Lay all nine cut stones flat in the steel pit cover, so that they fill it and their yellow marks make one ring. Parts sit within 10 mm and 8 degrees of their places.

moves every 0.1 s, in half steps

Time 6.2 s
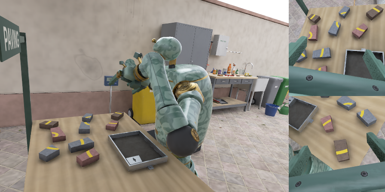C514 R461562567478562425406507533110e526570634 L479542447443559558582536544110e534559369

L500500500500500500466
L495506504
L486514512499502496500
L471532525498504491500
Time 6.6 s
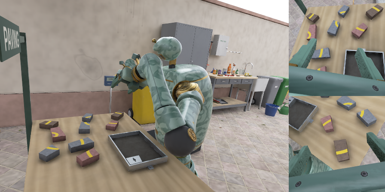C514 R461562567478562425406507533110e526570634 L476544449445561558583534543076e532560370

L452552539495506488500
L440566550495508486500
L434572555494508484500
L432576556493506483500
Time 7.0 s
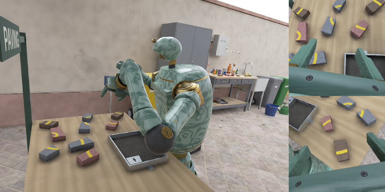C514 R461562567478562425406507533110e526570634 L463559460457569558589526537076e518564377

L431578558493506483500
L430578556491506484500
L430576556492506485500
R503498500 L431576558492506485500
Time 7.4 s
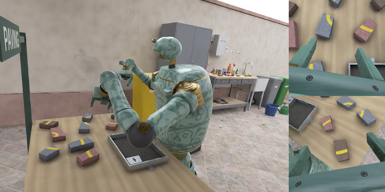C514 R461562567478562425406507533110e526570634 L448576473469577556594515531076e504568389

L431576558491506484500e441518573
L430576556491504484500
L428578558492504485500
L434574555491504487500
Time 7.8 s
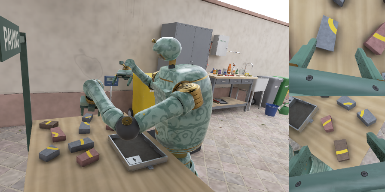C514 R461562567478562425406507533110e526570634 L432593486482584551596505526076e491570406

L438568551491504487500
L451554541492502491500
L466536527496500495500
L482518513499500498500
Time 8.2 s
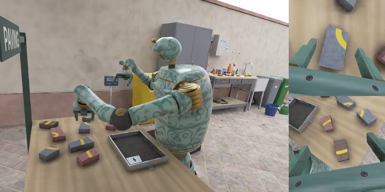C514 R461562567478562425406507533110e526570634 L423604494489587547597500524076e484569421

hold
hold
L501498502
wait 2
L501498502
hold
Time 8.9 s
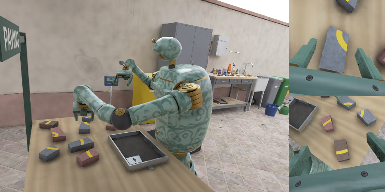C514 R461562567478562425406507533110e526570634 L422604494488587547597500524076e484569423

hold
L500500500
L501516502
L504532502
L503536500
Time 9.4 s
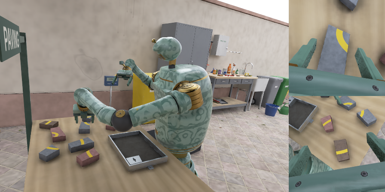C514 R461562567478562425406507533110e526570634 L423609495488587547597500524076e484571423

L502532499
L500522500
L500510500498500501460
L502502499500500500460
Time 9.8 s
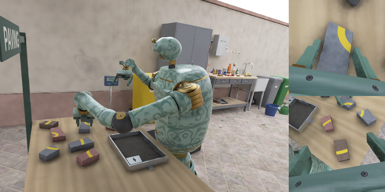C514 R461562567478562425406507533110e526570634 L423613495488587547597500524055e485573424

L503500500500500500460
L500498500500500500490
L500496500500500500490
L500486500500500500490
L503470500
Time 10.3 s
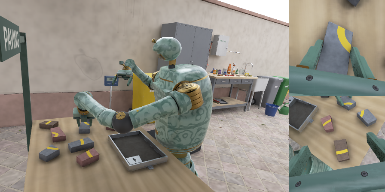C514 R461562567478562425406507533110e526570634 L422612495488588547597500524054e485573424

L512450495500506500500
L526438488500516500500e498476480
L555446478500534500500
L583462464500554500500
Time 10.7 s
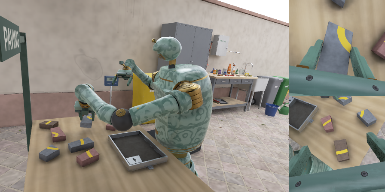C514 R461562567478562425406507533110e526570634 L429601492495588548599500510054e485568418

L606480455502568499500
L622490449502578499500
L628498446502582499500
L627500447500582497500
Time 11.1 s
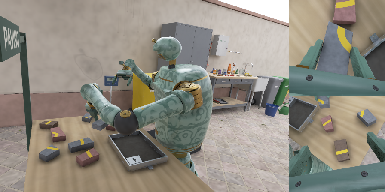C514 R461562567478562425406507533110e526570634 L454600481520588544590501456054e490564404

L620504448499578498500
L608506453499570498500e521486466
L582504466500552497500
L551502479500532497500
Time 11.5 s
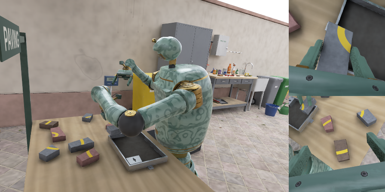C514 R461562567478562425406507533110e526570634 L476601471539588528558500418054e495561396

L523500490500516500500
hold
L502496499
hold
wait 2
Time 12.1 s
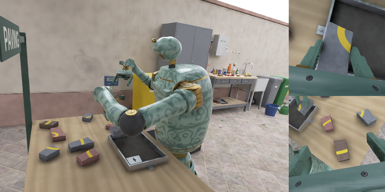C514 R461562567478562425406507533110e526570634 L479601470541588525552500415054e495560395

L502498499
hold
hold
hold
L506506500
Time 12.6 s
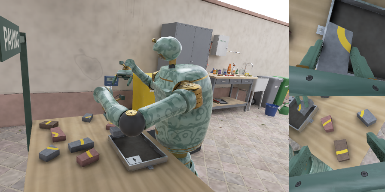C514 R461562567478562425406507533110e526570634 L479601470541588525552500415054e495560395

L508514501502500499500
L506524500
L502532499
L498534501
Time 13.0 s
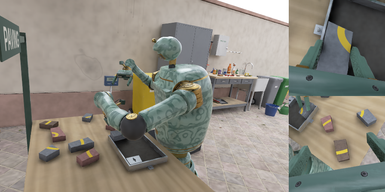C514 R461562567478562425406507533110e526570634 L480607470542587526552500415054e497564395

L496528501
L497518500
L500510500500500500510
L501502502500500500508
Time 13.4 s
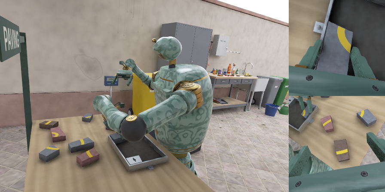C514 R462562567478562425406507533110e526570634 L479612470542587526552500415065e497566396

R500500500
hold
hold
L503494500
L500484500
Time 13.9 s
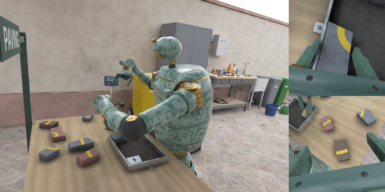C514 R461562567478562425406507533110e526570634 L479612470542587526552500415062e497565396

L489470499500494500500
L476462500500486500512
L448466498500470500500
L418476497500454500500
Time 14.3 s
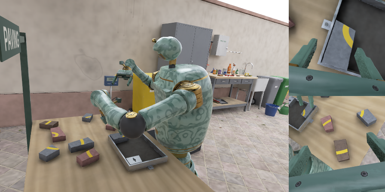C514 R461562567478562425406507533110e526570634 L473605470538587530562500422075e496562396

L393488496502440499500
L380496496502432499500
L374500496500430500500e484518527
L374502496500430500500
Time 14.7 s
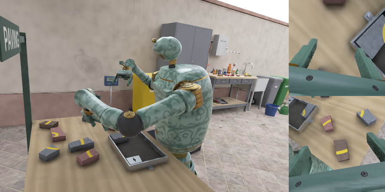C514 R461562567478562425406507533110e526570634 L448603469521587546591499459075e493564400

L374502496501428502500
L374500496501428502500
L374502496501428502500
L374504496500430503500
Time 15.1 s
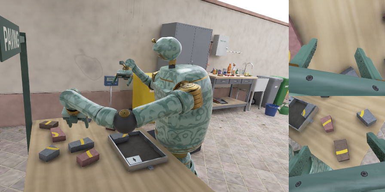C514 R461562567478562425406507533110e526570634 L420603469495586551599498512075e487565410

L381506495500434503500
L393504496500438503500
L424504498498454504500
L452502500498472504500
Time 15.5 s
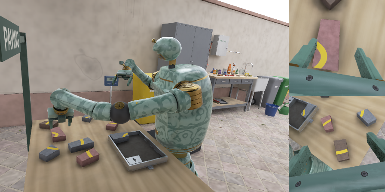C514 R461562567478562425406507533110e526570634 L397604468474586544585499553075e481561423

L477502499498486501500
hold
hold
hold
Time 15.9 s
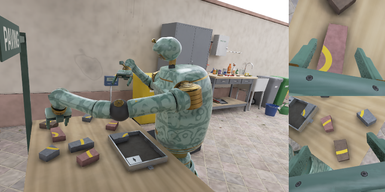C514 R461562567478562425406507533110e526570634 L395605468471586542581499558075e481561426

L497514503500500503500
L494528502501500504500
L497534503
L498530501
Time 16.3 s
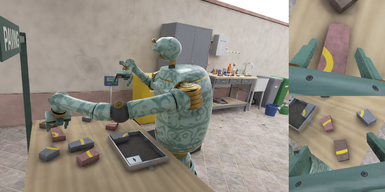C514 R461562567478562425406507533110e526570634 L394610468469585542581500558075e481563427

L500520500
L502510499500500500460
L502504499500500500460
L502500499498500501460
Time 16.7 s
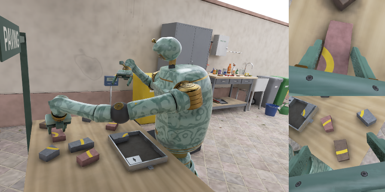C514 R461562567478562425406507533110e526570634 L393613468469585543581500558052e481564428

L500500500498500501490
L500498500500500500490
L500486500500500500490
L503472500
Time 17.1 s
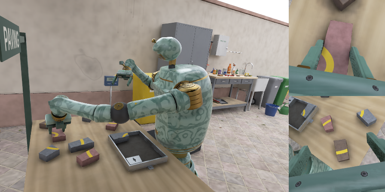C514 R461562567478562425406507533110e526570634 L393612468469585542581500558052e481564428

L511450498500504500500
L527436492500510500500e508490464
L555442484500522500500e521502436
L585460476501534502500
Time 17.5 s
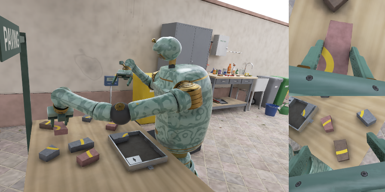C514 R461562567478562425406507533110e526570634 L400601467473586544586501551052e483563419

L608480469502544499500
L623492464502550499500
L630496463500552500500
L631498465500552500500
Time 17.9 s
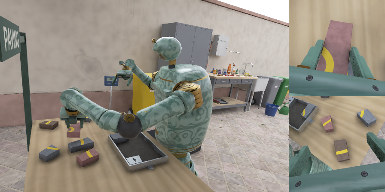C514 R461562567478562425406507533110e526570634 L425600459489586551598502518052e495566398

L630498466500552497500
L628496465500552497500
L628496465502552499500
L628496465502552499500
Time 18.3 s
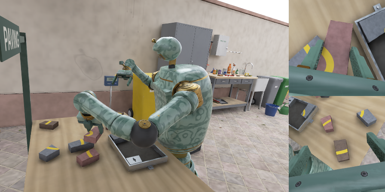C514 R461562567478562425406507533110e526570634 L453600451509586551598502480052e508564384

L630498463499552498500e561490454
L630498463499552498500e562486459
L627496466502552499500
L628496465502552499500
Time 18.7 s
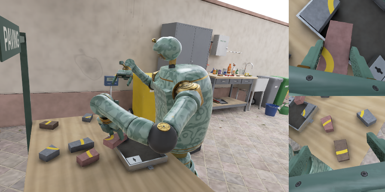C514 R461562567478562425406507533110e526570634 L477600444525586544585501448052e522561374

L627500463499552498500
L627502463499552498500
L621502466500548497500
L610504470500544497500
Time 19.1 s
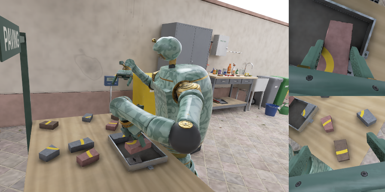C514 R461562567479562425406507533110e526570634 L505601436540586531560501420052e537555367

L581504477499532498500
L549502486500520500500
L524498495502510499500
hold
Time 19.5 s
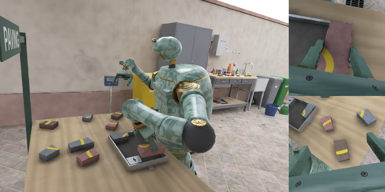C514 R461562567478562425406507533110e526570634 L520602431546586522542501409052e544553366

hold
hold
L501496504499500498500
L504496507
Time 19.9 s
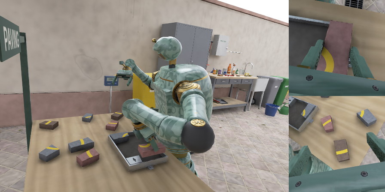C514 R461562567478562425406507533110e526570634 L520602431547586521541500409052e543553366

L502500506
L503504503
L501508502
L500512500
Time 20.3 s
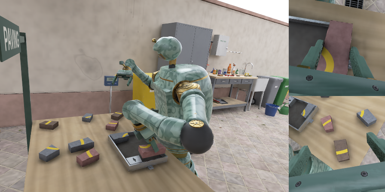C514 R461562567478562425406507533110e526570634 L521604432547586521541500409052e543554366

L500518500
L502526499
L503526497
L503522497
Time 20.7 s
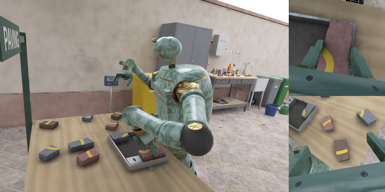C514 R461562567478562425406507533110e526570634 L521610432547586521541500409052e543556366

L502512499500502500500
L500506500500502500510
L500502500500500500508
hold
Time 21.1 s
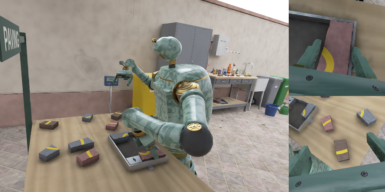C514 R461562567478562425406507533110e526570634 L521612432547586521541500409060e543557366

hold
L501496502
L501486502
L500474500
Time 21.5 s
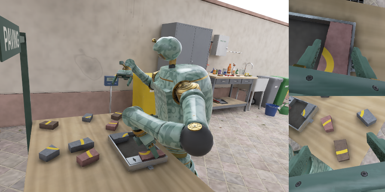C514 R461562567478562425406507533110e526570634 L521610432547586521541500409060e543556366

L500456500
L500442500
L501448502
L501466502
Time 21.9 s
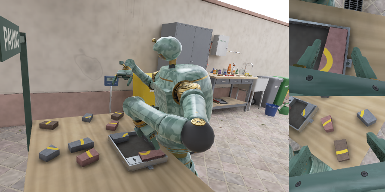C514 R461562567478562425406507533110e526570634 L521599432547586521541500409060e543553366

L500482500
hold
hold
hold
R501494502 L503496500
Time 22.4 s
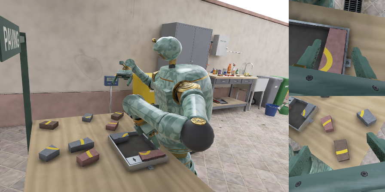C514 R461562567478562425406507533110e526570634 L521598432547586521541500409060e543552366

R503480500e500488500 L503482500e504488502
R503464500e500470500 L503466500e507472505
R504452502500500503500e503454503 L503454500e508462506
R503448500e501448504 L502448499e507460505
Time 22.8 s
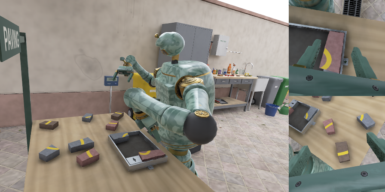C514 R462553567478562425406506533110e526564635 L521589432547586521541500409060e544547366

R500448500e498448504 L500448500e504460505
R500456500e500452503 L498456501e504462505
R500462500e503456503 L500462500e504462505
R500464500e503458503 L500464500e505464503
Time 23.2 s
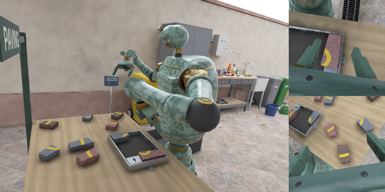C514 R462544567478562425406506533110e526553635 L521580432547586521541500409060e545538368

R499470498e504462502 L500470500e504466505
R497484500500500497500e506472500 L500484500e504474505
hold
R500500500
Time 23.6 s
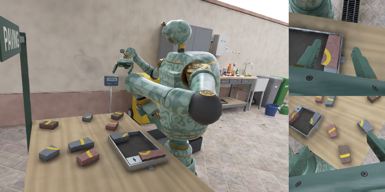C514 R461541567479562424406507532110e527547636 L521577432547586521541500409060e546533368

hold
hold
hold
B499502499
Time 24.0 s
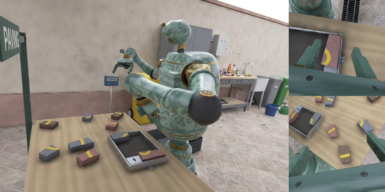C514 R461541567479562425406507533110e527547636 L521577432547586521541500409060e545533368

B497508496
B494517491
B492525487
B489531484
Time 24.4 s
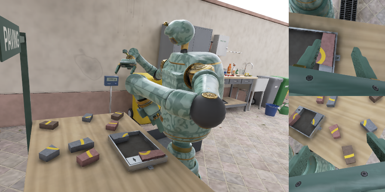C514 R468541562476562425407507535110e533547630 L523577426548586519538500407060e546533363

B487537481
B486541479
B486544478
B485546477
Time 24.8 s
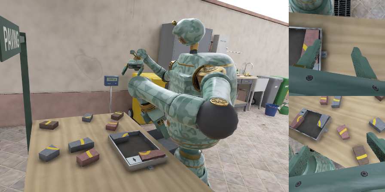C514 R481541552472562427409507541110e550547616 L527577412549586516532500405060e546533348

B485544477
B486542478
B487539480
B489533483
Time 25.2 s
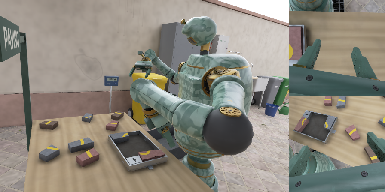C514 R493541540467562429412507547110e567547600 L531577398550586513525500403060e545533333

B491527486
B493520490
B495512494
hold
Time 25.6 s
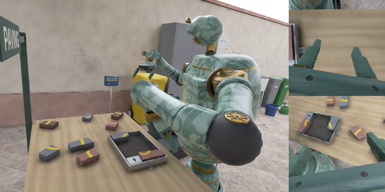C514 R498541535465562430413507550110e575547591 L532577392550586512523500403060e544533325

hold
hold
hold
hold
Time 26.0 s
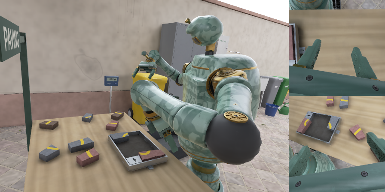C514 R498541536465562430413507550110e575547591 L532577392550586512523500403060e544533325

L488504505500490503540
L471510509498478504540
L448518516495460510540
L425526523493442514515
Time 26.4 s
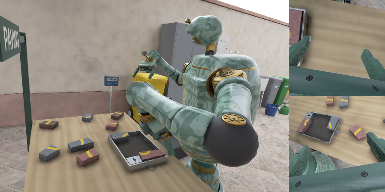C514 R498541536465562430413507550110e575547591 L523580395542589520545499411108e543534325

L412530530490432516500
L403534532488426516500
L399534533486424515500
L399534533485424513500
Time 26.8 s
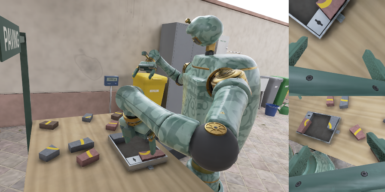C514 R498541536465562430413507550110e575547591 L502587402518594528585499448108e538540329

L399534533482424510500
L399536533481422509500
L399536533481422506500
L400534534480424502500
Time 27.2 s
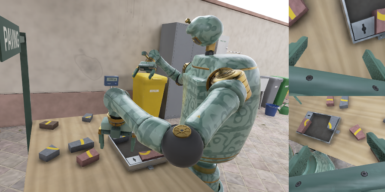C514 R498541536465562430413507550110e575547591 L480595410501598519600499504108e526548340

L400532534480424499500
L401532533480424499500
L407532531482428495500e435492589
L416528528483436493500e439476588
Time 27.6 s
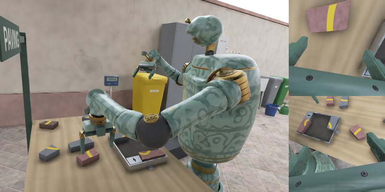C514 R498541536465562430413507550110e575547591 L459603417499600505583498556108e511549360

L438518520489454496500e456474568
L462510512493472498500e474484544
L483504505497486500500
hold
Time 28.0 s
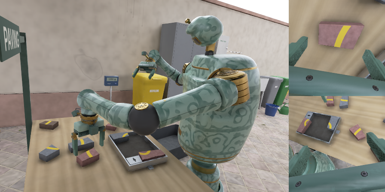C514 R498541536465562430413507550110e575547591 L451605419501600500570499571108e505546371

hold
hold
L500518503500500503500
L500536506
L500538506500500503500
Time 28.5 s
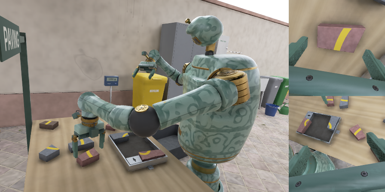C514 R498541536465562430413507550110e575547591 L451609420499600500570500571108e505548371

L500532503
L502522499
L502512499500500500460
L500504500500500500460
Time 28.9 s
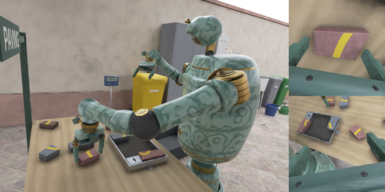C514 R498541536465562430413507550110e575547591 L451614420499600500570501571087e506551373

L500498500500500500460
L500498500500500500490
L500496500500500500490
L500486500500502500490
L501470502
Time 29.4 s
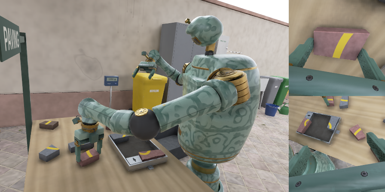C514 R498541536465562430413507550110e575547591 L451614420499600500571501571086e506550372

L508452506
L516440515500504500500
L532446533500510500500
L550462552500516500500
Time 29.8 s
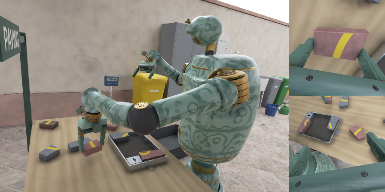C514 R498541536465562430413507550110e575547591 L455603424498600500574501568086e504545370

L562482565500520500500
L569494573502522499500
L574498579502524499500
L574500576500522500500e491500535
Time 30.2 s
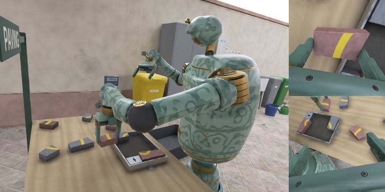C514 R498541536465562430413507550110e575547591 L468601437499600500582501557086e503545374

L569504573499522498500e490500540
L561506564500520497500
L546506547502514499500
L528502529501508502500
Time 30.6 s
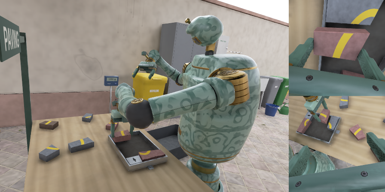C514 R498541536465562430413507550110e575547591 L483603453499600500591501542086e502546383

L513500512500504500500
hold
L500496500
hold
L500498500
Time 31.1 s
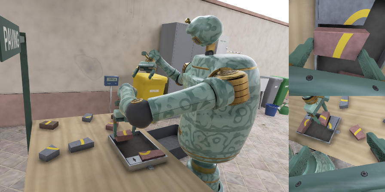C514 R498541536465562430413507550110e575547591 L485603455500600500591501540086e501546384

L502504499503500500500
L503510497
L503522497
L503532500e504512502
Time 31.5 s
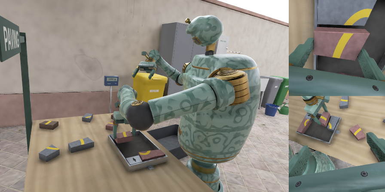C514 R498541536465562430413507550110e575547591 L485606454500600501591500541086e502549383

L498532504e501504504
L495526504e501504504
L496516501e501506502
L500510500501500502510e502504499
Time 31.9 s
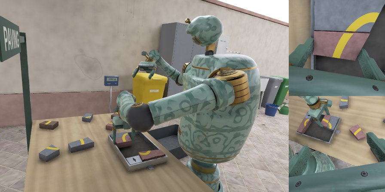C514 R498541536465562430413507550110e575547591 L484613455500600501591500541086e503550385

L502504499501500502508
L502498499
L502486499
L500470500
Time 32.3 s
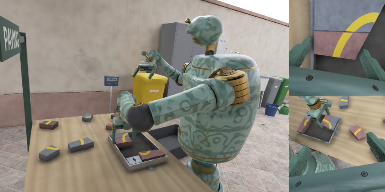C514 R498541536465562430413507550110e575547591 L484612455499600501591500540094e503549384

L502450499
L502436499
L500444500
L500460500
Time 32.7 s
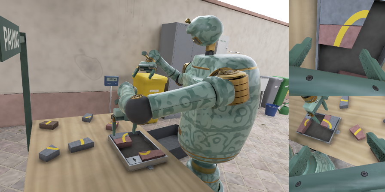C514 R498541536465562430413507550110e575547591 L484600455499600501591501541094e500542383

L500480500
hold
hold
hold
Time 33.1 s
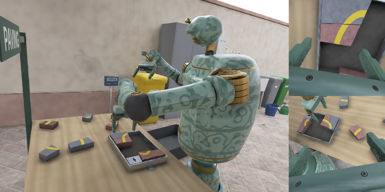C514 R498541536465562430413507550110e575547591 L484598455499600501591500541094e500541383

B500497505
B501491514
L501500502 B502484524
B503477533
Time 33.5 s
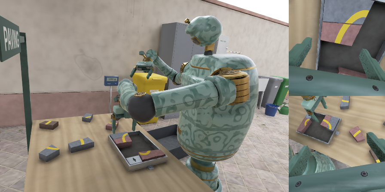C514 R494541535469562428411507545110e569547594 L484598454499600501589500545094e502541383

B504471541
B505466549
B507462557
B508458563
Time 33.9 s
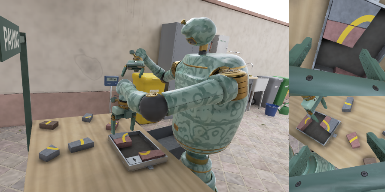C514 R481541535479562425406507532110e546547604 L483598453499600501582501557094e511541385

B508454569
B508450574
B509449577
B510448578
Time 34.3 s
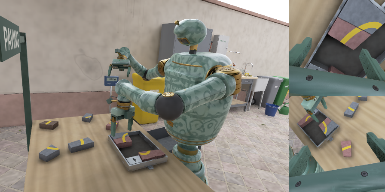C514 R459541529499562422401507507110e510547611 L481598450498600501565501576094e525541391

B510447579
B509447579
B509448577
B509450574
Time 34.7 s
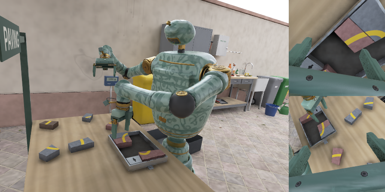C514 R440541518517562424402507483110e469547610 L481598446498600500545501589094e537541400

B508453570
B507457565
B507460559
B506465552
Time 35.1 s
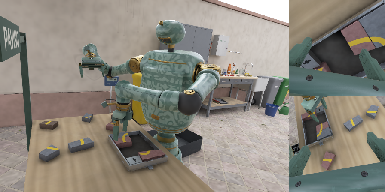C514 R429541507530562428406507467110e437547602 L481598444498600500529500596094e545541409

B504470544
B503476535
B503483526
B502489516
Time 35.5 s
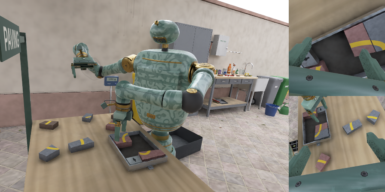C514 R422541499539562432411507456110e419547594 L481598442498600500517500599094e549541415

B500495507
hold
hold
hold
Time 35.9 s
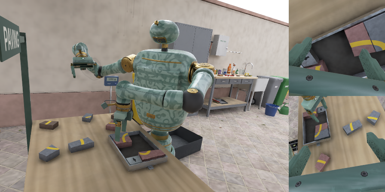C514 R422541498539562432411507455110e418547593 L481598442498600500517500599094e550541416

hold
hold
hold
hold
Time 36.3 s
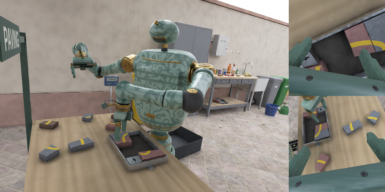C514 R421541498539562432411507455110e418547593 L481598442498600500517500599094e550541416

B498500493
B495501481
B492502467
B490503454
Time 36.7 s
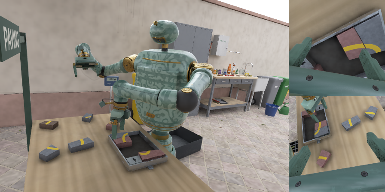C514 R421541509534562430408507462110e423547601 L476598448498600500524500597094e545541417

B487503443
B485504435
B483504430
B483504429
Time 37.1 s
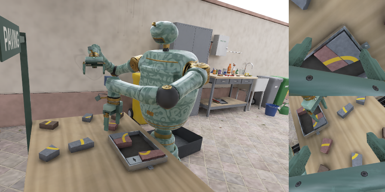C514 R424541538519562424402507481110e443547626 L466598467499600500543500590094e527541422

B484504430
B485504435
B487504442
B489503452
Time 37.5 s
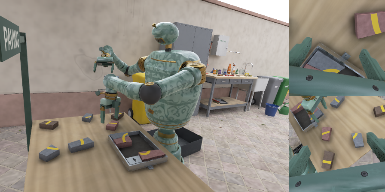C514 R432541564504562422400507500110e469547648 L460598487499600500559501580094e510541431

B492502465
B495501480
hold
hold
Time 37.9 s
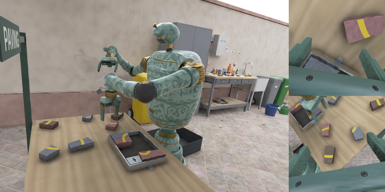C514 R435541571500562422400507506110e479547655 L459598492499600500564501577094e505541435

hold
hold
hold
L494502487500490500480
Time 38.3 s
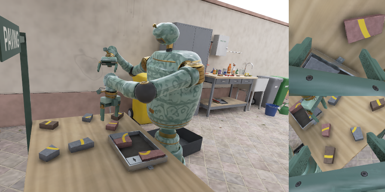C514 R435541570500562422400507505110e479547654 L459598492499600501563500578094e505541435

L483504472500476500500
L471508448500454500500
L457510426500434500500
L449512412500424500500
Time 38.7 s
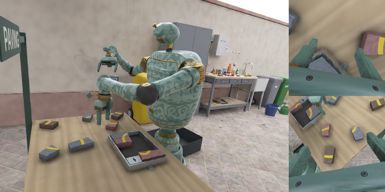C514 R435541570500562422400507505110e479547654 L452600481499600500534500594074e507542433

L447514409499420498500
L443516404499416498500
L444514406500416500500
L448512410498420501500
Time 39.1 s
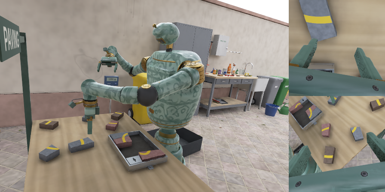C514 R435541570500562422400507505110e479547654 L438603458500600500465500594074e507544434

L453512419498428501500
L464508441498448501500
L478504466498468501500
L490502485498484501500
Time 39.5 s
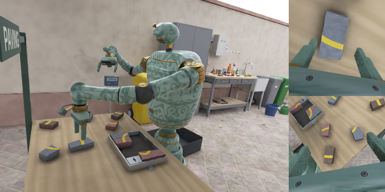C514 R435541570500562422400507505110e479547654 L431605447501600500435500576074e503544439

L496500495
hold
hold
L503514492498500501500
L507530486498498501500
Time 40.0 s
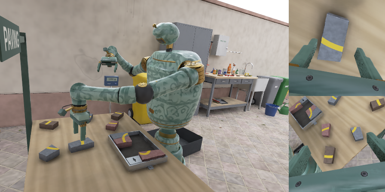C514 R435541570500562422400507505110e479547654 L431606446500600500434500575074e503544440

L506536489
L502530496500500503500
L501520502
L501510502500500500460
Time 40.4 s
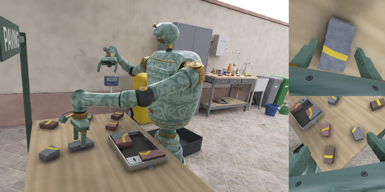C514 R435541570500562422400507505110e479547654 L432613445499600499434500575074e504548440

L500504500500500500460
L500500500500500500460
L500500500500500500490
L500498500500500500490
L500486500500500500490
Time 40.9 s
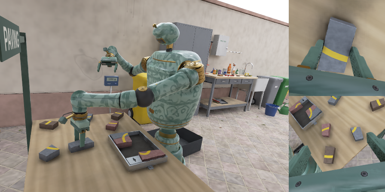C514 R435541570500562422400507505110e479547654 L432614445499600499434500575052e504548441

L503472500
L510452499
L524438500500502500500
L552444499500506500500
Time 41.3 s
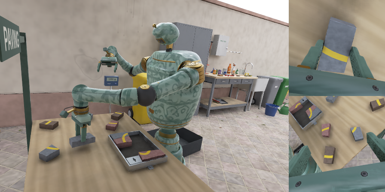C514 R435541570500562422400507505110e479547654 L433607445499600499434500575052e507544435

L581460498500510500500
L604480497502512499500
L616492496503512497500
L622498497502514499500
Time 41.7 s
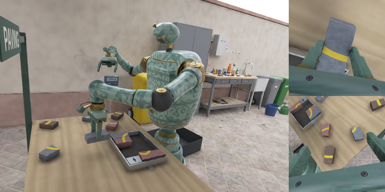C514 R435541570500562422400507505110e479547654 L452600444498600499440500580052e524544418

L623498498500514497500
L623498498500512497500
L622498497502514499500
L619500497502514499500
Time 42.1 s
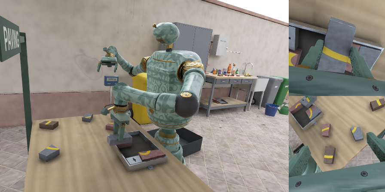C514 R435541570500562422400507505110e479547654 L481600443498600499449500586052e546543408

L621502498500514497500
L615504498500512497500
L602506498500510497500
L578504498500508497500
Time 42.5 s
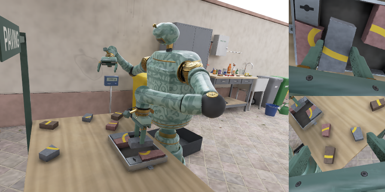C514 R435541570500562422400507505110e479547654 L506602442499600500458500591052e568539404

L550502499502506499500
L521500500
L506498500
hold
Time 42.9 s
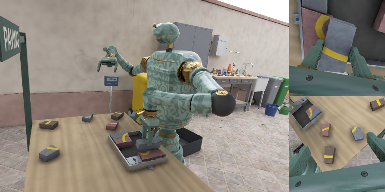C514 R435541570500562422400507505110e479547654 L512602442499600500460500592052e574538404

hold
L500500506499500498500
L498502513
L498504510
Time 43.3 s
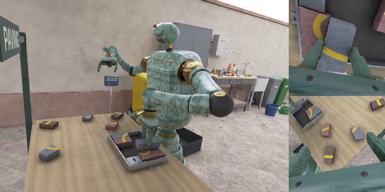C514 R435541570500562422400507505110e479547654 L512603443500600500460500592052e572539404

L501506504
L501514502
L502524499
L505526496
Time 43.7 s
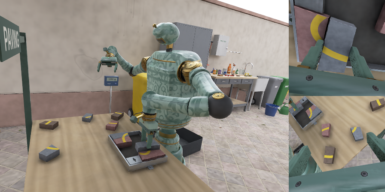C514 R435541570500562422400507505110e479547654 L512608443500600500460500592052e572540404

L507522496
L506514498499498498500
L503506500
L500500500500500500500
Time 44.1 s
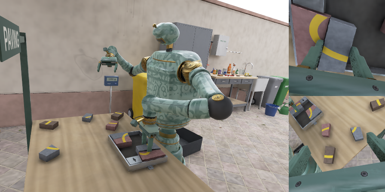C514 R435541570500562422400507505110e479547654 L513611443501600499459501591052e572542405

L500500500501500502520
hold
hold
hold
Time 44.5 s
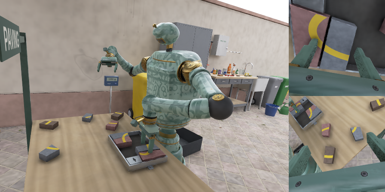C514 R435541570500562422400507505110e479547654 L513611443500600499459501591072e573541405

hold
L500492500
L500484503
L496472511500502500500
L490466522498504501538
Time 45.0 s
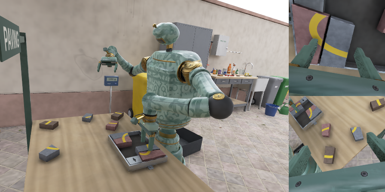C514 R435541570500562422400507505110e479547654 L513609443500600499459500591072e572541404

L478470548498510504500
L465480573497516505500
L455490595498520507500
L449496606499520508500
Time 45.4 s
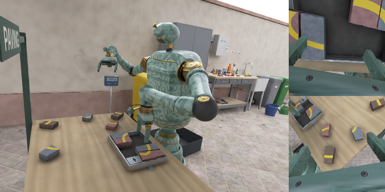C514 R435541570500562422400507505110e479547654 L505603459496600498470501595110e557546406

L447498610498522510500e371520538
L449500611498522510500e361492545
L449498611499522508500e362472555
L449498609501522510500e374468568
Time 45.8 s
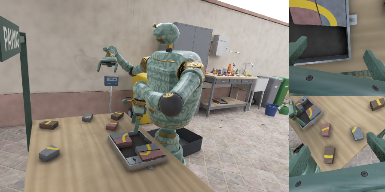C514 R435541570500562422400507505110e479547654 L494603483489599497486501599110e527546417

L449498609501522510500e387470578
L450500610502522509500e401474587
L449500611502522509500e415480591
L449498611504524510500e430488593
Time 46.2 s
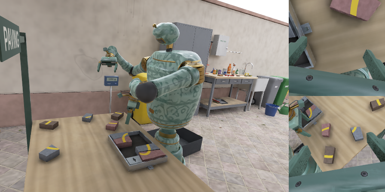C514 R435541570500562422400507505110e479547654 L483603507482598499503501600110e504540436

L447498610504524510500e440482595
L447498610504522510500e451486596
L447500610504522510500
L449502609504522510500
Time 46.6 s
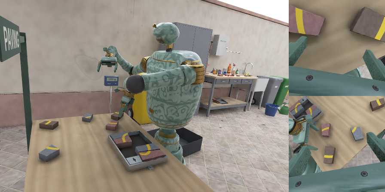C514 R435541570500562422400507505110e479547654 L472603532475597504520501598110e493537458

L452504603505520509500
L456506592505518509500
L467504566504514507500
L480502541504510505500
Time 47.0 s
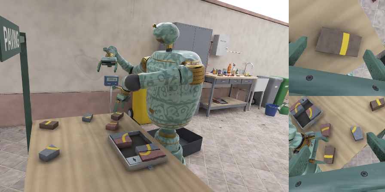C514 R435541571500562422400507505110e479547654 L463604551470595509533501594110e490539475

L490502519
hold
hold
hold
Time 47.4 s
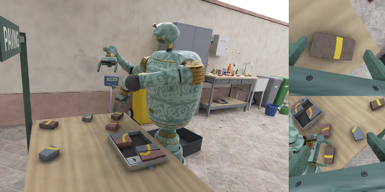C514 R435541570500562422400507505110e479547654 L462605554470595511535500594110e490540477

hold
hold
L496516495
L495534494
L498538494
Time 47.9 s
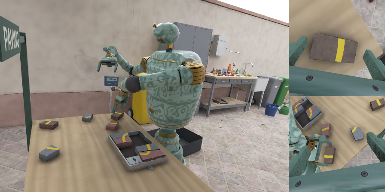C514 R435541570500562422400507505110e479547654 L461609553470595511535500594110e491542477

L500532497
L500522500
L501512502500500500460
L500502500500500500460
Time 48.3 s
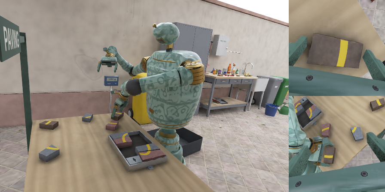C514 R435541570500562422400507505110e479547654 L461614553470595511535500594102e492545477

L502498499500500500460
L502498499500500500490
L500496500500500500490
L500486500500500500490
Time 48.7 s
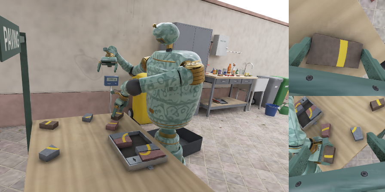C514 R435541570500562422400507505110e479547654 L461614553470595511535500594097e492545477

L502470499
L506452492501502502500
L511440479500504500500
L524448455500510500500
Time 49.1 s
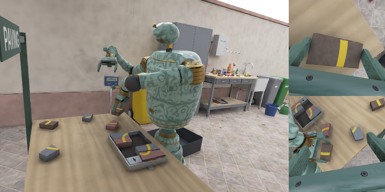C514 R435541571500562422400507505110e479547654 L462603549470595512538500593097e490540474

L536464429500518500500
L544480408500522500500
L551492397500524500500
L555498393499526498500
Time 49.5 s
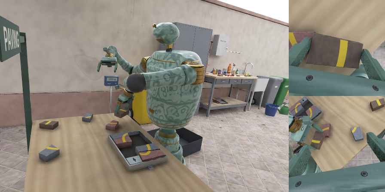C514 R435541570500562422400507505110e479547654 L472600529472594518553500585097e494535452

L557500392499526498500
L554500392499526498500
L554500392500526500500
L555498393500524500500
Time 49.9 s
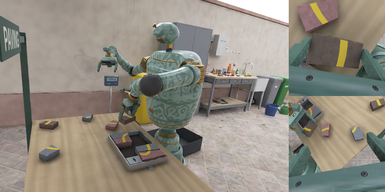C514 R435541570500562422400507505110e479547654 L483600505476594523569500573097e510531427

L555498393499526498500
L554500392499526498500
L554500392499526498500
L555500393499526498500
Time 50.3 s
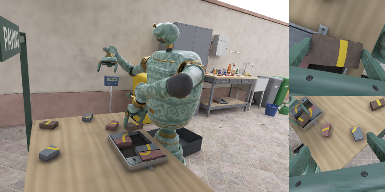C514 R435541570500562422400507505110e479547654 L495600482481595527582500558097e535526408

L554502394500524500500e629472462
L552506399500524500500e622478476
L547506408500522500500e611492488
L536506434499516498500e583506494
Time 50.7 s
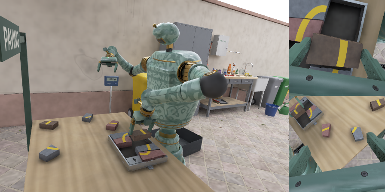C514 R435541570500562422400507505110e479547654 L505602461486594530590500543097e562521402

L521504457497510500500e550506499
L510502481e521500500
hold
L502498499
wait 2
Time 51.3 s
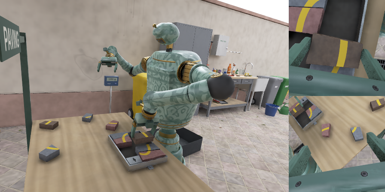C514 R435541570500562422400507505110e479547654 L507602457487595530592500540097e568522402

L501498504
L502502509502500499500
L501504507
L500504503
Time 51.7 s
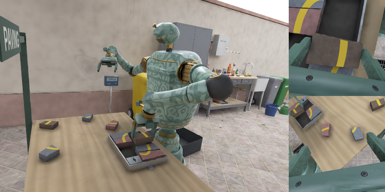C514 R435541570500562422400507505110e479547654 L507603459488594530591499540097e567523402

L500508500
L503512500
L503518500
L503526497
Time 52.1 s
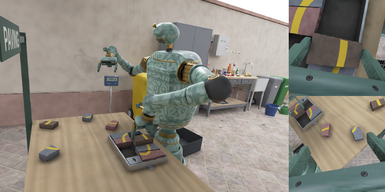C514 R435541570500562422400507505110e479547654 L507607459488594530591499540097e566524402

L503526497
L506524498
L503514497
L502506499500500500510
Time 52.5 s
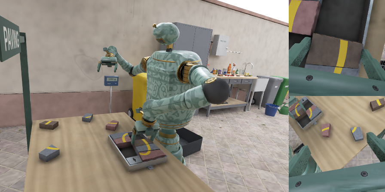C514 R435541570500562422400507505110e479547654 L508612458488594530591499540097e565526402

L500500500500500500508
hold
hold
L500498500
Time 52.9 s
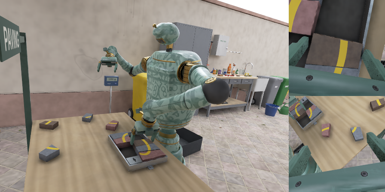C514 R435541570500562422400507505110e479547654 L508612458488594531591499540105e565526402

L500490500
L500480500
L497468505498502501500
L488462516497506500468
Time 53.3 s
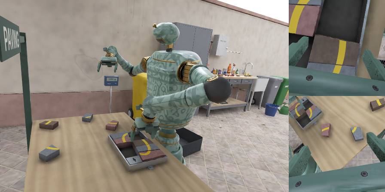C514 R435541570500562422400507505110e479547654 L507607459487595530592500539105e566525402

L469466535495512497500
L454476554492518497500e394480510
L440486568489522496500
L435494575487524498500
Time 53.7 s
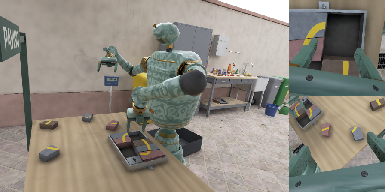C514 R435541570500562422400507505110e479547654 L498603469493597525596500528073e545521405

L434498579487526498500
L434498579487526498500
L434498579486526499500
L434500579486526499500
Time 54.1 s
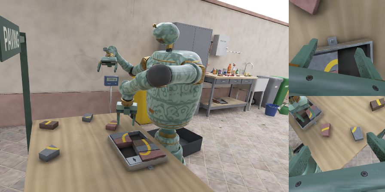C514 R435541570500562422400507505110e479547654 L481603489500599514600499506073e516520420

L432500581487528501500
L434502579489528502500
L437506574487524503500
L445508564487522503500
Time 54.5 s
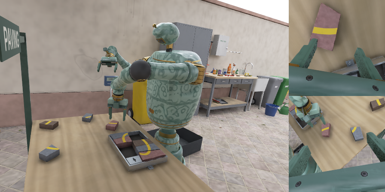C514 R435541570500562422400507505110e479547654 L469604504501600505599499489073e498519442

L460508548491516502500
L475506530497510503500
L488502511
hold
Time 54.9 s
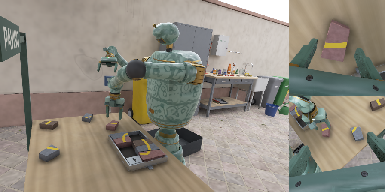C514 R435541570500562422400507505110e479547654 L462605511501600501598500480073e493520452

hold
hold
L500518497
L500536494498500501500
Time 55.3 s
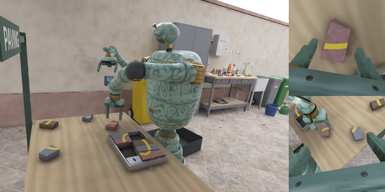C514 R435541570500562422400507505110e479547654 L462608511500600501598500480073e493521452

L502538496
L502532499
L500520500
L502510499500500500460
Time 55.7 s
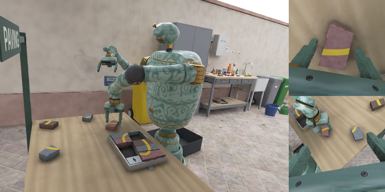C514 R435541570500562422400507505110e479547654 L462614511500600500598500480073e493526453

L502504499500500500460
L500500500500500500460
L501500502500500500490
L501498502500500500490
L501488502500500500490
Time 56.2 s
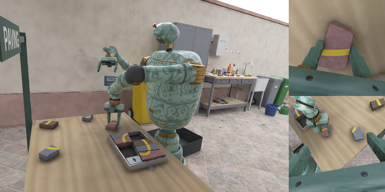C514 R435541570500562422400507505110e479547654 L462614511500600500598500480051e493526453

L502472499
L505452493500492500500
L511440488500480500500
L527448473500458500500
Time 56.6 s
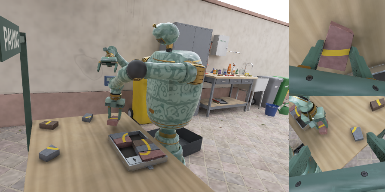C514 R435541570500562422400507505110e479547654 L464604508500600500600500491051e494520450

L541462459500436500500
L550480445500418500500
L557494437500408500500
L560498435499404498500
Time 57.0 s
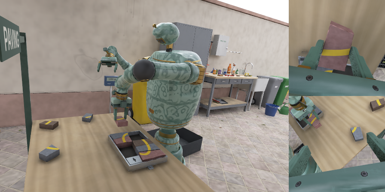C514 R435541570500562422400507505110e479547654 L475601496499600500585501553051e501518436

L559498437499402498500
L559498437500402500500
L561500436500404500500
L561500436500402497500
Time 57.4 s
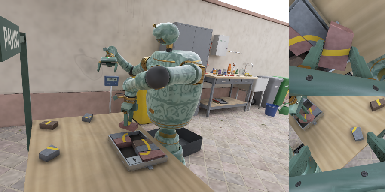C514 R435541570500562422400507505110e479547654 L488601482499600500527500596051e515522421

L559502437500402497500
L556506440499408498500
L550508445499418498500
L537506460500440500500
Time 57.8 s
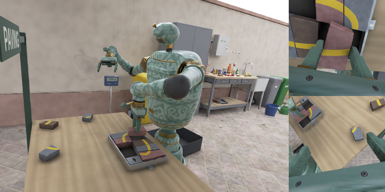C514 R435541570500562422400507505110e479547654 L499602469500600500462500592051e533527410

L524502476500462500500
L512500489499482498500
hold
hold
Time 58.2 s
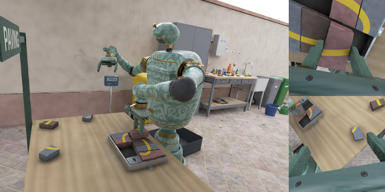C514 R435541570500562422400507505110e479547654 L501603467500600499451500587051e538529407

hold
L500504503
L500510506
L501512504
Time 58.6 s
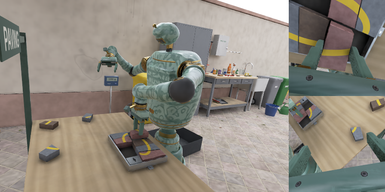C514 R435541570500562422400507505110e479547654 L501604468500600499451500587051e537530408

L501514502
L503518500
L503520500
L503520500
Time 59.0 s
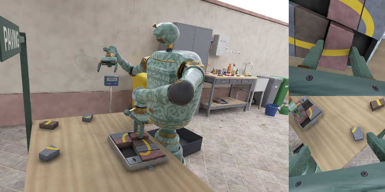C514 R435541570500562422400507505110e479547654 L502609468500600500451500587051e537532408

L502516499e498504501
L502508499e498498501
L502504499500500500520
hold
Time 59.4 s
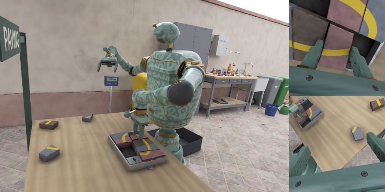C514 R435541571500562422400507505110e479547654 L502611467500600499451501587068e537533409

hold
hold
hold
Re495510494
Re492520488
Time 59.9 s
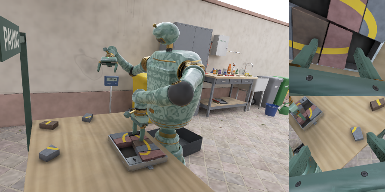C514 R435541571500562422400507505110e479547654 L502611467500600499451501587071e537533409

R500500500500500500492e491522487
R499508496503506500500e496518490 L503494500
R495518488506516500500 L503484500
R488540474510530499500 L498464494
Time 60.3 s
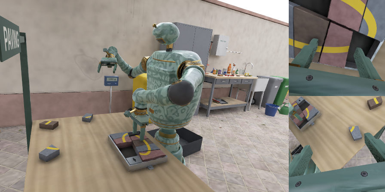C514 R434543569496564423401507511102e478551652 L502609467500600499451500587071e537532408

R481564460517546498500 L494444487500500503500
R477572456519554497500 L488434474497502508500
R477570456517554495500e472478495 L480434459494502511500
R480566456516552494500e452458491 L476436452492502512500
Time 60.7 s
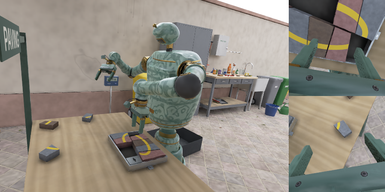C514 R429558560472574439412506547102e475549651 L499596462495600497452500588071e542524406

R482558465513546494500e446448486 L475446450492500512500
R483552475512542495500 L476458452492500512500
R483548475510538494500 L479460452493500514500
R483544472509536492500 L479466455495500512500
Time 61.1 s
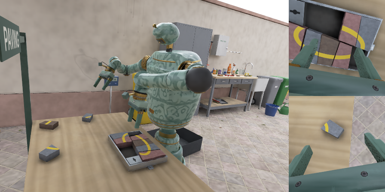C514 R425570553459580457432504573102e463547644 L494586451485598492453500588071e551518403

R486542472508532493500e457534439 L479476457494502511500
R489540472508530493500e454494453 L480484459494502511500
R489538475506530492500e447454461 L483488462494500511500
R490542477508530491500e443438457 L481488460494500511500
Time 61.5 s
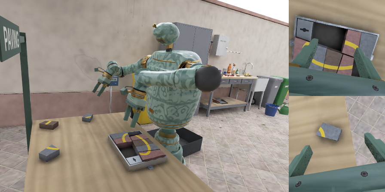C514 R422579546455585472452503588102e452547633 L489582442476596488453500588071e557516403

R485554471508538488500e440446438 L476492449492500512500
R478566463507548483500e443468414 L470496436490502516500
R477572459507554481500e453490403 L468500430490502519500
R479576457507556481500e463502400 L466500428489502521500
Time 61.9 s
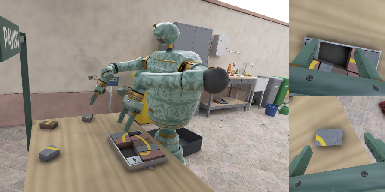C514 R417593538459591492485502599102e440539615 L482581429465592482454500589071e563518402

R481566460504550483500e475504410 L470498436490502519500
R488544471501534489500e485500441 L479498455493500514500
R494526484499518493500e494498468 L489498475497500508500
L496498493
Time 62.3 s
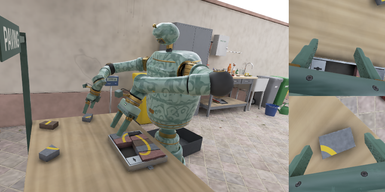C514 R414604532468594505513500599102e436540601 L477581418456587478455499589071e567519402

L500498500498500501500
R501500502500500500500
hold
hold
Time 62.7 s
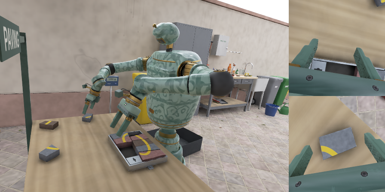C514 R414605532468595505514500599102e436540601 L477581418455587478455500589071e567519402

R496514498e499500496
R492528497e498498489
R493534498500502500500e498498489
R497530500e498498489
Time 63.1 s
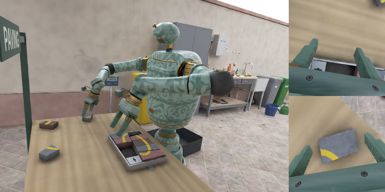C514 R413610531468595505515500599102e436540599 L477581418455587478455500589071e567519402

R500520500e499500493
R503510500500500500460
R501504502500500500460
R501500502500500500460
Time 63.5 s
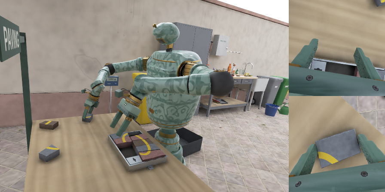C514 R413613531468595505515500599080e436540598 L477581418455587478455500589071e567519402

R500500500500500500490
R500496500500500500490
R500486500500500500490
R500470500
R500448500
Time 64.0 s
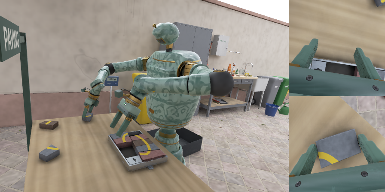C514 R413610531468595505515499599080e435538598 L477581418456587478455500589071e567519402

R501432502
R503440500
R502460499
R500478500
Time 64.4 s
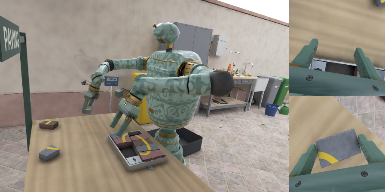C514 R413599531468595505515500599080e434532599 L477581418455587478455500589071e567519402

hold
hold
hold
B501504504
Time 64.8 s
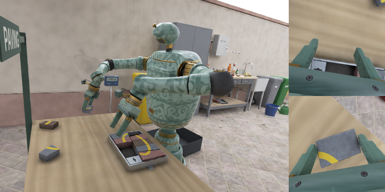C514 R413598531468595505515500599080e434531600 L477581418456587478455500589071e567519402

B505514517
B510529533
B513541547
B515549556
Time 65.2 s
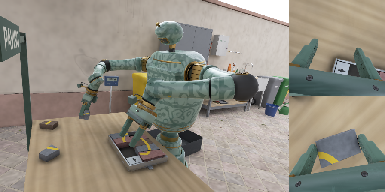C514 R416598507468595502506500600080e432531577 L491580400458587473447500585071e582519392

B516550557
B514546552
B511537542
B508524527
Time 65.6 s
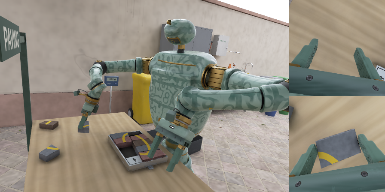C514 R429598461468595497489499599080e432531536 L521581368463587467433499575071e610519378

B504509511
hold
hold
hold
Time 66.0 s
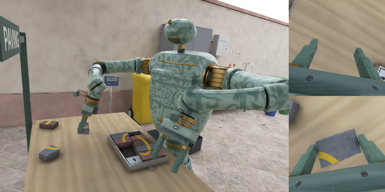C514 R429598460468595496488500599080e432531531 L521580368463587467433500574071e613519376

hold
hold
hold
hold
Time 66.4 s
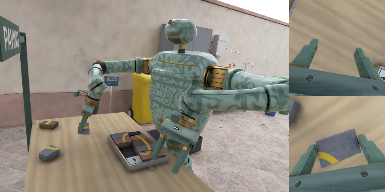C514 R429598460468595497488499599080e432531531 L522581368463587467433500574071e613519376

hold
R504496502500502500500
R515498505500508500500
R530498511500518500500
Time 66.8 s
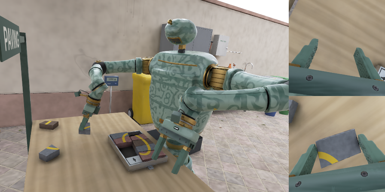C514 R431598460468595497491500600080e432532531 L522581368463587467433500574071e613519376

R561500518500532500500e503496479
R586502526500546500500e504484465
R601502531500556500500e508486451
R607504534500562500500e511492448
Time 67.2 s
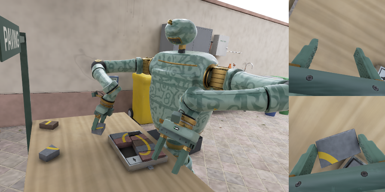C514 R451599466469595509529500596080e433530524 L522581368463587467433500574071e613519376

R611504536502564499500e516508446
R614502536502564499500e519526452
R614504536500564500500
R613504534500564500500
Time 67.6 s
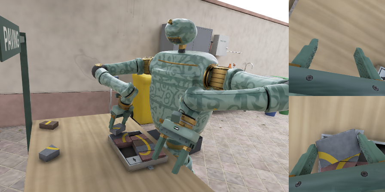C514 R472600473475594521566501575080e437535513 L522581368463587467433500574071e613519376

R607504534502560499500
R596502530502554499500
R569502522499540498500
R543500513499524498500
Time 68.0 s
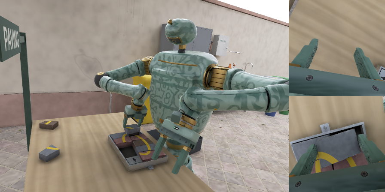C514 R493601479486595529591501542080e443546507 L522581368463587467433500574071e613519376

R522500507502510499500
hold
hold
hold
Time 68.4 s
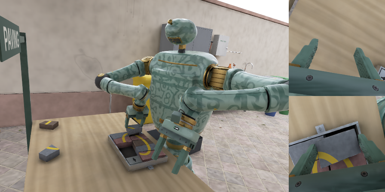C514 R495601479487594530592500540080e444548507 L522581368463587467433500574071e613519376

R507500508
R513502515
R511504512
R504506505
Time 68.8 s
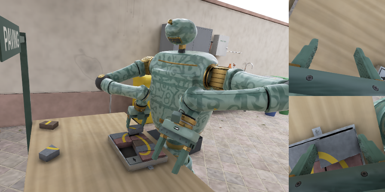C514 R496602481487594530592500540080e444549507 L522581368463587467433500574071e613519376

R500508500
R500512500
R501516502
R501520502
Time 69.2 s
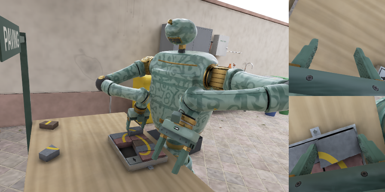C514 R496606481487594530592500540080e445551508 L522581368463587467433500574071e613519376

R502522499
R502518499
R501510502
R501504502499502498520
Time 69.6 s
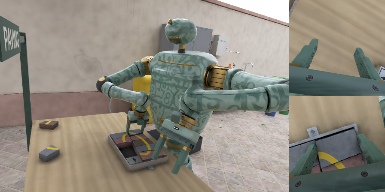C514 R496610481487594530592500540080e446553508 L522581368463587467433500574071e613519376

hold
R500500500500500500500
hold
hold
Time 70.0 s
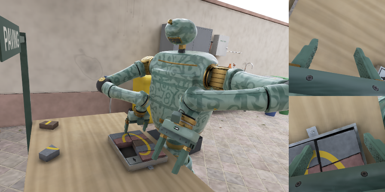C514 R497610481488595530592500539100e446554509 L522581368463587467433500574071e613519376

R500494500
R497486500
R492476497500494500500
R482470489500484500474
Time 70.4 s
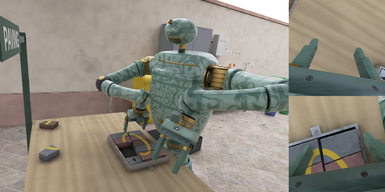C514 R495606481486595529590500543097e445551508 L522581368463587467433500574071e613519376

R457474472500466500500
R432482456500450500500
R412490445498436501500
R402496440498428501500e480432504
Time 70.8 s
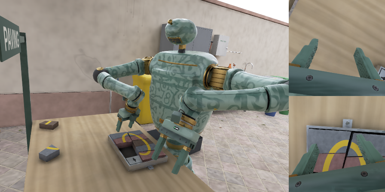C514 R479603470476595521566500576074e441539507 L522581368463587467433500574071e613519376

R399498437500424500500e483434507
R401500435500424500500e485448516
R400500434497424500500
R398500435497422500500
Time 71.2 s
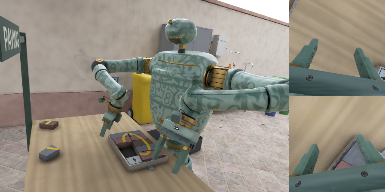C514 R459603458469595507521499598074e437528511 L522581368463587467433500574071e613519376

R398500435498422501500
R397498434498422501500
R400500434497424500500
R398500435496424501500
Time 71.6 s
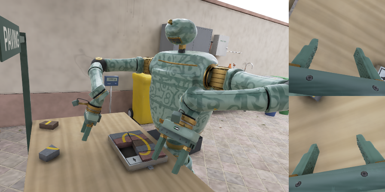C514 R434603441472595486456500590074e435526516 L522581368463587467433500574071e613519376

R398500435496424501500
R398502435497424500500
R408506440498428501500
R417506445498436501500
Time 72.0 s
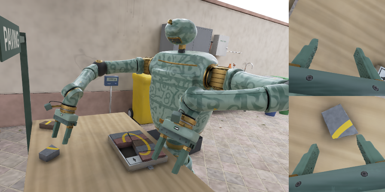C514 R412604428483595473415500553074e437529512 L522581368463587467433500574071e613519376

R439504461498454501500
R462504475497470500500
R482504489498484501500
R496502495
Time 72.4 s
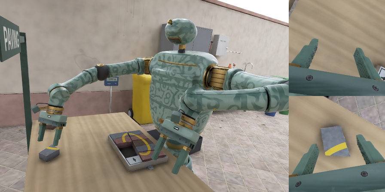C514 R404604423489595470406500534074e442534503 L522581368463587467433500574071e613519376

hold
hold
R501500502
hold
R502502499
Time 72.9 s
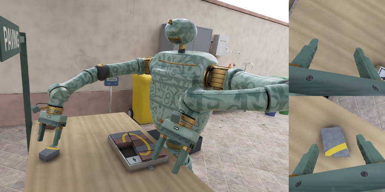C514 R404604423489595469406500535074e442534503 L522581368463587467433500574071e613519376

R506506495
R508508491
R509510489
R508512491
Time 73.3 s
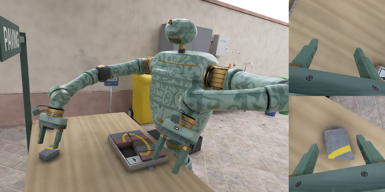C514 R406607421489595469406500535074e443535501 L522581368463587467433500574071e613519376

R503514497
R500520500
R500526500
R500526500
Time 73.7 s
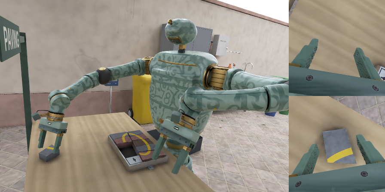C514 R406612421489595470406500535074e445538499 L522581368463587467433500574071e613519376

R501516502
R501506502499500498460
R501502502499502498460
R500500500500500500460
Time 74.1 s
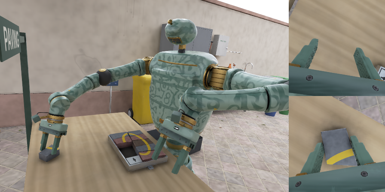C514 R406613421489595469406501535052e446540498 L522581368463587467433500574071e613519376

R500500500500500500490
R500494500500500500490
R500482500500500500490
R504462502
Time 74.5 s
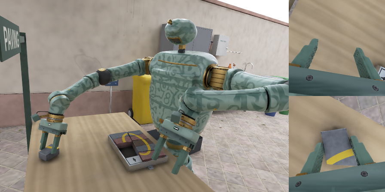C514 R406611420489595469406501535052e446539498 L522581368463587467433500574071e613519376

R514444504500502500500
R532440504500508500500
R561452505500514500500
R584470508500516500500
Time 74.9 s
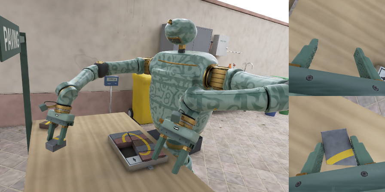C514 R416600421486594470409500542052e440530505 L522581368463587467433500574071e613519376

R601486510502520499500
R613494510502524499500
R613496510502524499500
R613498510500522497500
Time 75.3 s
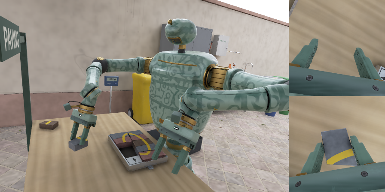C514 R439599423481595473418500557052e439525507 L522581368463587467433500574071e613519376

R613498510499522498500
R616498510500524500500
R613498510502524499500
R611498509502524499500
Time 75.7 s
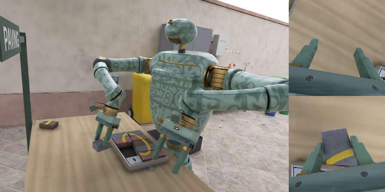C514 R464599425477595477429500571052e443524500 L522581368463587467433500574071e613519376

R610500510502524499500
R608502511500522500500
R601504510500520500500
R584506508500518500500
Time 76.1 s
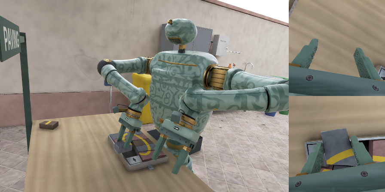C514 R487601427473595481442500582052e452525488 L522581368463587467433500574071e613519376

R558504505500512500500
R532502504502506499500
hold
hold
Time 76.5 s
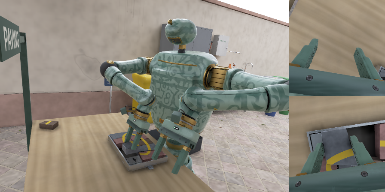C514 R493601427473595483446500584052e456527483 L522581368463587467433500574071e613519376

hold
R501496502
hold
hold
R501496502
hold
hold
R501498502
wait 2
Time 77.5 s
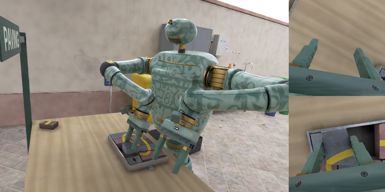C514 R493601428473595483446500584052e456526483 L522581368463587467433500574071e613519376

R498500510498502501500
R496502520
R493502522
R493504522
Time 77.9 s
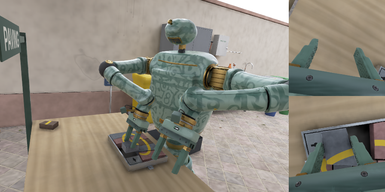C514 R492602431472594482446500584052e455527485 L522581368463587467433500574071e613519376

R496506514
R500506506
R501508502
R501512502
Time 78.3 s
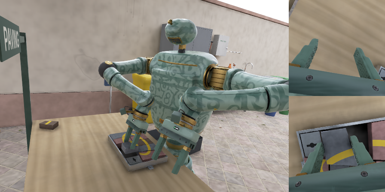C514 R492604432473595483447500585052e454528486 L522581368463587467433500574071e613519376

R502520499
R503524495
R505526490
R507524486
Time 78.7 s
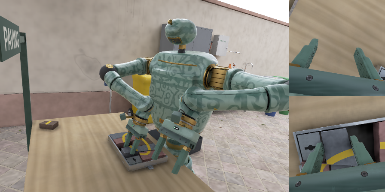C514 R492610431472595483447500585052e455532485 L522581368463587467433500574071e613519376

R505514490
R500506497500498500510
R500500500500500500508
R501500502500500500500
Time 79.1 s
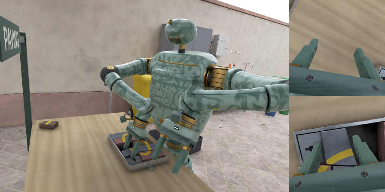C514 R493612430472595483446500584060e457533484 L522580368463587467433500574071e613519376

hold
hold
R500492500
R498482501
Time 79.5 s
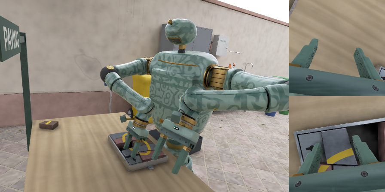C514 R493611430473595482446500584060e457533484 L522581368463587467433500574071e613519376

R491470505500502500500
R481464511498504501513
R457468524500506503500
R429476538500508503500
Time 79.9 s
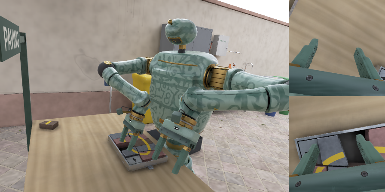C514 R485604433471594483449500586073e452528487 L522581368463587467433500574071e613519376

R407486549498512504500
R397496556497514505500
R393498557497514505500
R393498557497516505500
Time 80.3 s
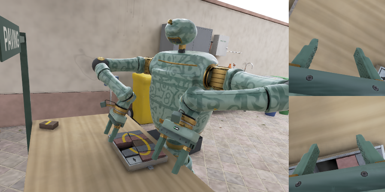C514 R462603446466593484458501591073e440525504 L522581368463587467433500574071e613519376

R393500557500516506500
R393500557500514506500
R393500557498514507500
R393500557498516507500
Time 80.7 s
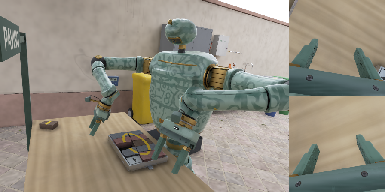C514 R438603458460591487469500595073e433523524 L522581368463587467433500574071e613519376

R393498557498516507500e486488576
R393498557498514507500
R394500555500514506500
R393500557500516506500
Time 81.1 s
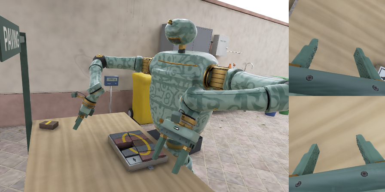C514 R414603471455589491480500598073e431522539 L522581368463587467433500574071e613519376

R390498556498516507500
R391498555498514507500
R393500557498514507500e502500530
R394500555501514507500
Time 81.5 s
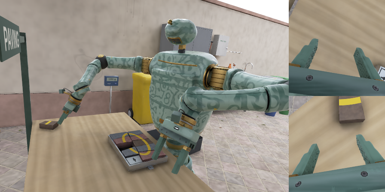C514 R390603484451587495491500600073e432523549 L522581368463587467433500574071e613519376

R397500553501514507500
R407500549500514506500
R431500537498510504500
R457500521498506504500
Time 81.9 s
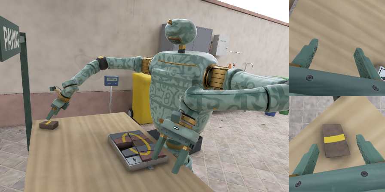C514 R373603493448585499499500600073e432525552 L522581368463587467433500574071e613519376

R481500509
R496498501501500502500
hold
hold
hold
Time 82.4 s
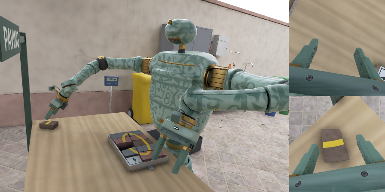C514 R371603494447585500500500600073e432526551 L522581368463587467433500574071e613519376

hold
hold
R502500499
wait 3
R496504495
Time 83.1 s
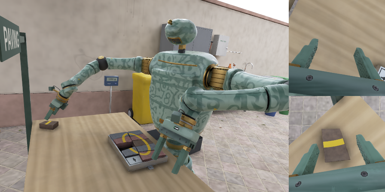C514 R371604494447585500500500600073e432526551 L522581368463587467433500574071e613519376

R492508491
R489508488
R491508487
R496512493
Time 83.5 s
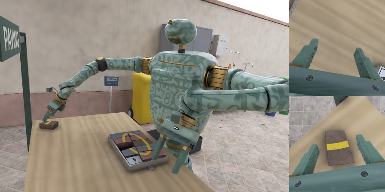C514 R369605491447585500500500600073e432527547 L522581368463587467433500574071e613519376

R499516498
R500522500
R501528502
R501520502
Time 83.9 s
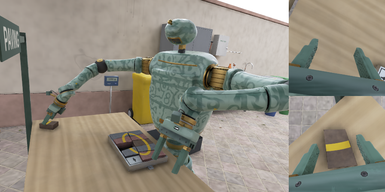C514 R369611491447585500500500600073e432530545 L522581368463587467433500574071e613519376

R500510500500500500460
R500502500500500500460
R501500502500500500460
R501500502500500500490
R501498502500500500490
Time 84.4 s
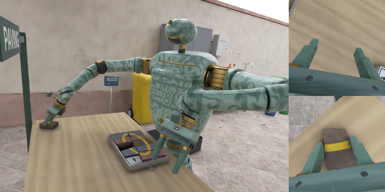C514 R368612491447585500500500600051e432531545 L522581368463587467433500574071e613519376

R501488502500500500490
R503472500500498500500
R509452495498492501500
R522440492498482501500e501462534
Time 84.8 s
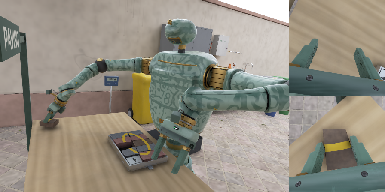C514 R369607490447585499498500600051e432528548 L522581368463587467433500574071e613519376

R548446482500460500500
R573462471500436500500
R592480462500418500500
R605492459499408498500
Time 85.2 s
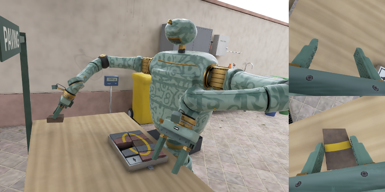C514 R384599485452585476455500589051e434523560 L522581368463587467433500574071e613519376

R609496458499404498500e511492540
R608496456499404498500e506490519
R609498455500404500500e501490504
R609498458498404501500
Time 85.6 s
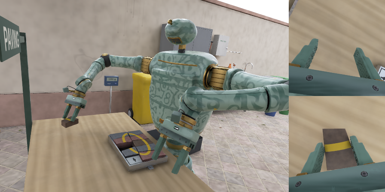C514 R407599475481585451407500537051e435521565 L522581368463587467433500574071e613519376

R608496456497402500500
R608496456499404498500
R609496455500404500500
R606498455500404500500
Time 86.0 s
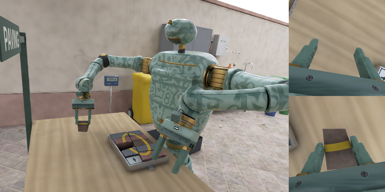C514 R431599465518585451406500465051e433522557 L522581368463587467433500574071e613519376

R608498456499404498500
R609498455499404498500
R609498455499402498500
R608498456499404498500e511500370
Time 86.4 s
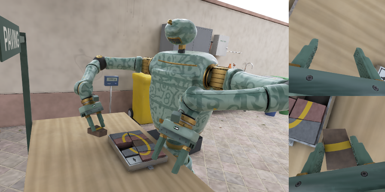C514 R455599455547585477455501411051e431524535 L522581368463587467433500574071e613519376

R606498457497406500500e526496363
R605500459498406501500
R600504460498412501500
R590506463497420500500
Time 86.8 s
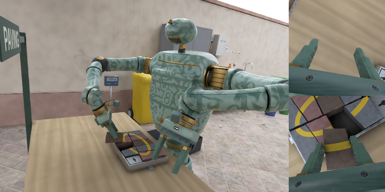C514 R478600446551585513524501403051e440524505 L522581368463587467433500574071e613519376

R565504475499442498500
R541502486500464500500
R519500494498484501500
hold
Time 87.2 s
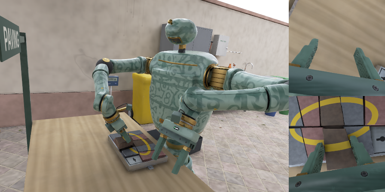C514 R488601441545585528552500415051e449525491 L522581368463587467433500574071e613519376

R500498500499500498500
hold
hold
R505498509
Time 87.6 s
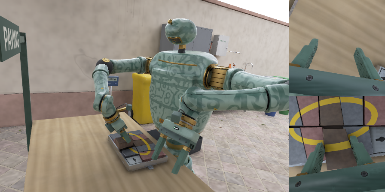C514 R488601441545585528553500415051e449525491 L522581368463587467433500574071e613519376

R510500515501498502500
R512500516
R510500515
R506502510
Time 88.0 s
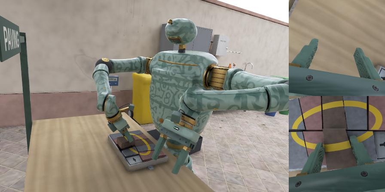C514 R490601444544585528553500415051e448525492 L522581368463587467433500574071e613519376

R503506503
R500510500
R500512500
R501516502
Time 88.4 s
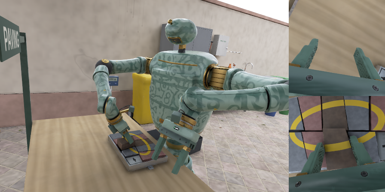C514 R491603445545585529553501415051e448526492 L522581368463587467433500574071e613519376

R501520502
R500520500
R498518501
R498510501
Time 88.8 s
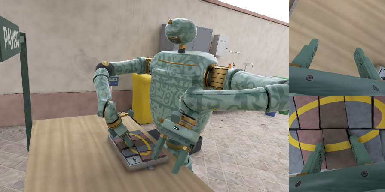C514 R490609445545585529553501415051e449529492 L522581368463587467433500574071e613519376

R500504500500500500520
hold
hold
hold
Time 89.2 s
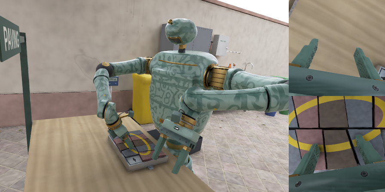C514 R490609445545585529553500415071e449530492 L522581368463587467433500574071e613519376

R501498502
R501488502
R500474500
R493454495
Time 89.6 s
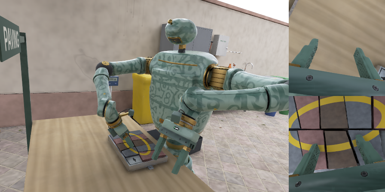C514 R490608445545585529553500415071e448528492 L522581368463587467433500574071e613519376

R484436485
R467426468
R449422451
R440432441
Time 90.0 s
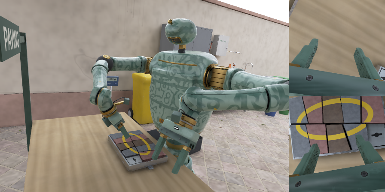C514 R483591438545585528553500415071e450520490 L522581368463587467433500574071e613519376

R437444441
R453466456
R472486474
R487496488
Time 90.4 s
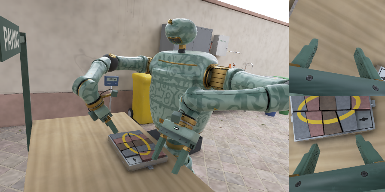C514 R473583429545585528553500415071e457518482 L522581368463587467433500574071e613519376

hold
hold
hold
hold
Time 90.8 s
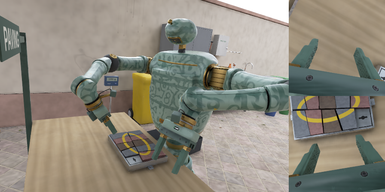C514 R472583428545585529553500415071e458518482 L522581368463587467433500574071e613519376

hold
hold
hold
hold
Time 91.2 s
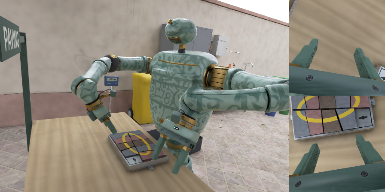C514 R472583428545585528553500415071e458518482 L522581368463587467433500574071e613519376

done
